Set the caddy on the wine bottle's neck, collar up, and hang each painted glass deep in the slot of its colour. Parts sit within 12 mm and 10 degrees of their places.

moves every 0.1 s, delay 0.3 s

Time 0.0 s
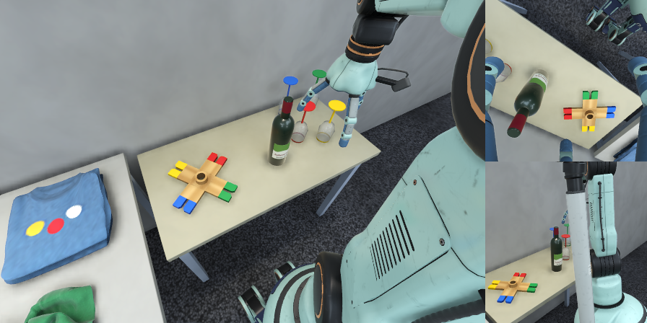C553 R555587348500600499415500448142t500418647i571541647m429541647e537507266

hold
B500499500
B500497501
B500494502
B500491503
B501488504
B501485506
B500482507
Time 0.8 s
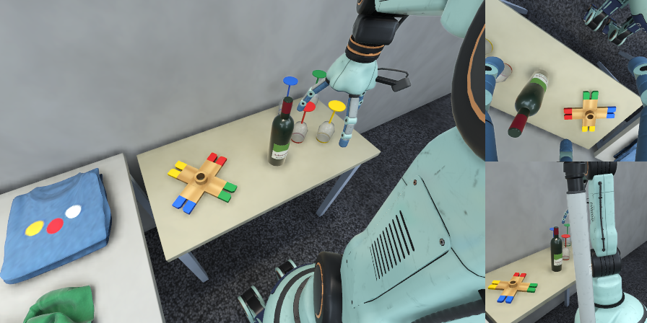C553 R555587348500600499415500448142t500418647i571541647m429541647e537507266

B500479507
B501477508
B501475509
B501473510
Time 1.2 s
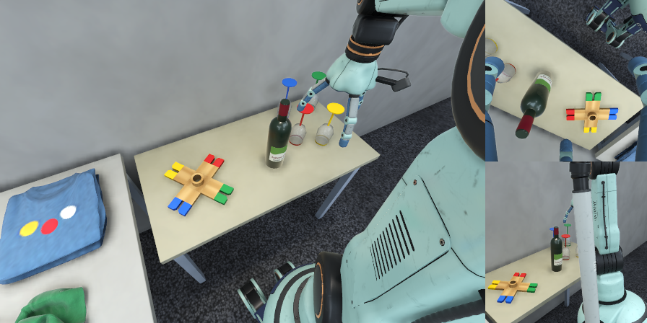C553 R555587348500600499415500448142t500418647i571541647m429541647e537507265

B501471510
B501468511
B501467511
B502465512
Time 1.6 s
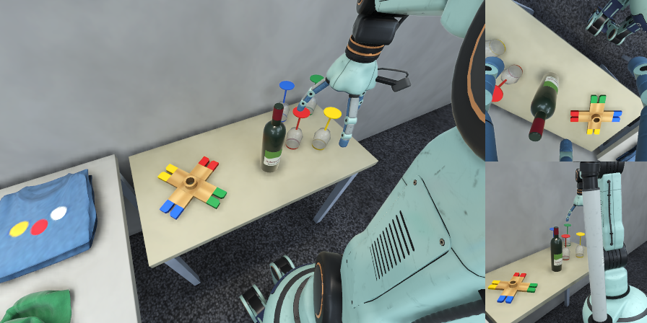C553 R555587348500600499415500448142t500418647i571541647m429541647e538507266

B502464513
B501463513
B501462513
B502462513
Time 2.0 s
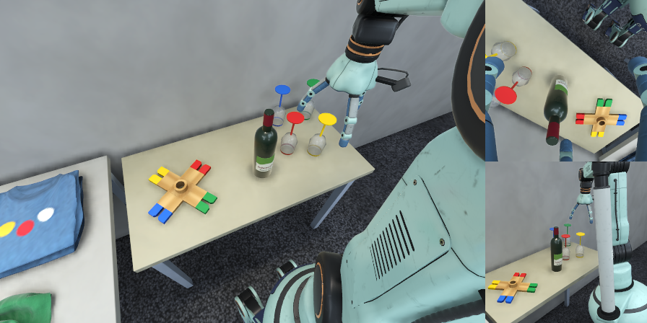C553 R555587348500600499415500448142t500418647i571541647m429541647e538507267

B502461514
B502461514
B501461514
B501461514
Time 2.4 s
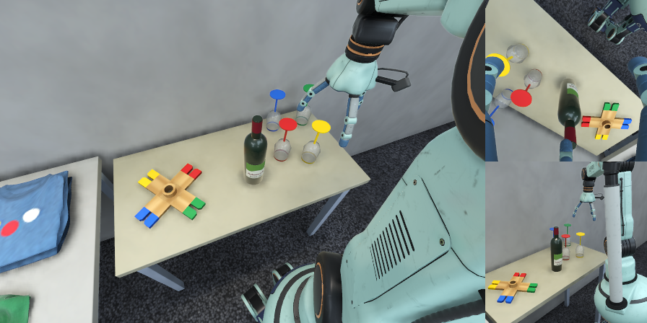C553 R555587349500600499415500448142t500418647i571541647m429541647e537507266

B501461514
B502462513
B502463513
B501465512
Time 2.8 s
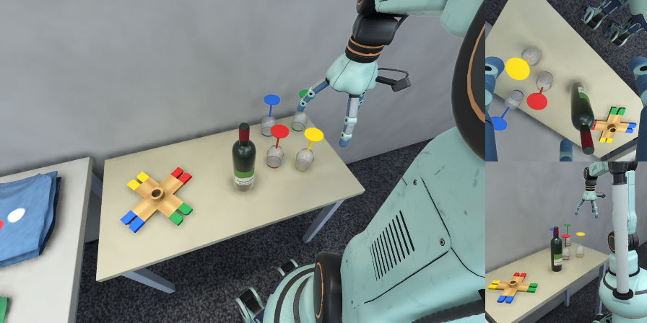C553 R555587348500600499415500448142t500418647i571541647m429541647e538507267

B501466512
B501468511
B501471510
B501472510
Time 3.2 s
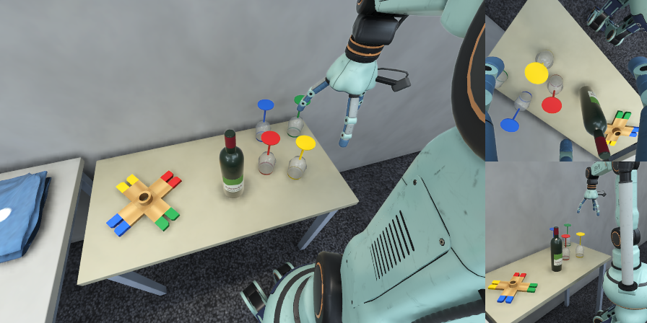C553 R555587348500600499415500448142t500418647i571541647m429541647e537507265

B501474509
B501476508
B501479508
B501482507
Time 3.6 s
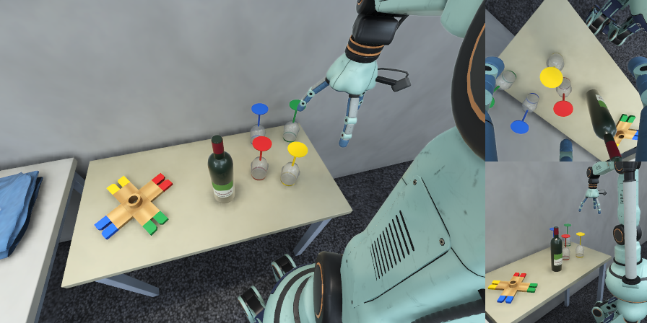C553 R555587348500600499415500448142t500418647i571541647m429541647e538507266

B500485505
B500487504
B500490504
B501493503
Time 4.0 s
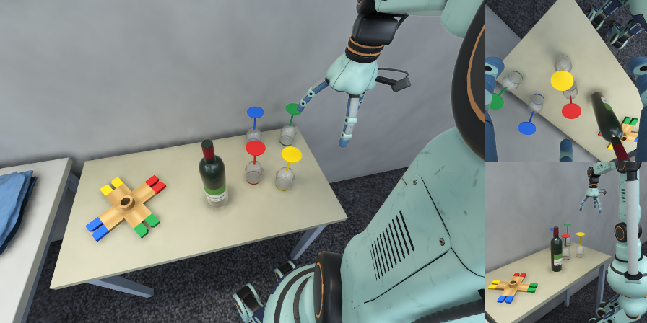C553 R555587348500600499415500448142t500418647i571541647m429541647e537507266

B500496501
hold
hold
hold
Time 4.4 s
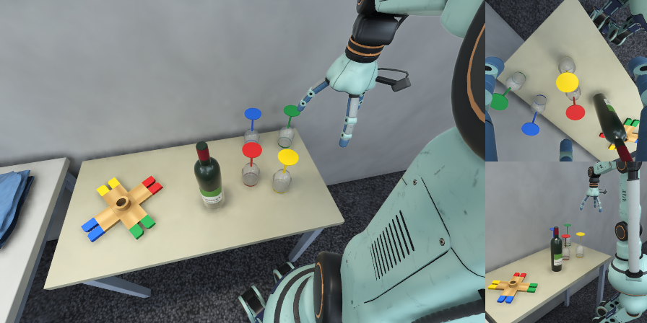C553 R555587348500600499415500448142t500418647i571541647m429541647e537507265

hold
hold
hold
R495500499t500503500i497498500m503498500
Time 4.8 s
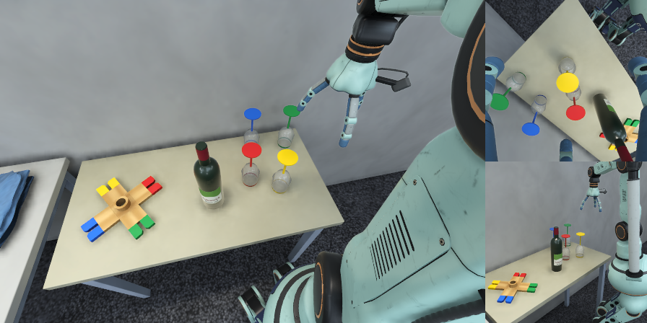C553 R555587348500600499415500448142t500418647i571541647m429541647e537507266

R489501499t500512500i490494500m510494500
R479502498i490494500m510494500
R468503498t500510499i491495499m509495499
R458504497t500507499i491495499m509495499
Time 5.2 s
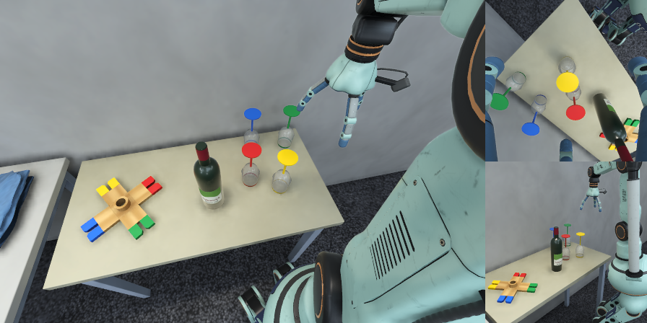C553 R554587348500600499415500448142t500420647i569540647m431540647e537507265

R451505496t500506500i490495500m510495500
R447505495t500505500i489494500m511494500
R447505495t500506500i489494500m511494500
R447505496t500507500i491495500m509495500
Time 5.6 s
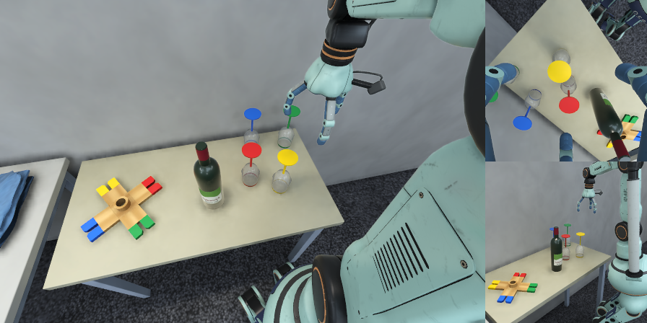C553 R538589347501600499415500448114t500434646i556532646m444532646e538507263

R447505496t500508500i496497500m504497500
R446505496t500509500i497498500m503498500
R446505496t500505500i499499500m501500500
R445505496t500506500i487492498m513492498
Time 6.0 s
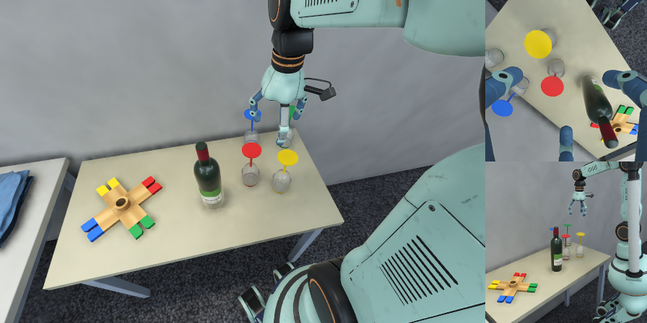C553 R515591345501600500415501448091t500441646i544526647m456526647e539507265

R446506496t500502500i499500500m501500500
R447506496500500502500t500510500i490494499m510494499
R447505496t500501500i506504501m494503501
R446505496
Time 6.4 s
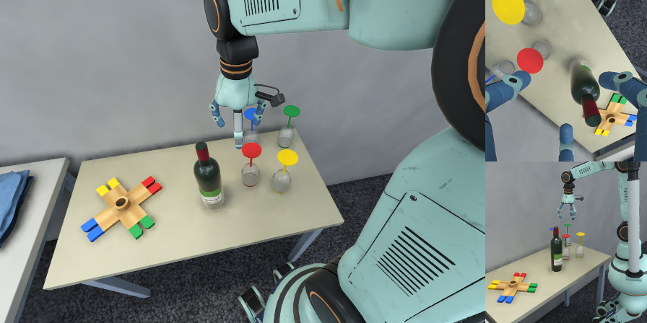C553 R494593344501600500415501448081t500448646i541523646m459524646e536508271

R446506496
R445507496
R447509496
R450515496
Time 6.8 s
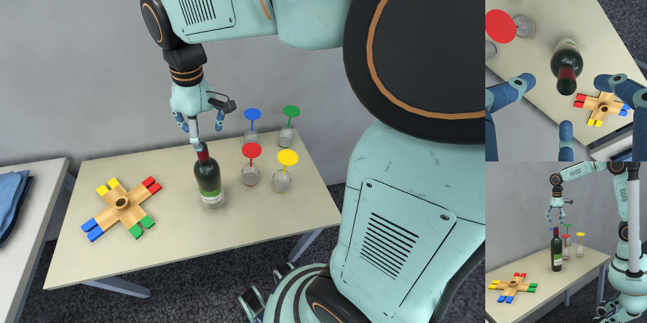C553 R468595341501600500415501448079t500452646i541524647m459523647e525512282

R452523496
R456532497
R460537498
R464539498
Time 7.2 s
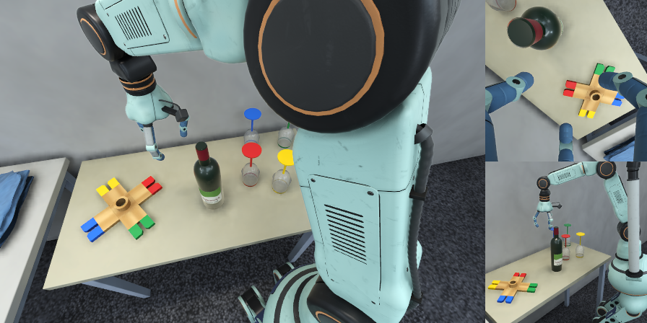C553 R446601339501600500415501448082t500451646i542525647m458524647e511519289

R465540497
R464541497
R464541498
R465540498
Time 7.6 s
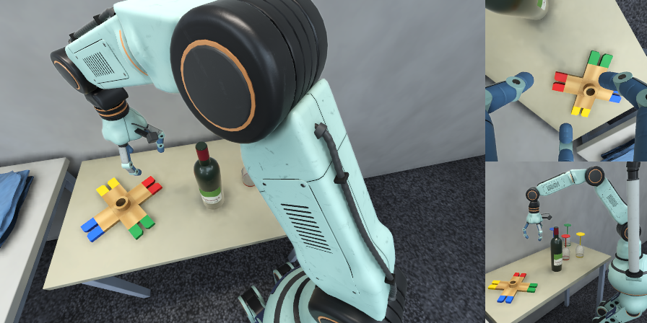C553 R428617338501600500415500448082t500451646i542525647m458524647e496529294

R465541497
R464541497
R465539498
R468536498
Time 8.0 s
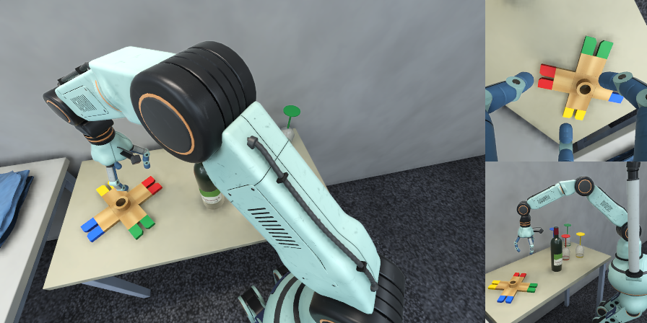C553 R413635337501600500415500448082t500451646i542525647m458524647e482544298

R472532498
R478526499
R483520499
R488513499
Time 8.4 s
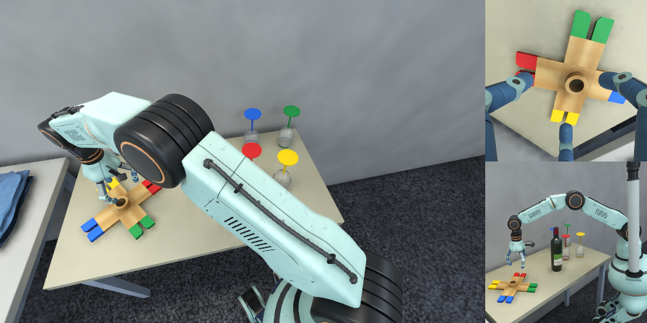C553 R398651335501600500415500448082t500451646i542525647m458524647e470562300

R492508499
hold
hold
R500500501
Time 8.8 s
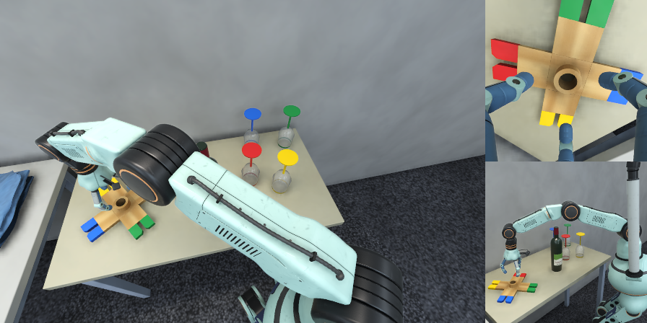C553 R391659335500600500415500448082t500451646i542525647m458524647e466571300

hold
Rt500505500i496497500m504498500
R499503500
R498508501t500505500i496497500m504498500
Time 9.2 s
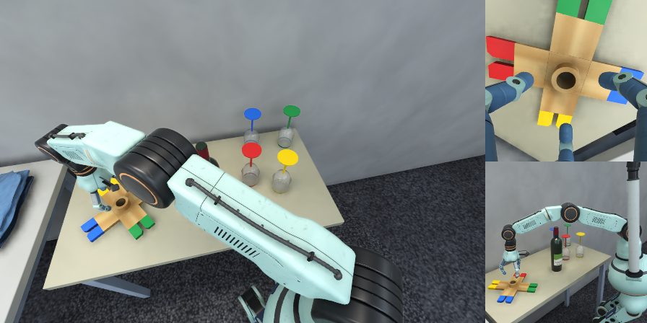C553 R391660335500600500415500448082t500451646i542525647m458524647e466572300

R497516502t500505500i496498500m504498500
R496522502t500501500i499500500m501499500
R496527502t500507499i490495498m510494498
R497528501t500502500i497498500m503498500
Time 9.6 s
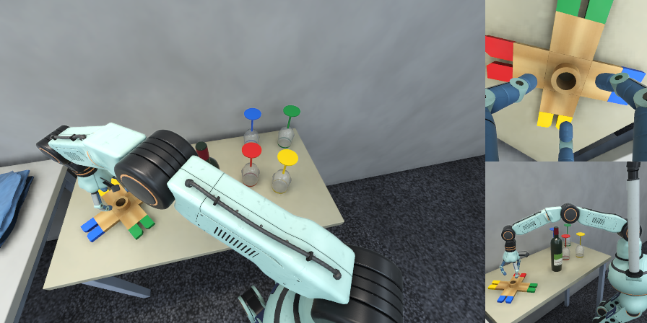C553 R390662336500600500415500448073t500456646i539522647m461522647e465575300

R499526501t500511498i487492497m513493497
R500520501t500499501i502501501m498501501
R500513500
R500509500t500495501
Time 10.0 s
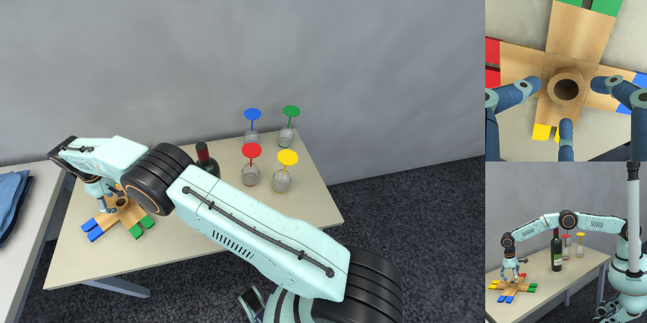C553 R389672336500600500415500448060t500461646i533519646m467519646e463582301

hold
Rm499501500
Rt500505500i495497500m505497500
hold
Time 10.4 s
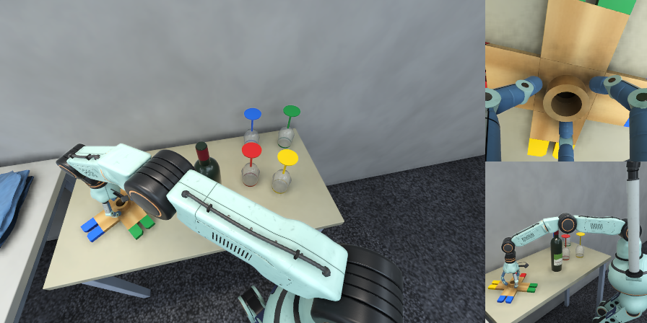C553 R389679336500600500415500448063t500460647i534520647m466519647e463587301

Rt500505500
Rt500505500i495497500m505497500
Rt500505500i495497500m505497500
Rt500505500i495497500m505497500
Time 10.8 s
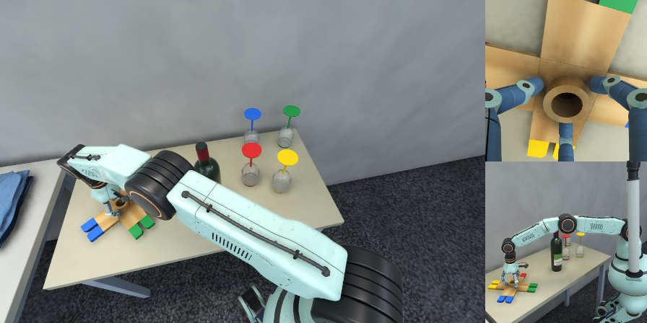C553 R389679336500600500415500448054t500464647i530517647m470517647e463587301

Rt500505500i499500500m501500500
Rt500505498i492496497m508496497
Rt500515494i479488490m521488490
Rt500524489i468481482m532482482
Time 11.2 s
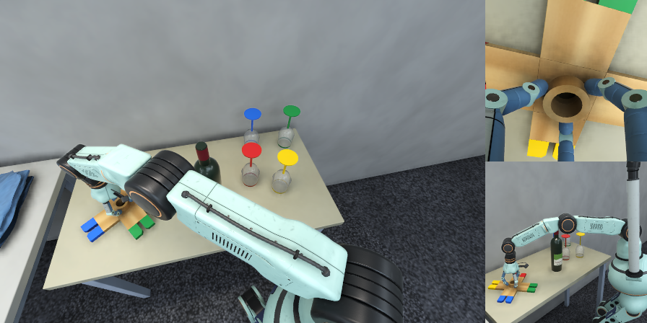C553 R389679336500600500415500448047t500469647i528516647m473516647e463587301

Rt500526488i466480480m533481480
Ri467481480
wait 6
R500494500500501500500
R500487500
R500477499500502500500
R502467499500504500500
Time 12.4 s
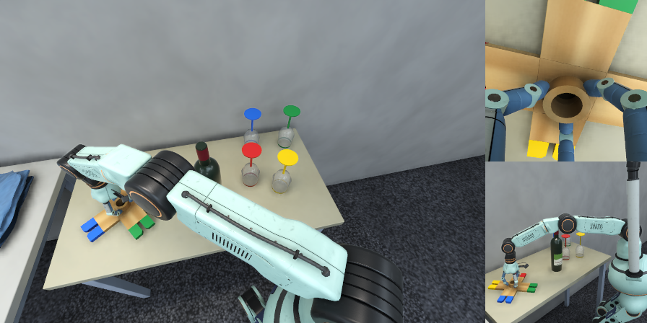C553 R389679336500600500415500448043t500471646i526515646m475515646e463587301

R507458500500506500500
R513452501500507500500
R519450502500507500500
R524451502500508500500
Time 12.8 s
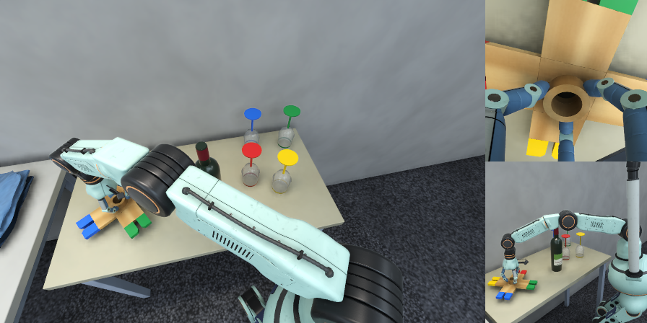C553 R389668336500600500412500452043t500471646i526515646m475515646e465576300

R526452502499509499500
R526453502499510499500
R526452502500510499500
R527452502500510500500
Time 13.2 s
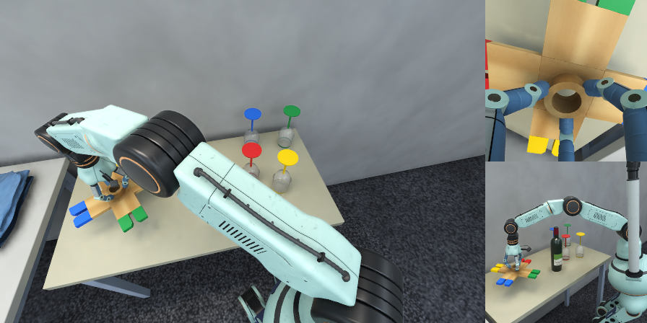C553 R398647337499600500407500463043t500471646i526515646m475515646e474556299

R526453502500510500500i466483480
R526453502500511499500
R526453502499511499500
R526452502499510500500
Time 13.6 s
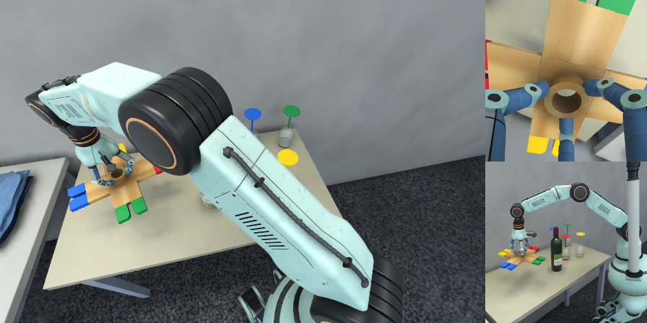C553 R408629338499600500403500476043t500471646i526515646m475515646e482543298

R526455502500510500500
R526459502500510499500
R529469502500509499500
R534479503500509500500
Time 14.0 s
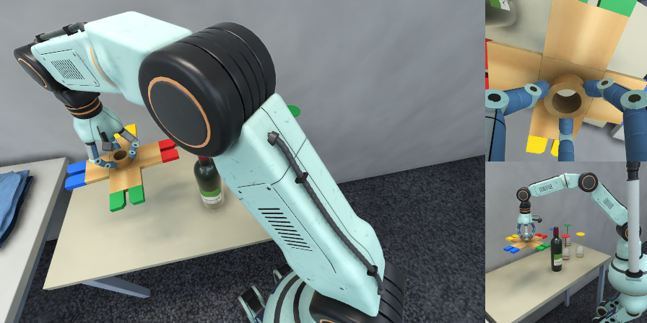C553 R421606339499600500400499493043t500471646i526515646m474515646e496528293

R542489503500509500500
R549495504500508499500
R551499504499508499500
R551499504499508500500
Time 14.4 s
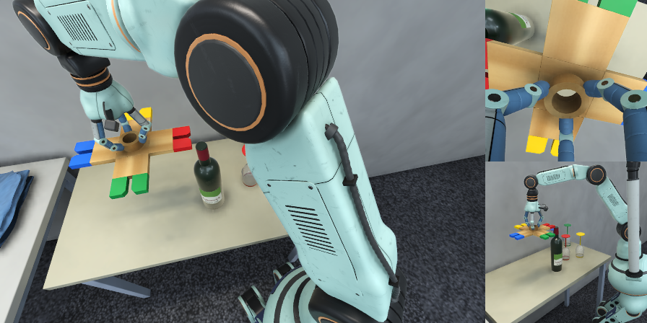C553 R435595340499600500400499508043t500471646i526515646m474515646e508520289

R548499503500507499500
R542500503500506499500
R533502503500505499500
R525504502500504499500
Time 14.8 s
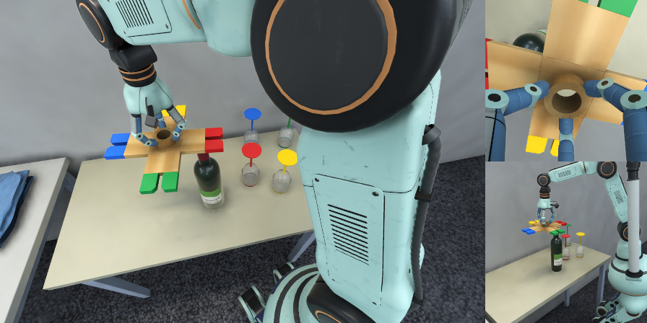C553 R457594341499600500402499520043t500471646i525515646m474515646e522513283

R517504501
R509502501500501500500
R504501500
hold
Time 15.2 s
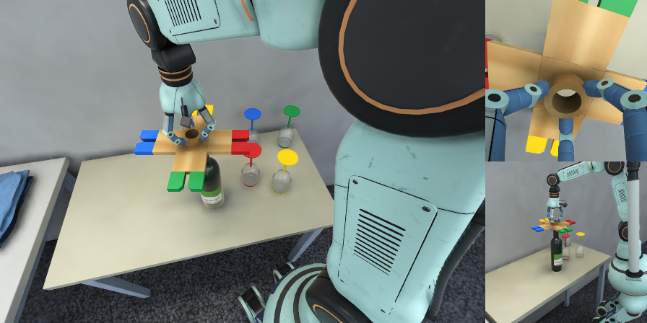C553 R471596342500600500404500527043t500471646i525515646m474515646e528511280

R500499500
hold
hold
R501500501500498500500
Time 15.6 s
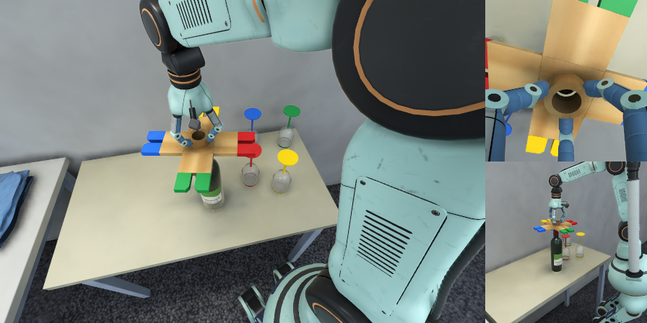C553 R472597342500600500404500527043t500471646i525515646m474515646e528510280

R501502502500497500500
R501504502500498500500
R500504501
R500504500
R500505500
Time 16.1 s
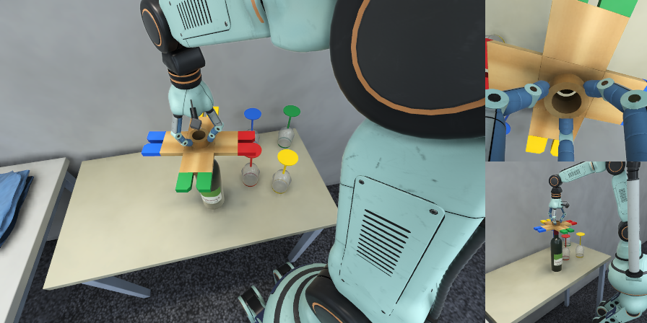C553 R472597343500600500403500525043t500471646i525515646m474515646e528511280

R500505500
R500505500
R501505500i467482481
R501504500
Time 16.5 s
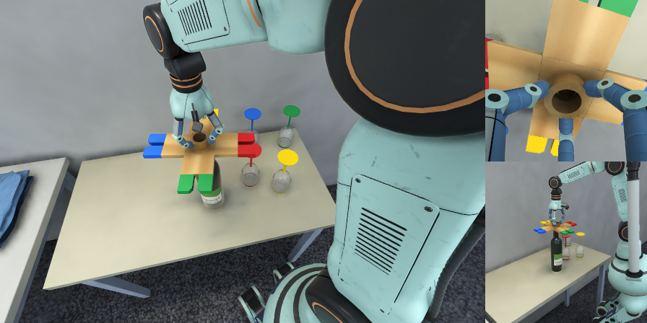C553 R472600343500600500403500524043t500471646i525515646m474515646e527511281

R500504500
R500505500
R500505500
R500505500
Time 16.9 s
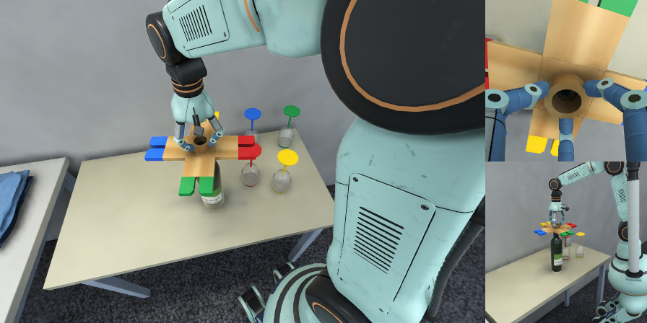C553 R473602343500600500403500524043t500471646i526515646m474515646e527511281

R500505500
R501505500
R501504500
R500504501
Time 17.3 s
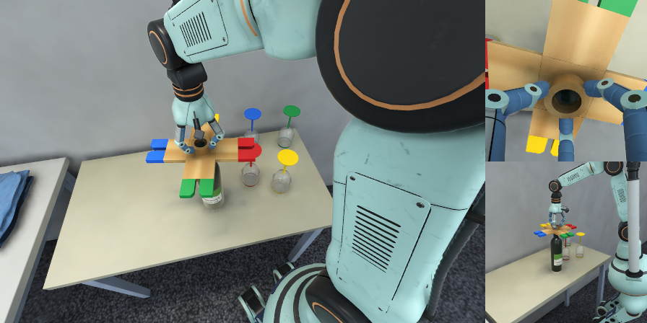C553 R472605343500600500403500524043t500471646i526515646m474515646e526511282

R500505501
R500505500
R500504500
R500504500
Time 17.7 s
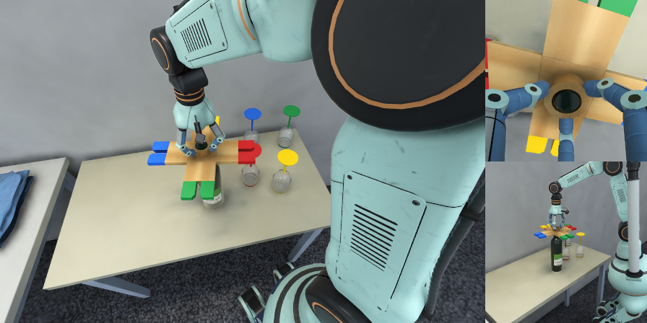C553 R472607343500600500403500524043t500471646i526515646m474515646e526512283

R500505500
R500505500
R500505500
R501505500
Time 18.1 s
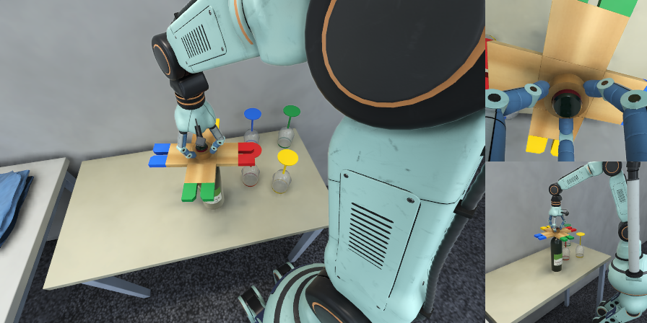C553 R472610343500600500403500524043t500471646i526515646m474515646e525512284

R501505500
R500505500
R500505500
R500504500
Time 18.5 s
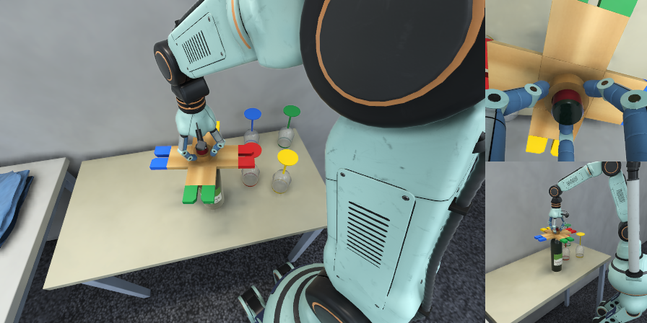C553 R473612343500600500403500524043t500471646i526515646m474515646e525512284

R500504501
R500504501
R500505500
R500505500
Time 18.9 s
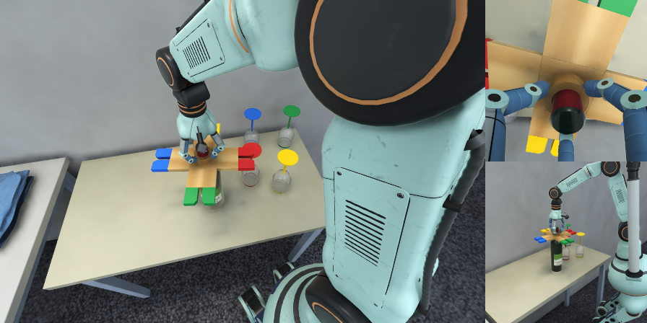C553 R472615343500600500403500524043t500471646i526515646m474515646e524513285

R500499500
hold
hold
hold
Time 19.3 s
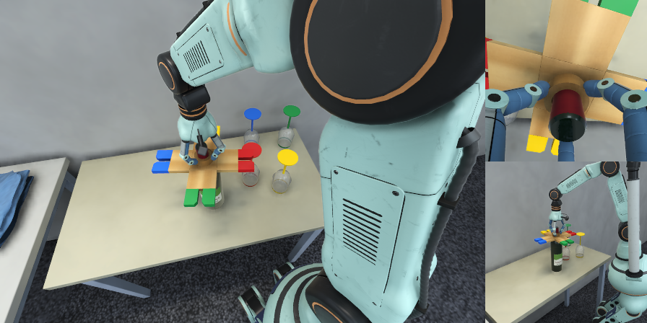C553 R472616343500600500403500524043t500471646i526515646m475515646e523513286

hold
hold
hold
hold
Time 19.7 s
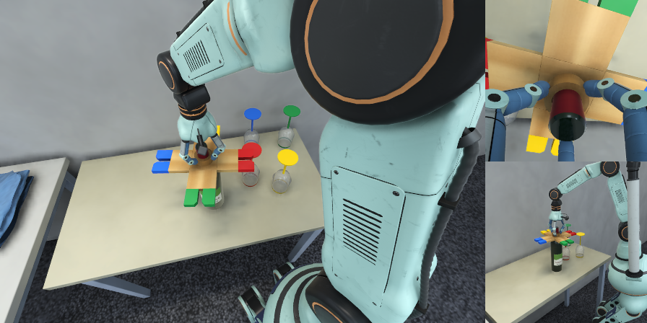C553 R472616343500600499403500524043t500471646i526515646m475515646e524513285

hold
Rt500513495i482490493m518490492
Rt500499500i499500500m501500500
R501501501t500498500i502501500m498501500
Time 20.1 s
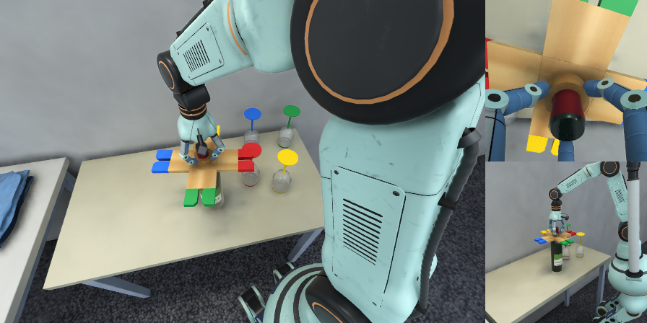C553 R472616343500600499403500524043t500471646i526515646m475515646e524513285

Rt500497500i502502500m497501500
Ri501501500
hold
R500497500t500488500i509506500m490506500
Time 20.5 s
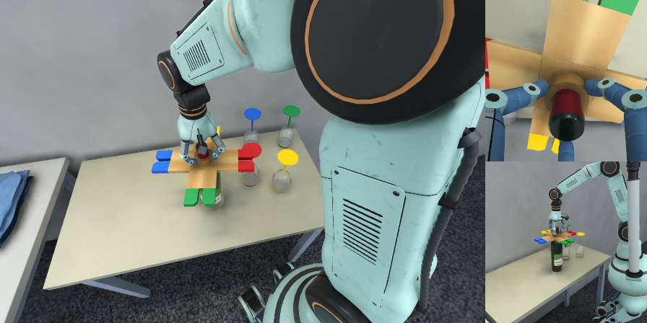C553 R472616343500600499403500524047t500469646i528516647m473516647e524513285

R500493500t500482500i515509499m486509500
R500484500i516509499
R500474500t500492500
R501469501i502501500
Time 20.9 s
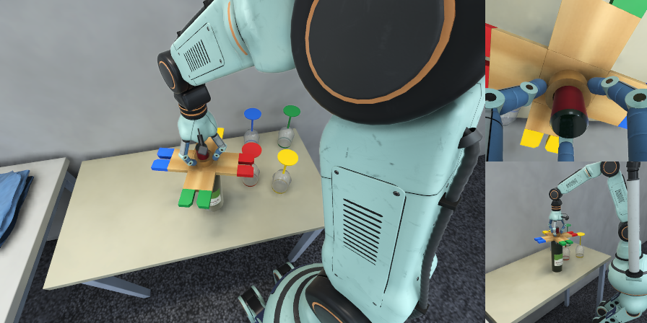C553 R473616343500600500403500524055t500465646i532519647m470517647e524513285

R502469503i498498500
R505476509500502500500m499500500
R509486518500505500500i498499500
R515494529500508499500
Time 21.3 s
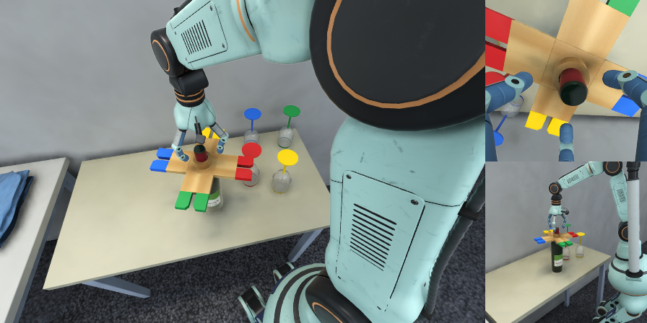C553 R473604344500600500403500524085t500450646i546527646m458525647e527511282

R521498538500511499500
R524501544500514500500
R526505547501516500500
R525511547501517500500
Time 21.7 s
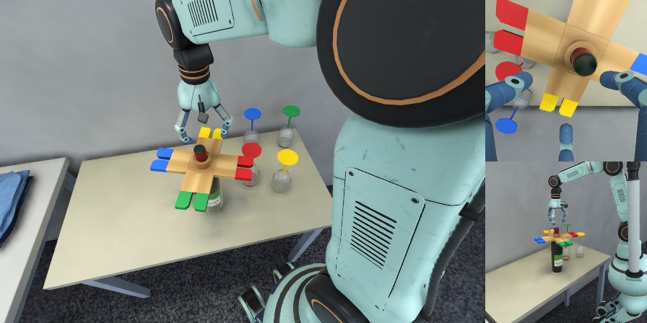C553 R477598351500600500405500531084t500450646i544525646m457525647e527512284

R524517545501518499500
R524521544501518499500
R524523543501517500500
R524523543501516500500
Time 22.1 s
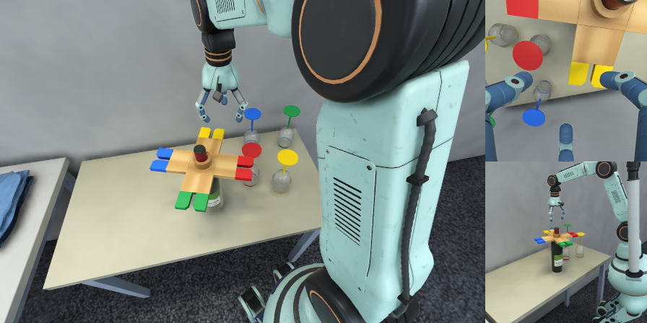C553 R489601373500600500417500555084t500450646i544525646m457525647e524518299

R523523542501516500500
R522523541501515500500
R520521538501512500500
R517517531501509500500
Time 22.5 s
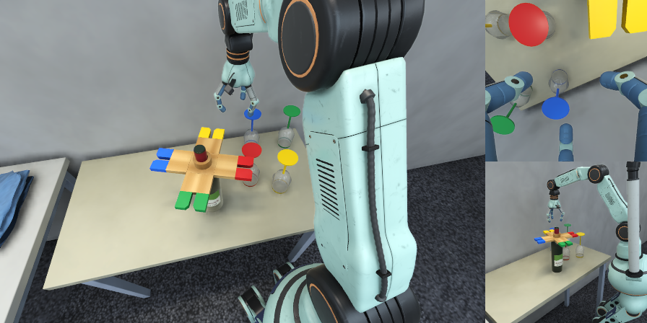C553 R499611392500600500433500574084t500450646i544525646m457525647e525528314

R514514524501506500500
R510510518501504500500
R506506511500502499500
R503503506500501499500
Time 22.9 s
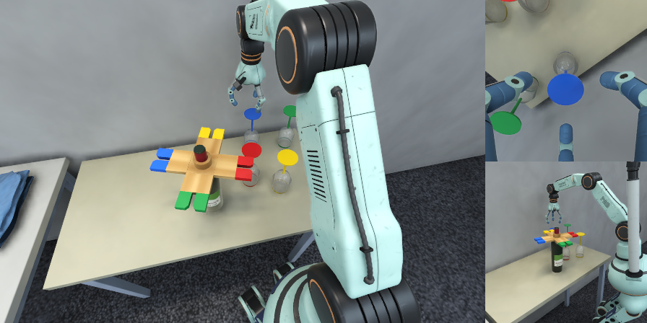C553 R507619406500600500446500584084t500450646i544525646m457525647e526536323

hold
hold
hold
R500504500
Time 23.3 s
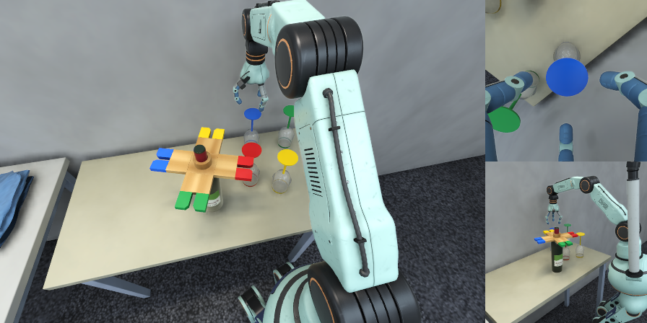C553 R510622412501600500450501586084t500450646i544525646m457525647e527541328

R501510500
R501518500
R502523501
R501523501500500501500
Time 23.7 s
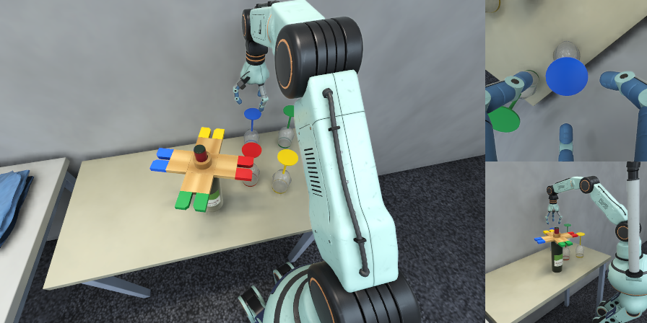C553 R510623412501600500449500586084t500450646i544525646m457525647e527541328

R500521500
R500515500
R500509500
R500504500
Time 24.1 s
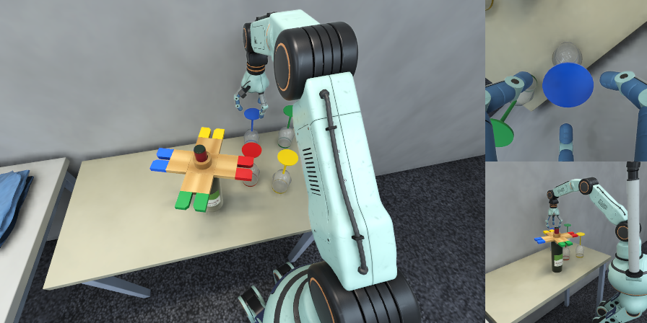C553 R511633412500600500450500586084t500450646i544525646m457525647e526544331

hold
hold
Rt500512500i489494500m510494500
hold
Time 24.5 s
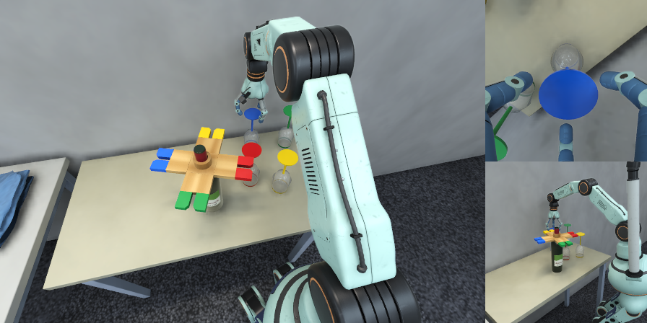C553 R511636412500600500449500586084t500450646i544525646m457525647e526545331

Rt500511500i490494500m510495500
Rt500503499i496497499m504498499
Rt500505499i493495498m507496498
Rt500508498i489493497m510494497
hold
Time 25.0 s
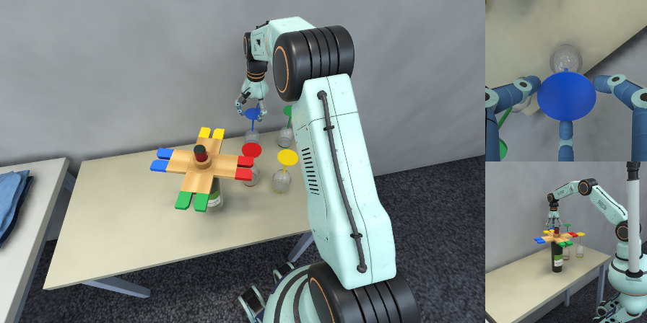C553 R511636412500600500449500586064t500460646i535521646m466519646e526545331

Ri490494498m509495498
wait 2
R500496500
R500491500
R498483499
R495478497
R488476493500501500500
R480478488
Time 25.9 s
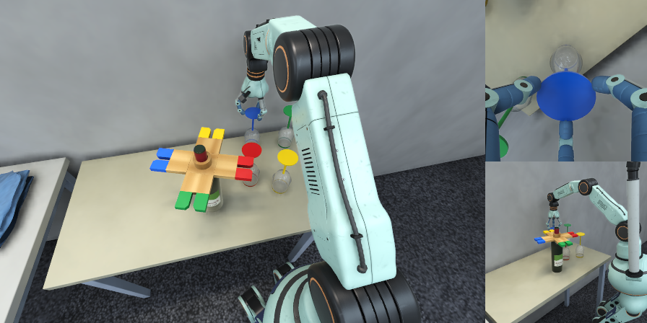C553 R511634412500600500450500586063t500460646i535520646m467519646e526544330

R470479483
R463480479500501500500
R459480476
R458481475500502500500i491493498m508495498
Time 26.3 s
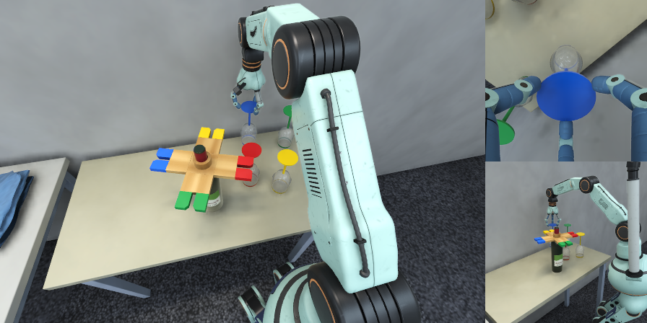C553 R504624408500600500450500587063t500460646i535520646m467519646e523539325

R457488475
R455494474499502501500
R456498475
R455499474500502500500
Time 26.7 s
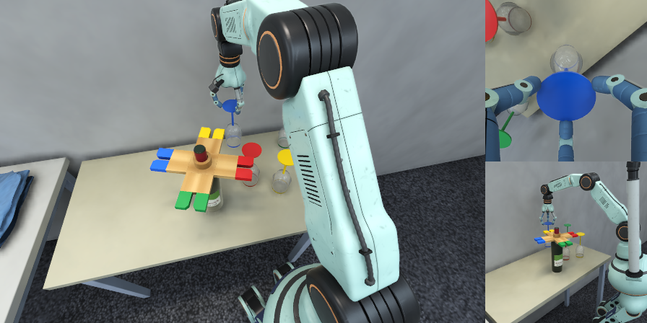C553 R486616398501600501452500588063t500460646i535520646m467519646e517534318

R455500474500502500500
R454499474500502501500
R455499474500502501500
R456500473
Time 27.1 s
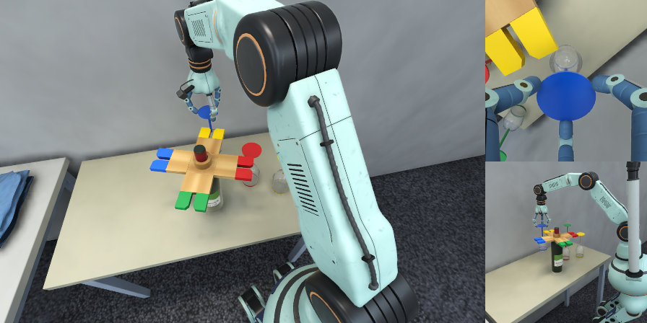C553 R469615388501600500454500589063t500460646i535520646m467519646e511533314

R458500469499502500500
R463500465
R468500462500501501500
R474499461500501501500
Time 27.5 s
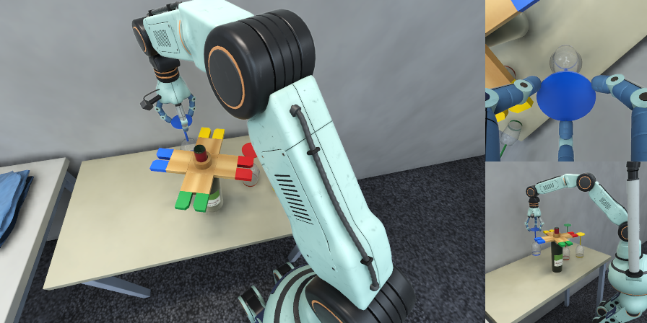C553 R447615374500600501457500590063t500460646i535520646m467519646e501535309

R481499463
R486499467500501500500
R491500473
R494500479499501500500
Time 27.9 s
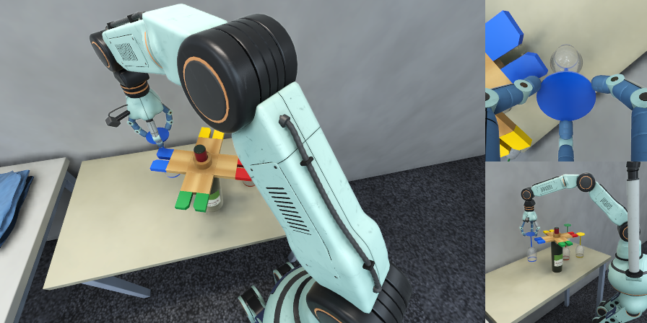C553 R433615358500600501459500591063t500460646i535520646m467519646e498532302

R496501486
R497501492
Rm507494499
hold
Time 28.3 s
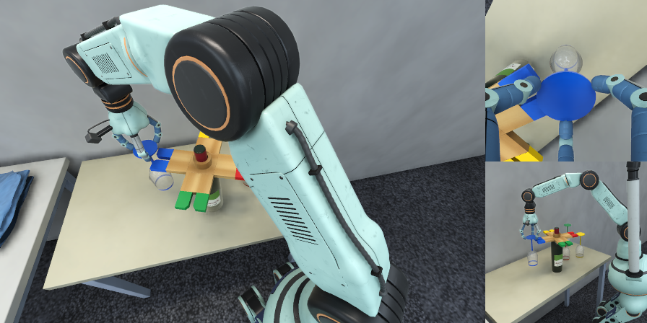C553 R429615347501600500460500592063t500460646i535520646m467519646e497530297

hold
hold
hold
R500500500
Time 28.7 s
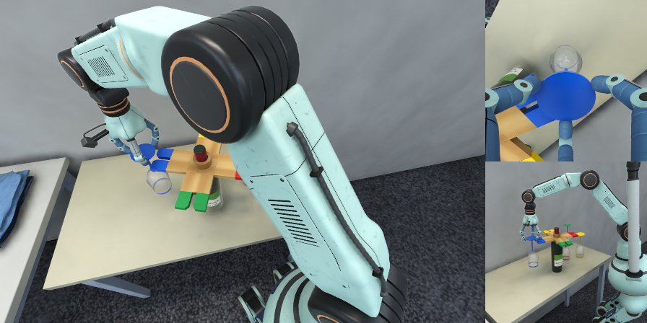C553 R429616345501600500460500592063t500460646i535520646m466518647e497530297

Rm509495498
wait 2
R503500499
R507500498500499501500
R511499498500498501500
R514499498500497501500
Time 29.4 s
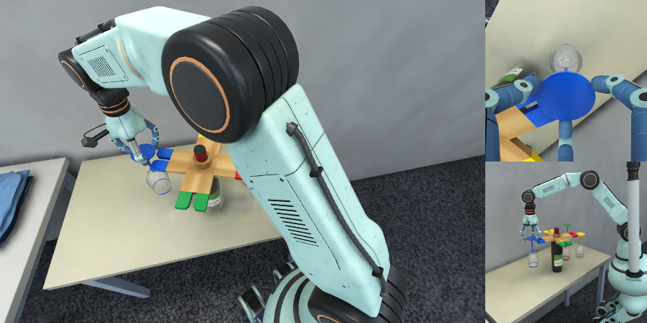C553 R429616345501600500460500592063t500460646i535520646m466519647e498529297

R515500498500497501500
R515500498500497501500
R514500497500497501500
R514500496500496501500
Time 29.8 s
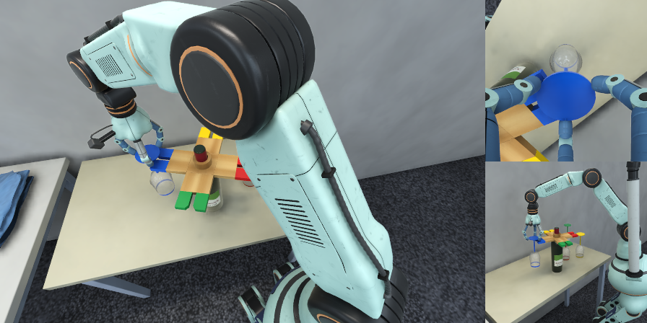C553 R433616345499600500458500591063t500460646i535520646m466519647e501527296

R513500494500496501500
R512501492500497501500
R511500492500498501500
R510500493500498500500
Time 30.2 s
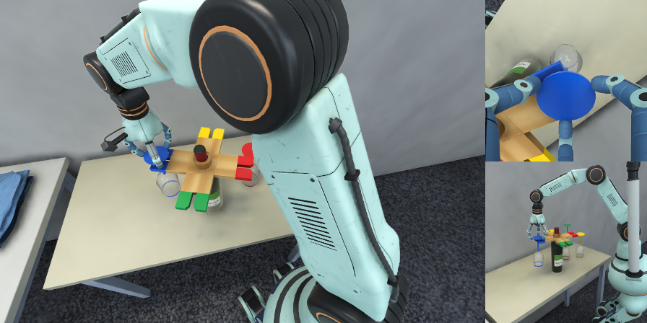C553 R440616343497600500453499588063t500460646i535520646m466519647e507522293

R508501496500498500500
R506502498
R503502500
hold
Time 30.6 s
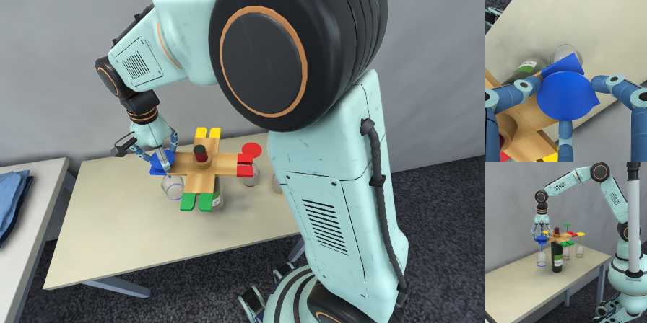C553 R445617340496600500449498586063t500460646i535520646m466519647e510519291

hold
R500500500
hold
hold
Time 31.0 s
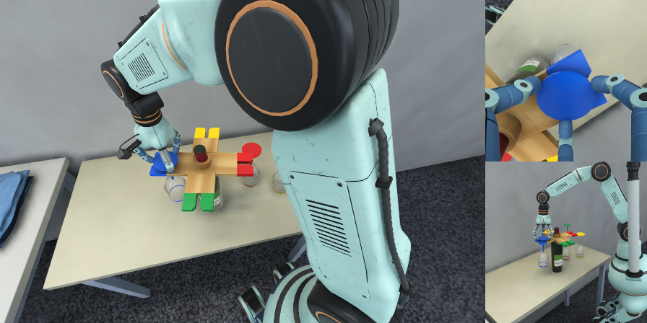C553 R446618340496600500449498586063t500460646i535520646m466519647e511519291

Rt500506499i494495498m506496498
Rt500502500i498498500m502499500
Rt500499500i501501500m499501500
Rt500497500i503502500m497502500
Rt500496500i503502500m496502500
Rt500497500m496502500
Rm497502500
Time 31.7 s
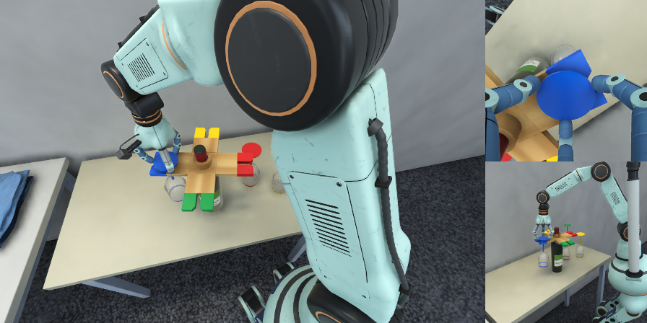C553 R446618340496600500449498586065t500459646i536520646m466519647e511519291

hold
Rt500495500i504503500m495503500
R500495500m496503500
R501488500
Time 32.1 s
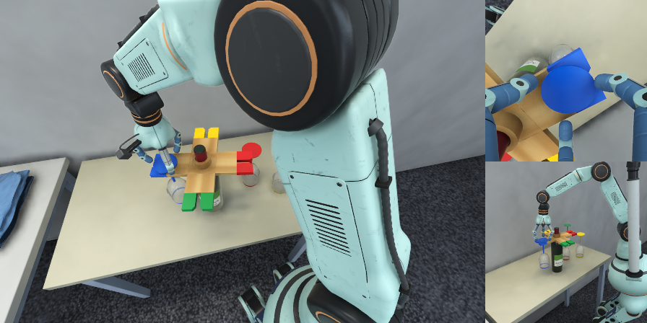C553 R446618340496600500449498586072t500456646i538522646m462521647e511519291

R500477500i502501500
R500469500
R502466501500499500500
R506469502
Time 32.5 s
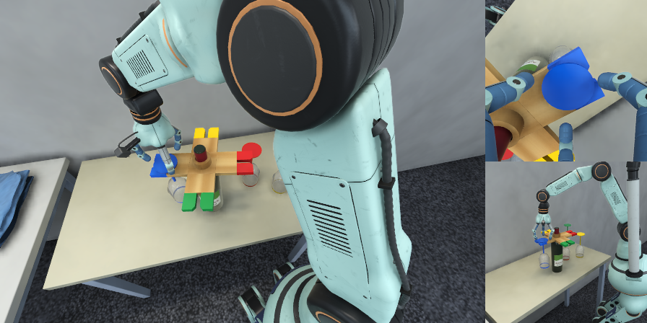C553 R446614340496600500449498586082t500451646i542524646m458524647e512518289

R514478506500498500500
R524489510500497500500
R536496515500495499500
R545498519500493499500
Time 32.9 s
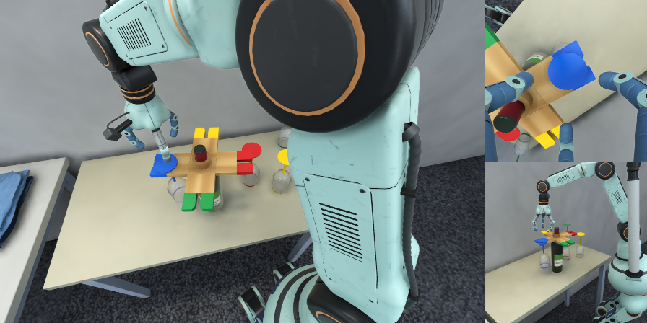C553 R448600340496600500448498585082t500451646i542525646m457524647e517515287

R550500520500492498500
R551500521501491498500
R551500521501490498500
R550501520501490498500
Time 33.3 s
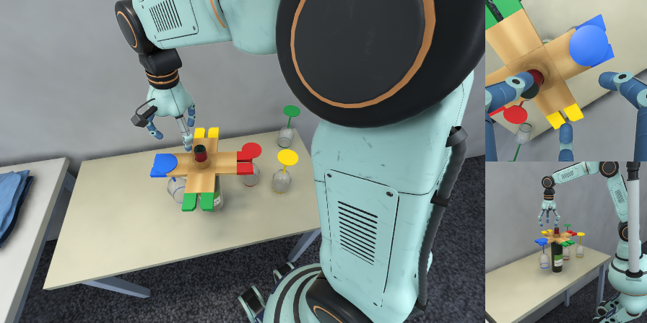C553 R465598347496600500441498581082t500451646i543525646m457524647e524513285

R547506519500491498500
R542512518500493498500
R536520515501494498500
R531526513501495499500
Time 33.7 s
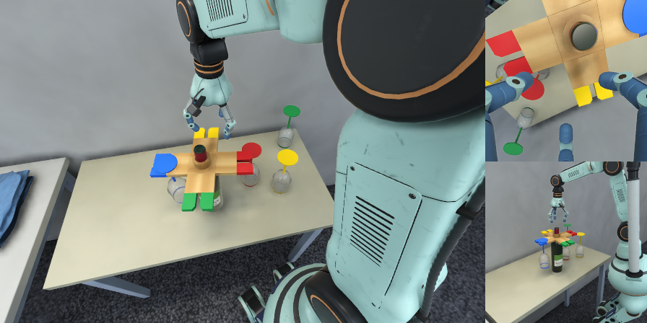C553 R487599356498600500429498571082t500451646i543525646m457524647e530511284

R526525511500497499500
R520519508500498499500
R513513505
R508508503501499499500
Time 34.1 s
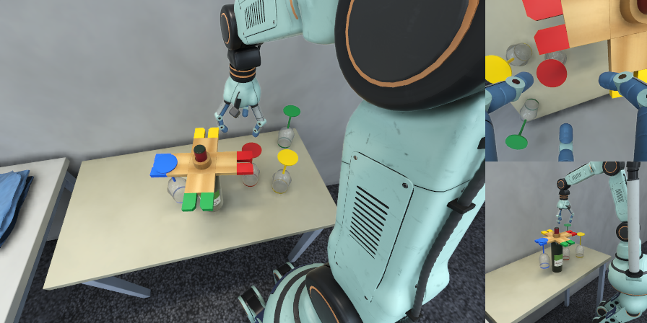C553 R502608362499600500424499565082t500451646i543525646m457524647e531512288

hold
R501501501
hold
hold
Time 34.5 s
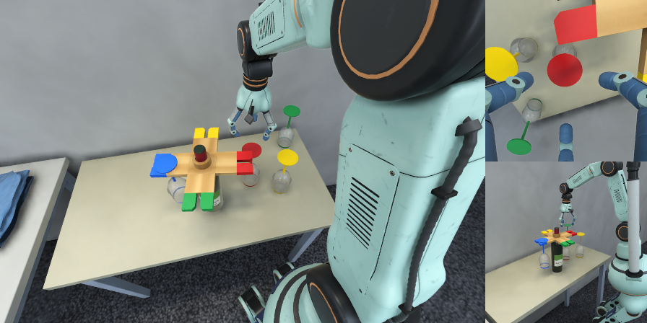C553 R507613364500600500423500563082t500451646i543525646m457524647e531513289

R500505500
R500511500
R500519500
R500526500
R500530500
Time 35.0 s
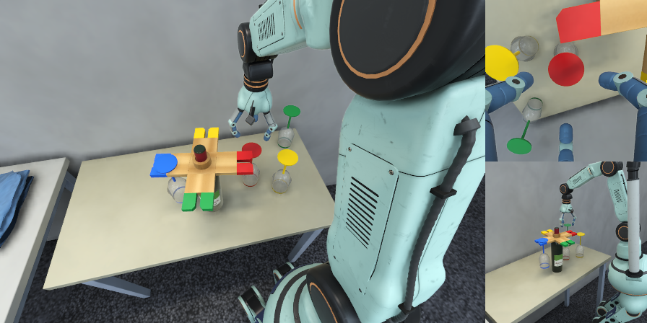C553 R508615365500600500422500563082t500451646i543525646m457524647e531513290

R500531500
R500529500
R500525500
R500517500
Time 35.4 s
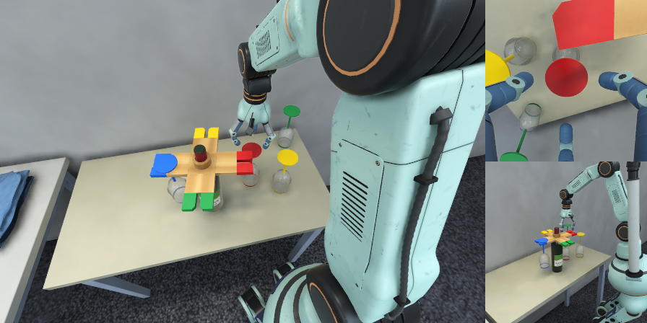C553 R508626365500600500422500563082t500451646i543525646m457524647e529516296

R500510500
R500505500
hold
hold
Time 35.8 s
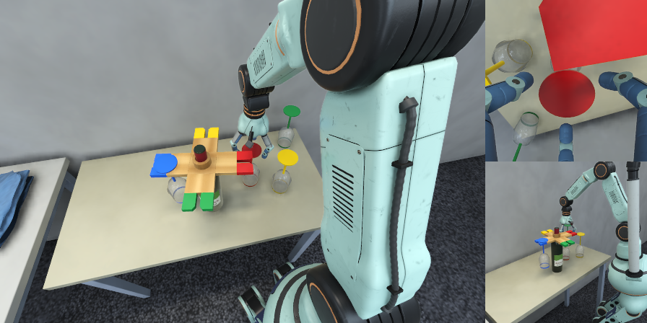C553 R508636365500600500422500563082t500451646i543525646m457524647e528518300

Rt500506500i495497500m505497500
Rt500512500i490494500m510494500
Rt500508500i493496500m507496500
Ri495497499m505497499
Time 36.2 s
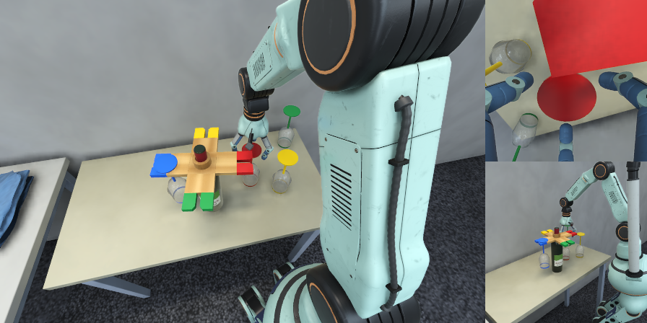C553 R508636365500600500422500563081t500452646i542524646m458524647e528518300

Rt500506499i491495498m509495498
Rt500509498i488493497m511494497
hold
Ri490494498
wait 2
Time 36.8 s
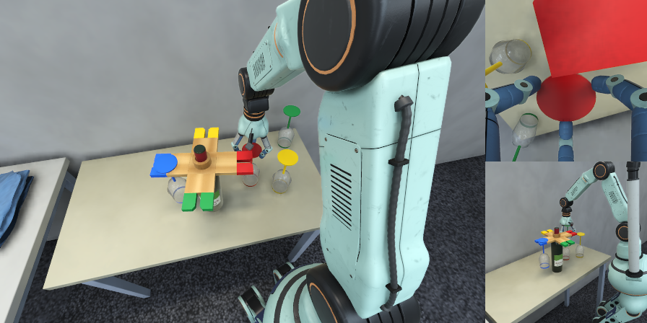C553 R508636365500600500422500563063t500461646i534520646m466519646e528518300

R500495500
R500490500
R500483500
R500475500
R500468500
R501466499
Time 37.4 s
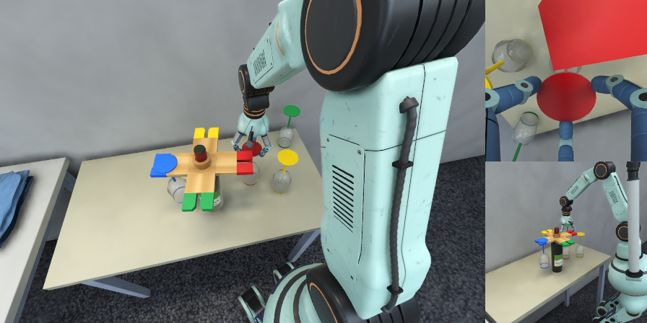C553 R508632365500600500422500563063t500461646i535520646m466519646e528517298

R502471495499497500500
R503477492499494500500
R504486488500492500500
R506494485500489500500
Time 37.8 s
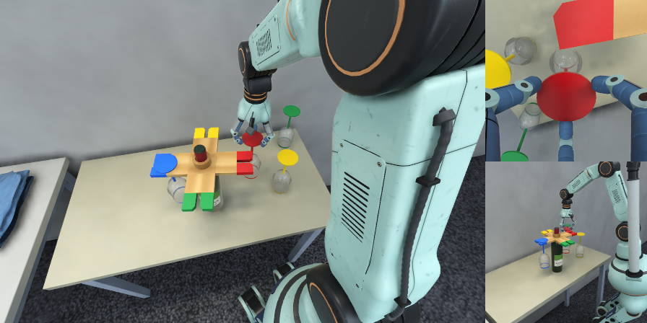C553 R508619364500600500421500562063t500461646i535520646m466519646e531514291

R506498483500485500500
R506499482500483499500
R506499482500483499500
R506499482499483500500
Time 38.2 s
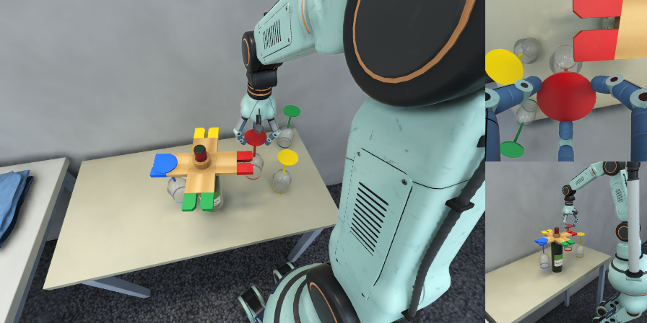C553 R510615358499600500412499547063t500461646i535520646m466519646e533511284

R505499482499483500500
R504500483500484500500
R503500484500486500500
R502499484500487500500
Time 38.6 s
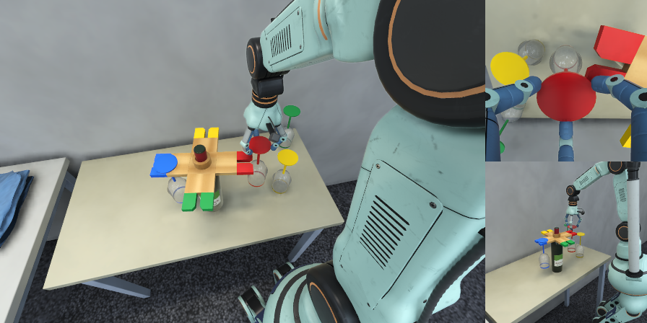C553 R513615350500600500403500523063t500461646i535520646m466519646e535509278

R502499487500490500500
R502499489499493499500i490493497m509494498
R501499492499495499500
R501500495500497500500
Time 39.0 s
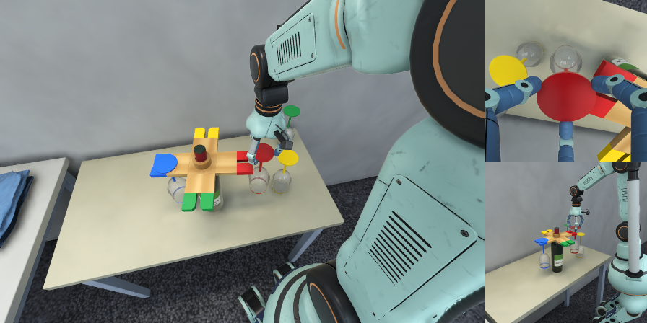C553 R514615343500600500400500504063t500461646i535520646m466519646e537508272

R500500497
hold
hold
hold
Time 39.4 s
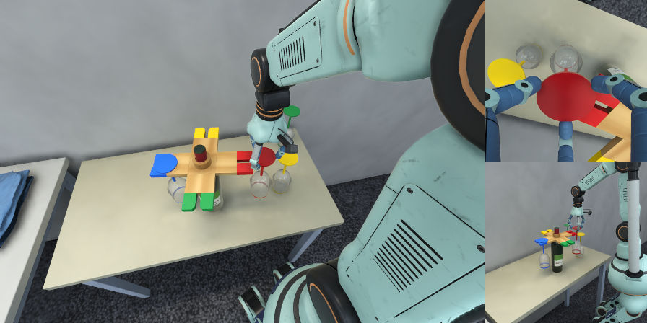C553 R514615341500600500400500499063t500461646i534520646m466519646e537507270

R497500500
R493500500
R487500500500499499500
R482500500500499498500
R480501500500500498500
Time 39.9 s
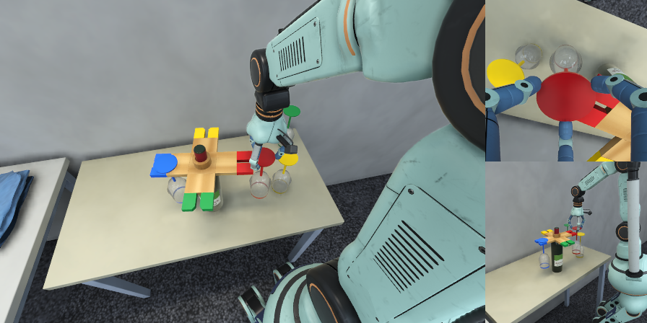C553 R513615341500600500400500499063t500460646i534520646m466519646e537507270

R479502499
R480501499500500499500
R482501499500500498500
R485502499
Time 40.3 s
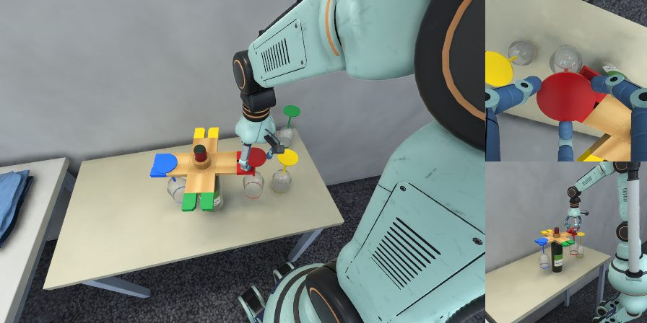C553 R506616341503600500400503498063t500460646i534520646m466519646e535508273

R488502500
R493502500500500500500
R497502500
R499502500
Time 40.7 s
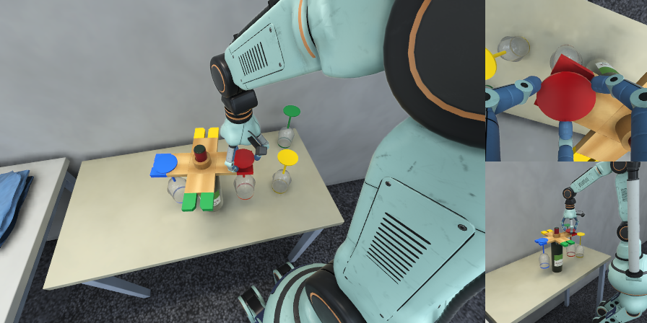C553 R499616340505600500400505498063t500460646i534520646m466519646e534509276

hold
hold
R500499500
Rt500506499i493495499m507496499
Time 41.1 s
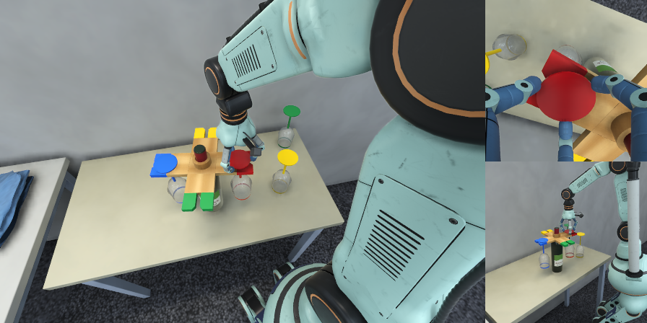C553 R497617340505600500400505498063t500460646i534520646m466519646e533509277

Rt500502500i498498500m502499500
R500500500t500499500i501501500m499500500
Rt500497500i502502500m497501500
Rt500496500i503502500m496502500
hold
Rm498502500
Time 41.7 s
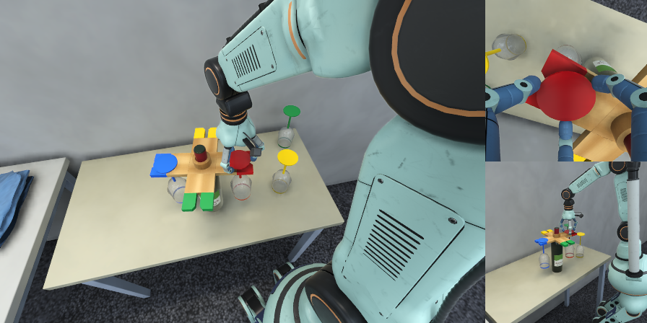C553 R497617340505600500400505498067t500459647i536521646m464520647e533509277

Rt500499500
R500499500t500495500i505503500m496503500
R500495500t500495500m496503500
R500490500
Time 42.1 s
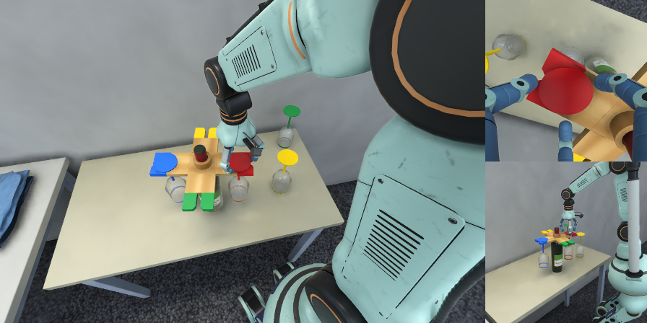C553 R497617340505600500400505498072t500456647i538522646m461522646e533509277

R500480500
R500472500
R501469500
R503472501
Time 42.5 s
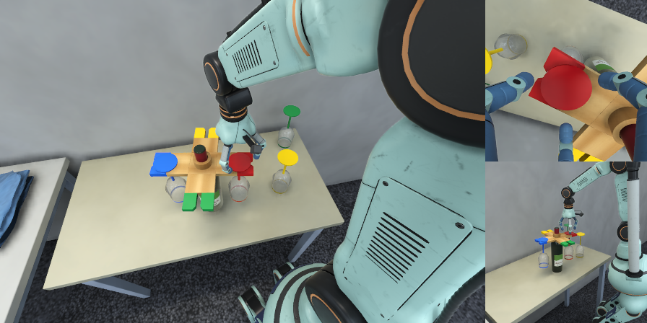C553 R497614340505600500400505498081t500451647i542524646m458524647e533509276

R508480503500502500500
R514490506500504500500
R523501510500507500500
R530510513500510501500
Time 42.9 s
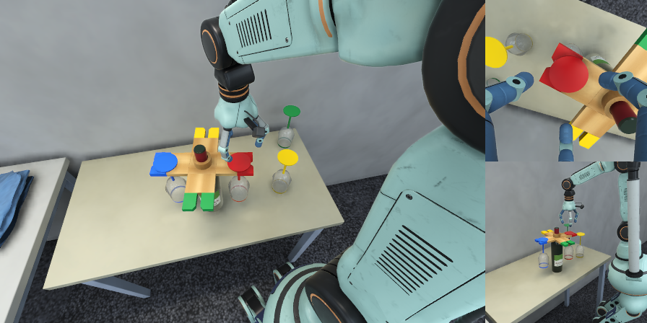C553 R498601341505600500400505499082t500451647i543525646m458524646e536508271

R536517515501514501500
R540520517501516501500
R541521517501517501500
R541522517501517501500
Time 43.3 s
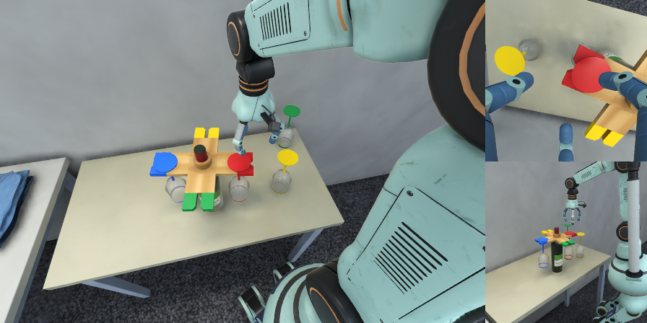C553 R509603345503600500401504512082t500451647i543525646m458524646e537507270

R536522515501514501500
R530523512500511501500
R523521509500508500500
R517517507501505500500
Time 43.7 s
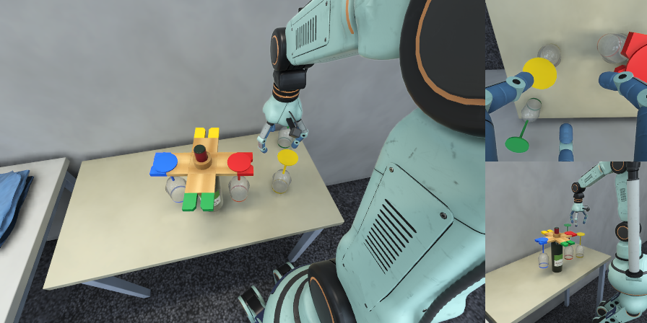C553 R528614353501600500407501538082t500451647i543525646m458524646e536509277

R511511505501503500500
R507506503
R503503501
hold
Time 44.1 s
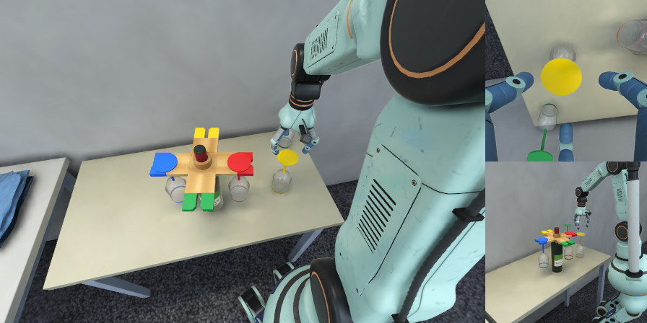C553 R536621356500600500411500546082t500451647i543525646m458524646e537510284

hold
hold
R500504500
R500509500
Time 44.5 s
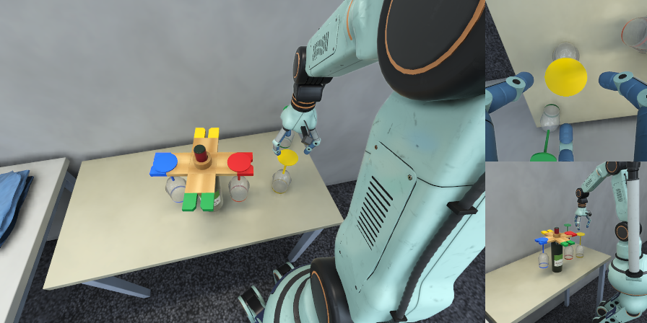C553 R537622357500600500411500546082t500451647i543525646m458524646e537511284

R500517500
R500524500
R501524501
R501521500
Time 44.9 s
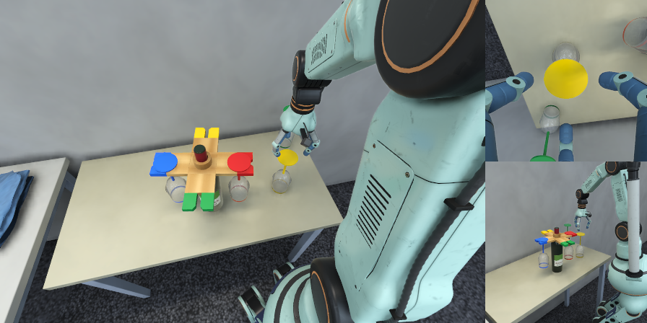C553 R537626357500600500411500546082t500451647i543525646m458524646e537511287

R500515500
R500509500
R500504500
hold
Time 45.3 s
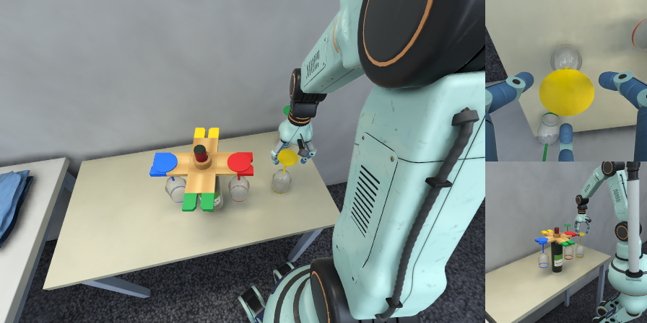C553 R537635357500600500411500546082t500451647i543525646m458524646e537513293

hold
Rt500506500i495497500m505497500
Rt500512500i490494500m510494500
Rt500508500i493496500m507496500
Rt500504499i495497499m505497499
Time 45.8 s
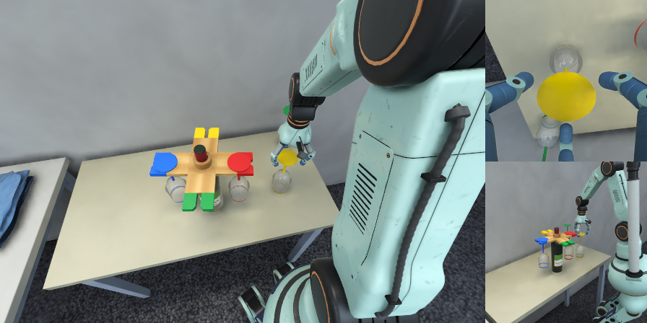C553 R537636357500600500411500546081t500452647i542524646m458524647e537514293

Rt500506498i491495498m509495498
Rt500509498i489493497m511494497
hold
Ri490495498m510494498
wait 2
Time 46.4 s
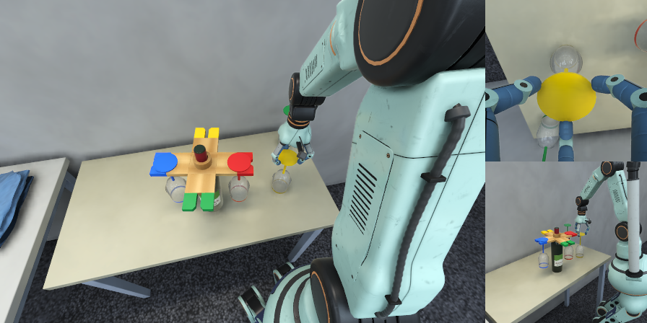C553 R537636357500600500411500546063t500461646i535520646m466520646e537514293

R500496500
R500491500
R499482500
R496475501
R488469505
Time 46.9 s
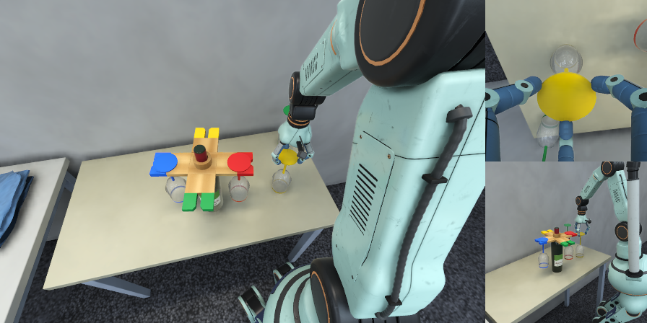C553 R537635357500600500411500546063t500461646i534520646m466520646e537513292

R480467509
R474470512
R470477514499501500500
R465487516
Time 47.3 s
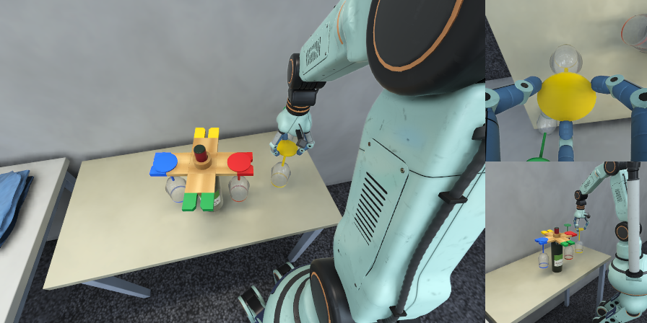C553 R532622359500600500411500546063t500461646i534520646m466520646e536511286

R459494519
R455498521
R454500522501501501500
R451500523
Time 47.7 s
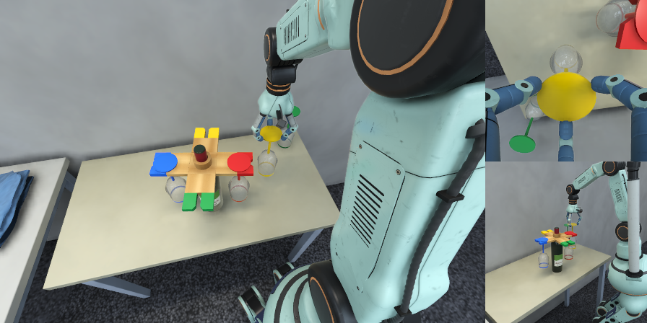C553 R517615366501600499412501547063t500461646i534520646m466520646e533513290

R451500522
R453500519
R455500516500501501500
R461500513
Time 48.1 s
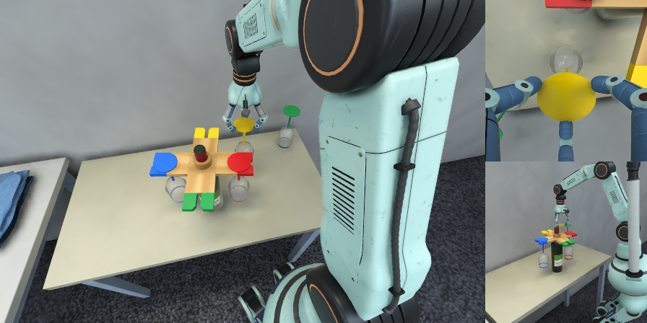C553 R499615375501600500412501548063t500461646i534520646m466520646e527517298

R466500511
R472500507
R478501503
R485502502
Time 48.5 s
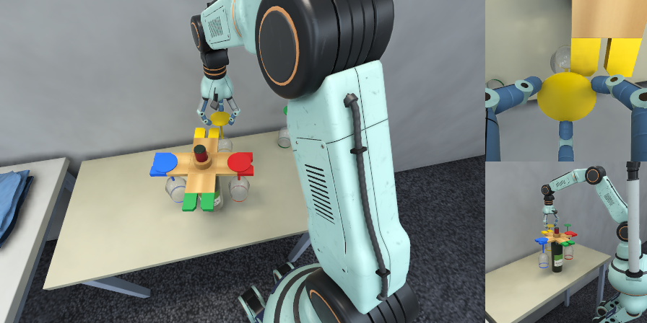C553 R478615382501600500413501549063t500461646i534520646m466520646e517527309

R492502501
R497501500
R499500500
R500499500
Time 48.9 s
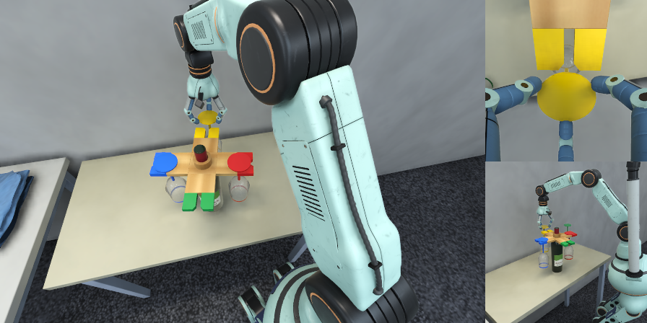C553 R471616383500600500413500549063t500461646i534520646m466520646e514529311

hold
hold
R501500497
R501500492
R501499487501500500500
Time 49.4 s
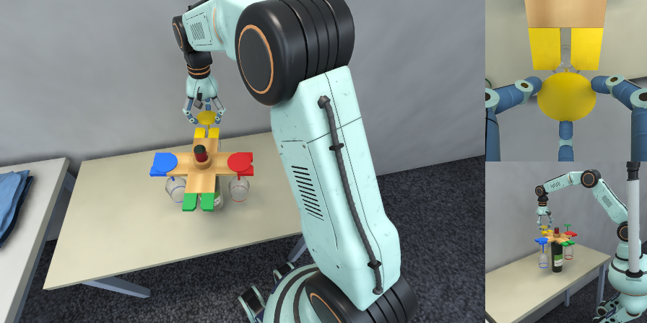C553 R471616383500600500413500549063t500461646i534520646m466520646e513530311

R501499482t500507499i491494498
R500500480501500501500
R500501480
R501500480501500500500
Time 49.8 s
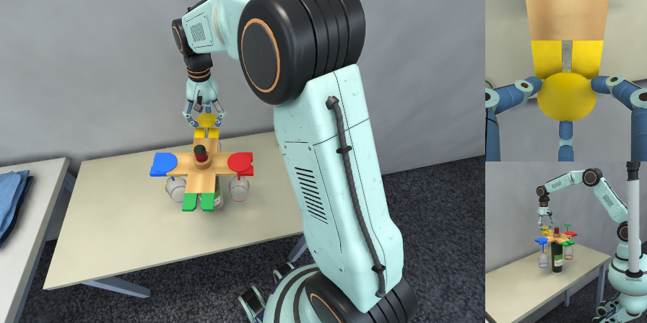C553 R471616378500600501413499549063t500461646i534520646m466520646e515526307

R501500481501500500500
R500501484
R500502489
R500502494
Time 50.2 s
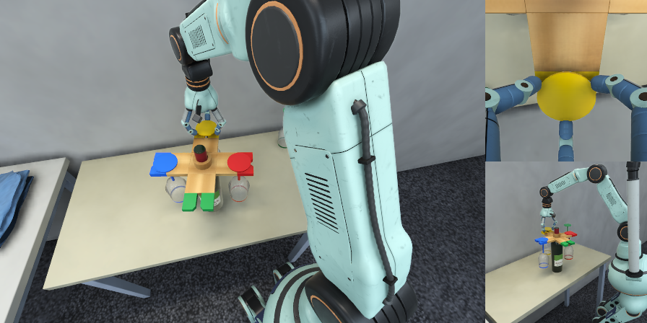C553 R471617369499600503413498549063t500461646i535519646m466519646e517521300

R500502497
hold
R500500499
hold
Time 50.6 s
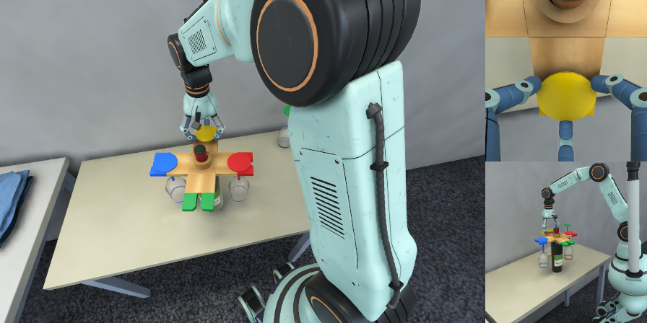C553 R471618366499600503413498549063t500461646i535519646m466519646e517520298

Ri490495498m509493497
R500500500t500506499i492496499m507495498
Rt500502500i498499500m502498500
Rt500499500i501500500m499501500
Rt500497500i503501500m498502500
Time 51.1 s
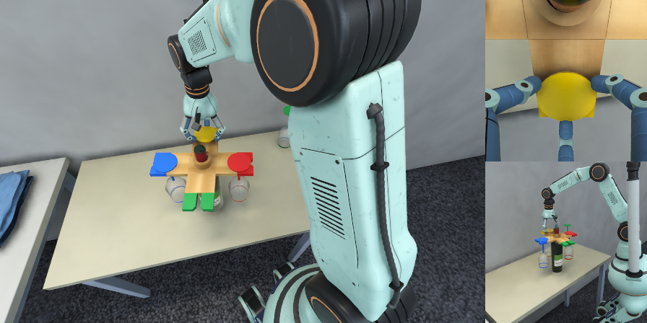C553 R471618366499600503413498549063t500460646i535519646m466519646e517520298

Rt500496500i504502500m497502500
Ri503502500m497502500
hold
Rt500499500
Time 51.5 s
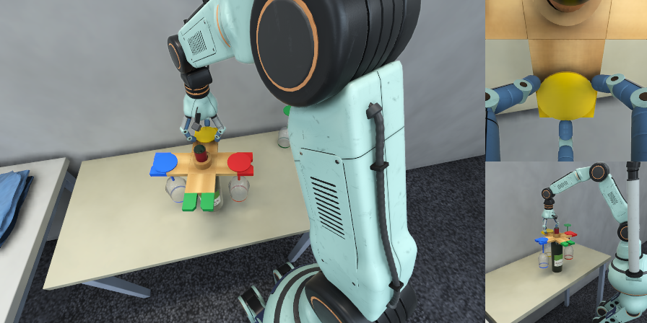C553 R471618366499600503413498549067t500458647i537520646m464520646e517520298

R500499500t500495500i504503500m495503500
R500495500
R500490500
R500480500t500498500
R500471500
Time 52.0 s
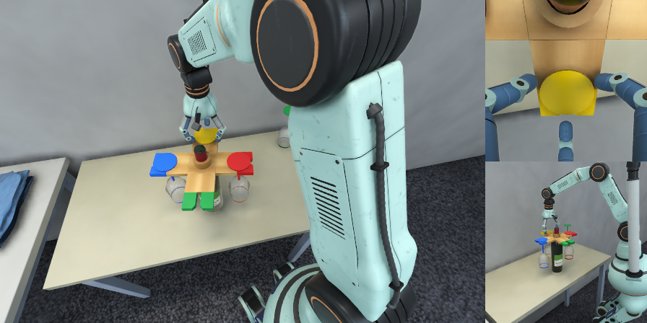C553 R471617366499600503413498549077t500453647i540523646m460523647e518520298

R501468500
R503469502500501500500
R508477506500502500500
R515486510500504500500
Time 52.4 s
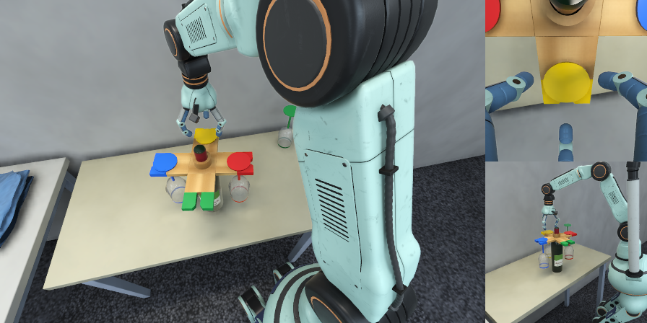C553 R471608366499600503413498549082t500451647i542524646m457524646e519518295

R524497515500507500500
R532506520500510500500
R538511525499514500500
R541513527499516500500
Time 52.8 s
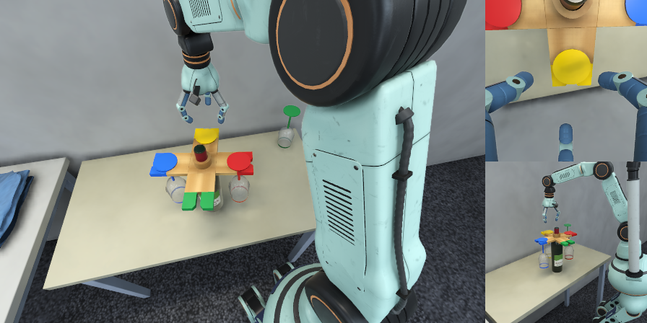C553 R475599368499600503414498552082t500451647i542524646m457524646e521517295

R542514527500517500500
R540514526500517500500
R538512525500517500500
R538512525500518500500
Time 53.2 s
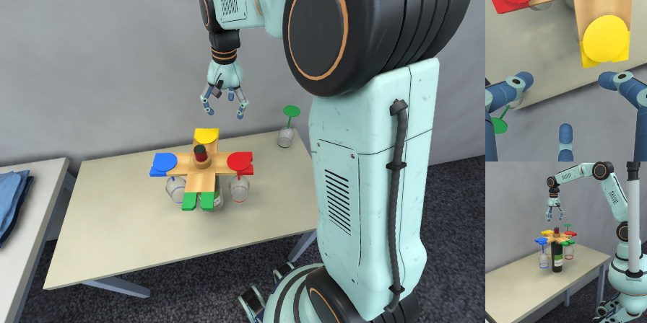C553 R493604380499600502428498570082t500451647i542524646m457524646e526519301

R538512525500518500500
R537513524500517500500
R538513525499517499500
R540513526499518499500
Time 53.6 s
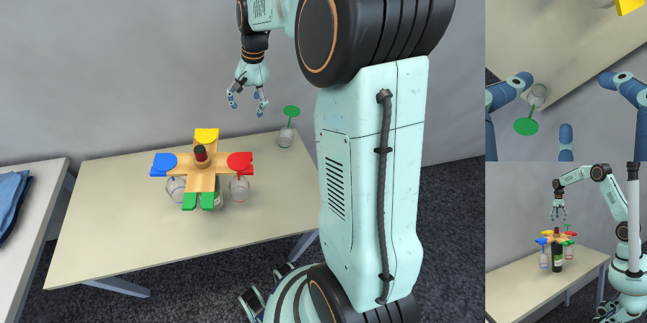C553 R508609389499600502447498585082t500451647i542524646m457524646e529522307

R541514527500517500500
R540514526500516500500
R537512523500514499500
R533511521500511499500
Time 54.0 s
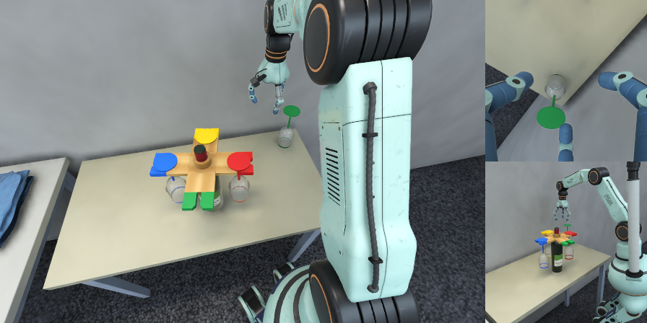C553 R525614401499600500471500596082t500451647i542524646m457524646e534528317

R527509517501509499500
R521507514501506500500
R514504509500504500500
R508503505
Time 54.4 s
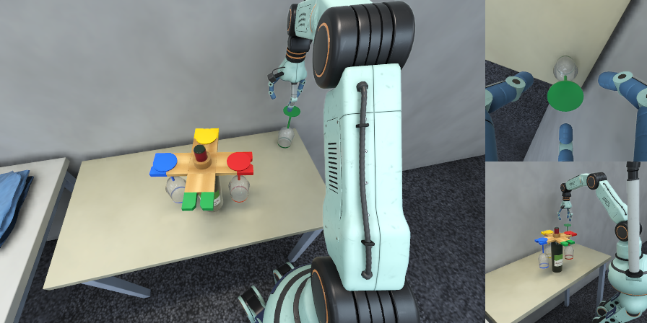C553 R541620411500600499492501600082t500451647i542524646m457524646e540537327

R503501502
hold
hold
hold
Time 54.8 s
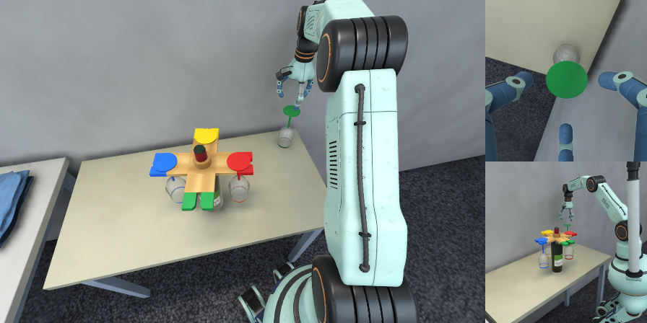C553 R548622415500600500499500600082t500451647i542524646m457524646e543541331

R500504500
R501510501
R502517501
R503523500
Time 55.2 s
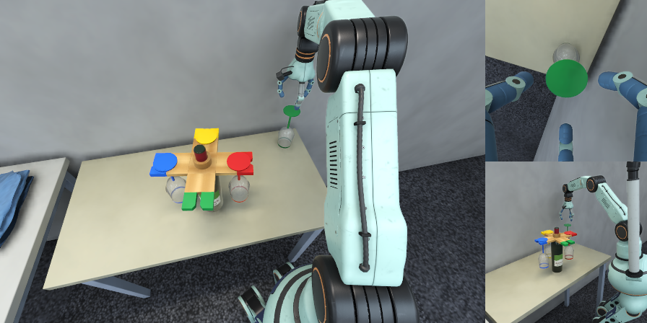C553 R548623415500600500499500600082t500451647i542524646m457524646e543541331

R502524500
R501521500
R500515500
R499509500
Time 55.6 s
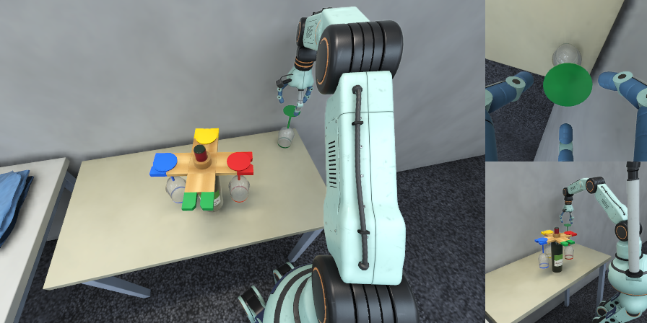C553 R549632416500600500498500600082t500451647i542524646m457524646e544544333

R499504500
R500501500
hold
Rt500506500i495497500m505497500
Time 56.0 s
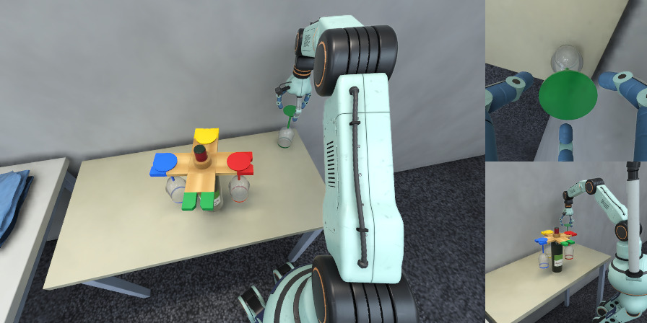C553 R549636416500600500498500600082t500451647i542524646m457524646e544545334

Rt500512500i489494500m511494500
Rt500508500i493496500m507496500
Rt500504499i494497499m506497499
Rt500507498i491495498m509495498
Rt500509498i488493497m512494497
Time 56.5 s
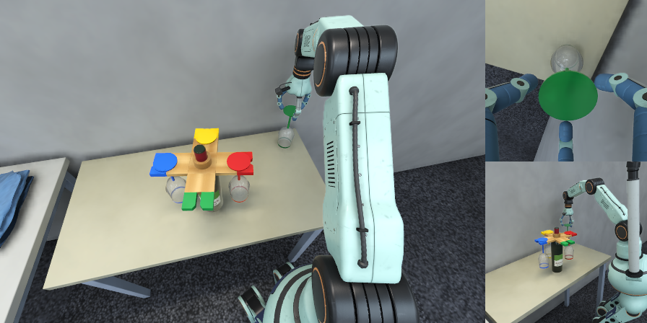C553 R549636416500600500498500600066t500459647i536520647m464520647e544545334

R500500500m511494498
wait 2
R500496500
R500491500
R499483498
R498478494
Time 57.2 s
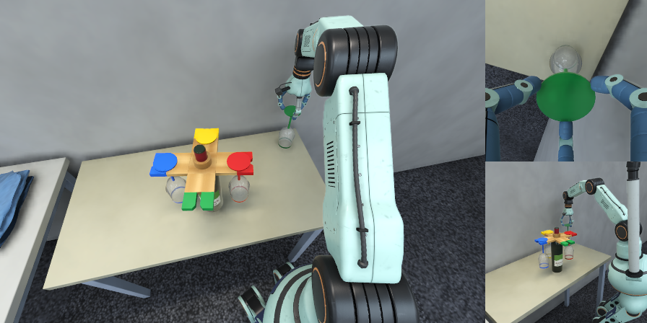C553 R549636416500600500498500600063t500460646i534519646m466520646e544545333

R495480485
R491484476
R487487465
R485489457
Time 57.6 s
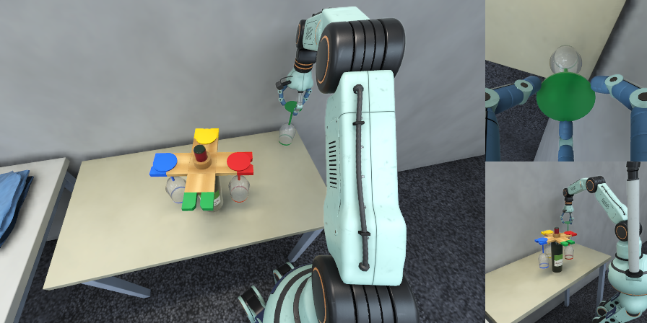C553 R548628412500600500499500600063t500460646i534519646m466520646e543540329

R483490453
R482489451
R482489450
R482489450
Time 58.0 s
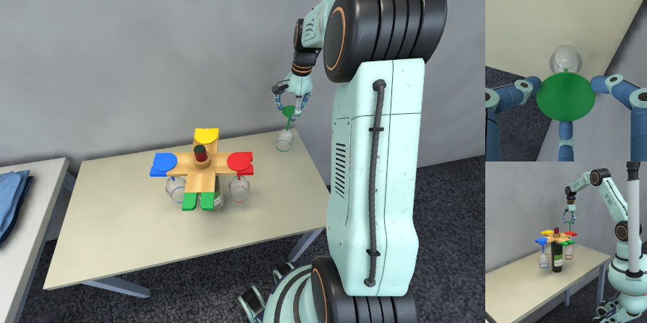C553 R543624398500600500498500600063t500460646i534519646m466520646e540530319

R482489450
R482489450
R481490450
R482491451
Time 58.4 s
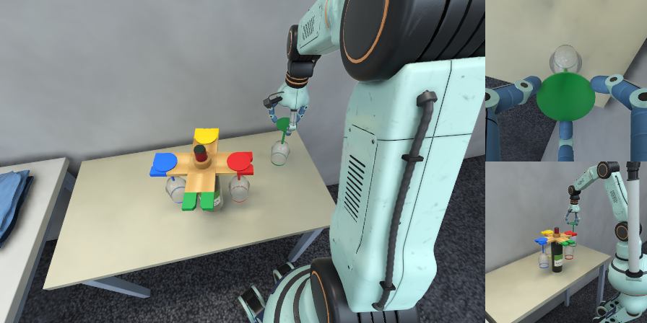C553 R534619373500600501498499600063t500460646i534519646m466520646e536515296

R482494450
R481498450m510493497
R481499450
R480499450
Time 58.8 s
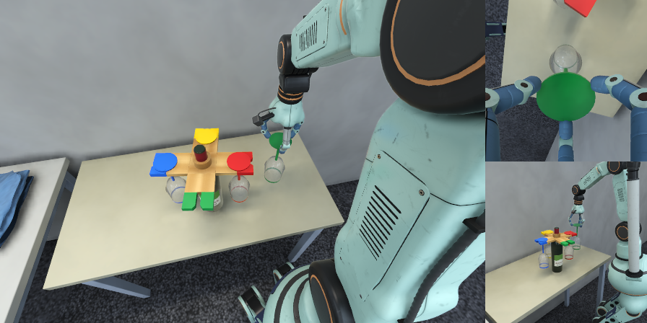C553 R526615351500600501498499600063t500460646i534519646m466520646e536509276

R476499452
R471499455
R467499457
R464499459
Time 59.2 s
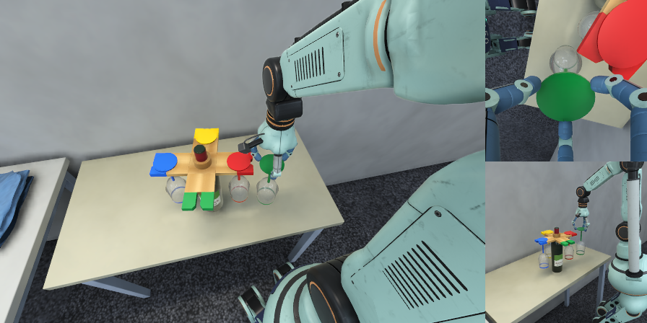C553 R517615329501600501498499600063t500460646i534519646m466519646e541506259

R462499461
R460499464
R457500468
R456500475
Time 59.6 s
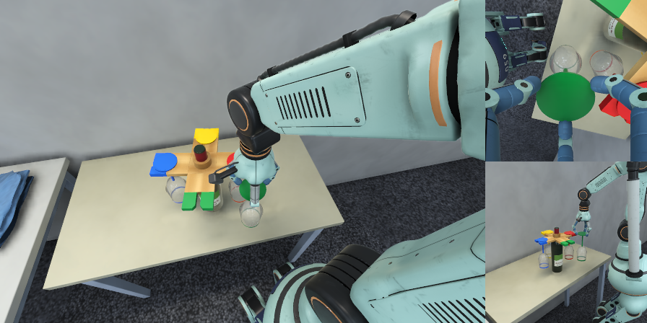C553 R502615311501600501498499600063t500460646i534519646m466519646e550506255

R458499482
R463499487
R468499492
R475499496
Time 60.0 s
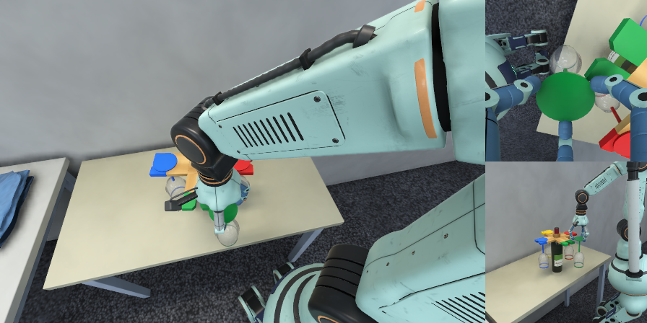C553 R485615300501600501498499600063t500460646i534519646m466519646e548506263

R483499498
R490499498
R495499499
hold
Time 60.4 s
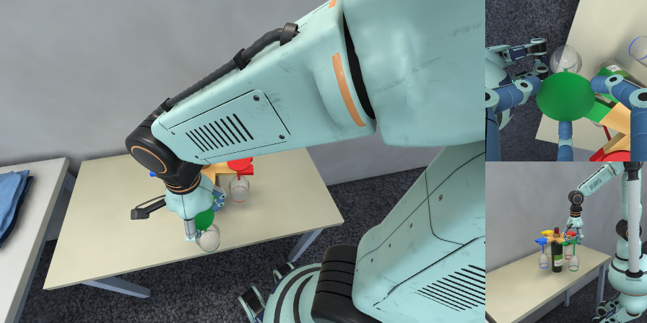C553 R474615297501600500498500600063t500460646i534519646m466519646e541507267

Ri490493497m510494497
hold
R500500501
R500500504
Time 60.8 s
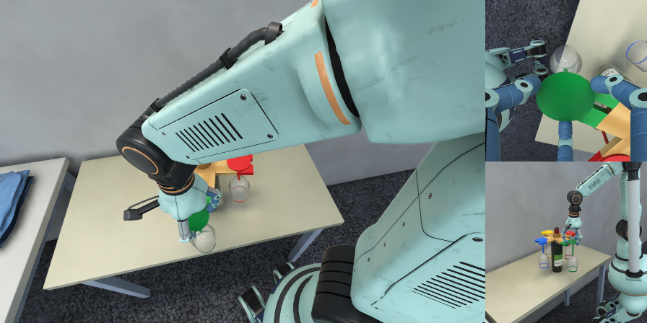C553 R472615297500600500498500600063t500460646i534519646m466519646e541507268

R500500507499500500500
R501501513
R500501518499500500500
R500501521498500501500
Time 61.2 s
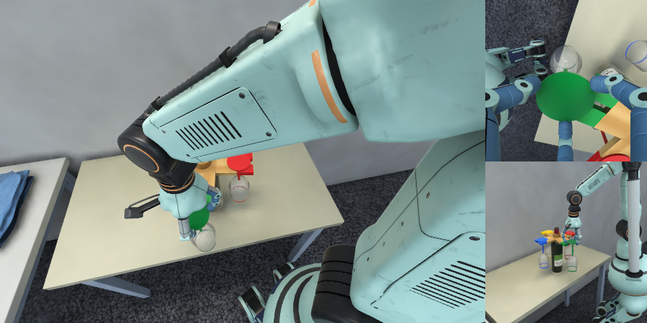C553 R472615298500600500498500600063t500460646i534519646m466519646e540507268

R500501521
R499501520499500500500
R499501519499500499500
R500501516499500500500
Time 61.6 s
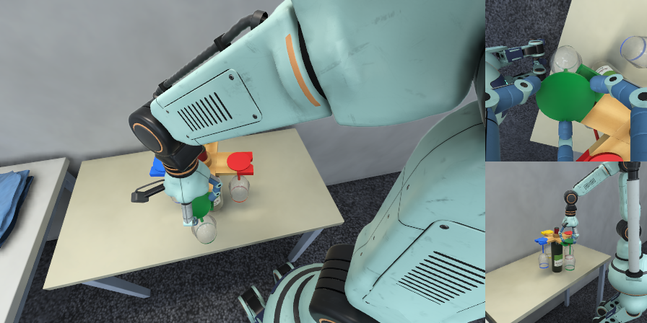C553 R473616306500600497498503600063t500460646i534519646m466519646e537507269

R500502512
R500502507
R500502503
hold
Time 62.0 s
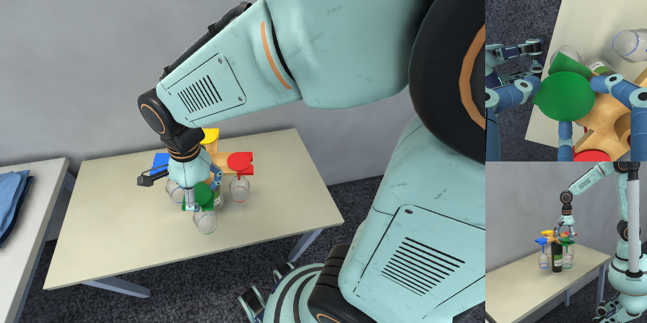C553 R472617313500600495498505600063t500460646i534519646m466519646e533508272

hold
R500500500
hold
Rt500506499i493496499m507496499
Rt500502500i497499500m503498500
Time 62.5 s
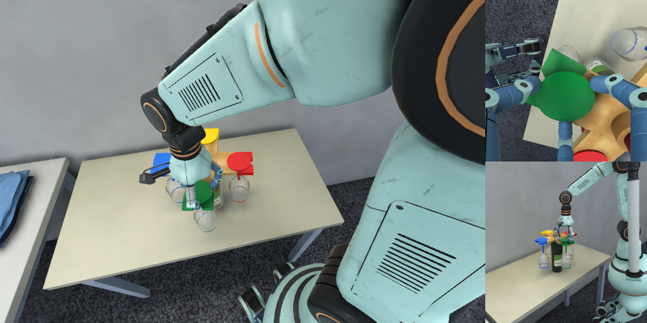C553 R472618315500600496498504600063t500460646i534519646m466519646e532509274

Rt500499500i501501500m499501500
Rt500497500i503501500m497501500
Rt500496500i503502500m497502500
Ri503502500m497502500
hold
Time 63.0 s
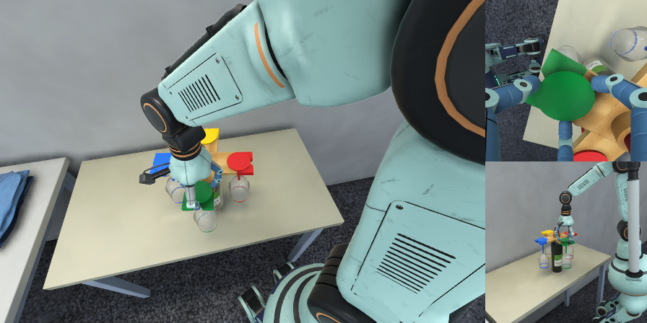C553 R472618315500600496498504600066t500459647i535520646m464520647e532509274

hold
Rt500495500i505503500m495503500
R500495500
R500488500i504503500
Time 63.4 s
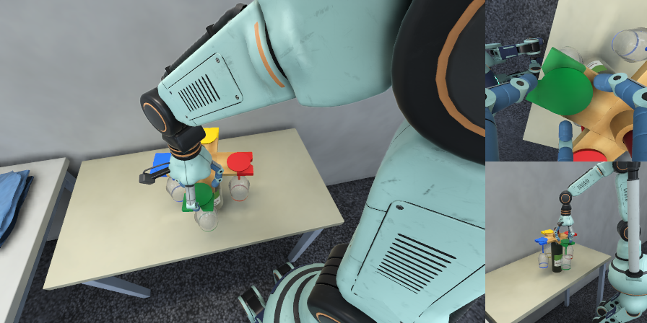C553 R472617315500600496498504600072t500455647i538521646m462521646e532509274

R500477499
R500467497501499500500
R500461491502499500500m500501500
R500460486502500500500
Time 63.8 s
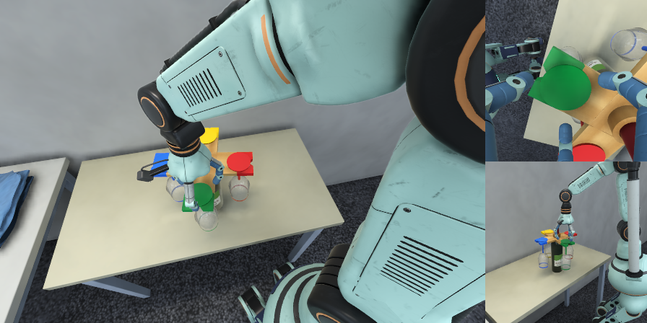C553 R472612314500600496498504600082t500451647i543524646m457524646e534508272

R501466485502500499500
R500474488
R500482491500500500500
R500490495
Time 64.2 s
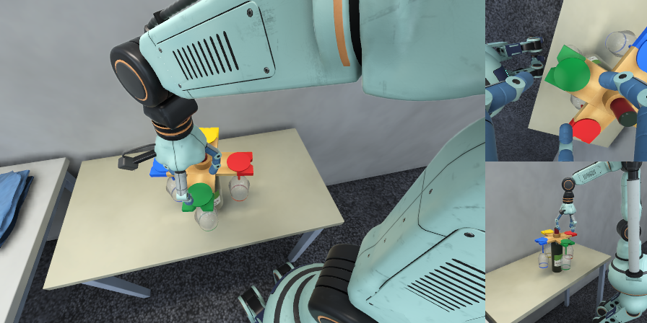C553 R472597311499600499498501600083t500451647i543525646m457524646e541507267

R500495498500500500500
hold
hold
R500501500
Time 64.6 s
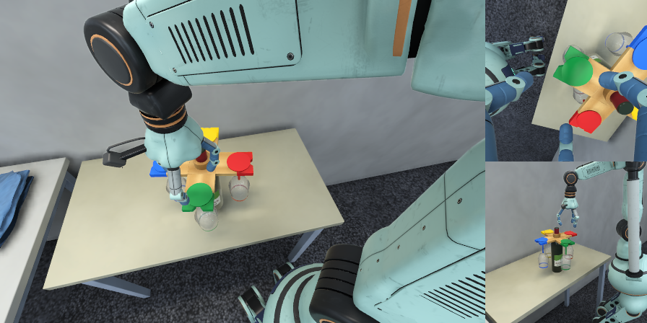C553 R472590307500600500498500600083t500451647i543525646m457525646e545506265

hold
hold
hold
hold
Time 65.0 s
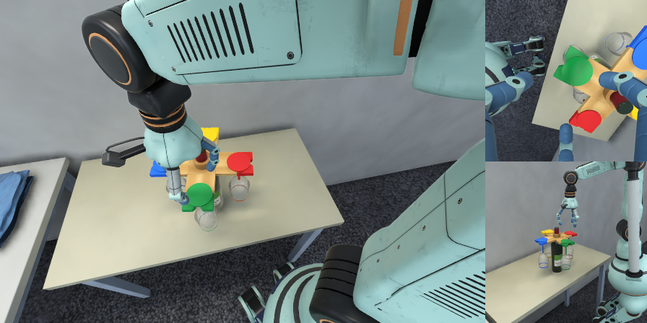C553 R472590307500600500498500600083t500451647i543525646m457525646e545506265

hold
hold
hold
hold
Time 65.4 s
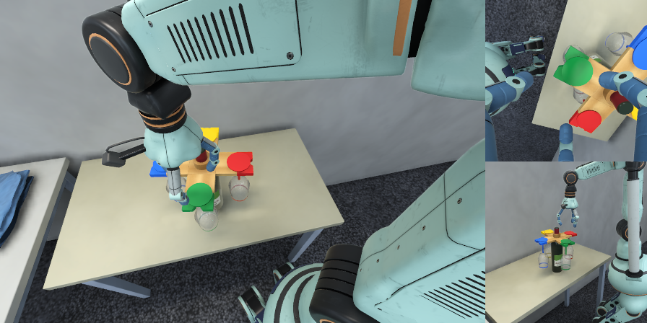C553 R472590307500600500498500600083t500451647i543525646m457525646e545506265

done
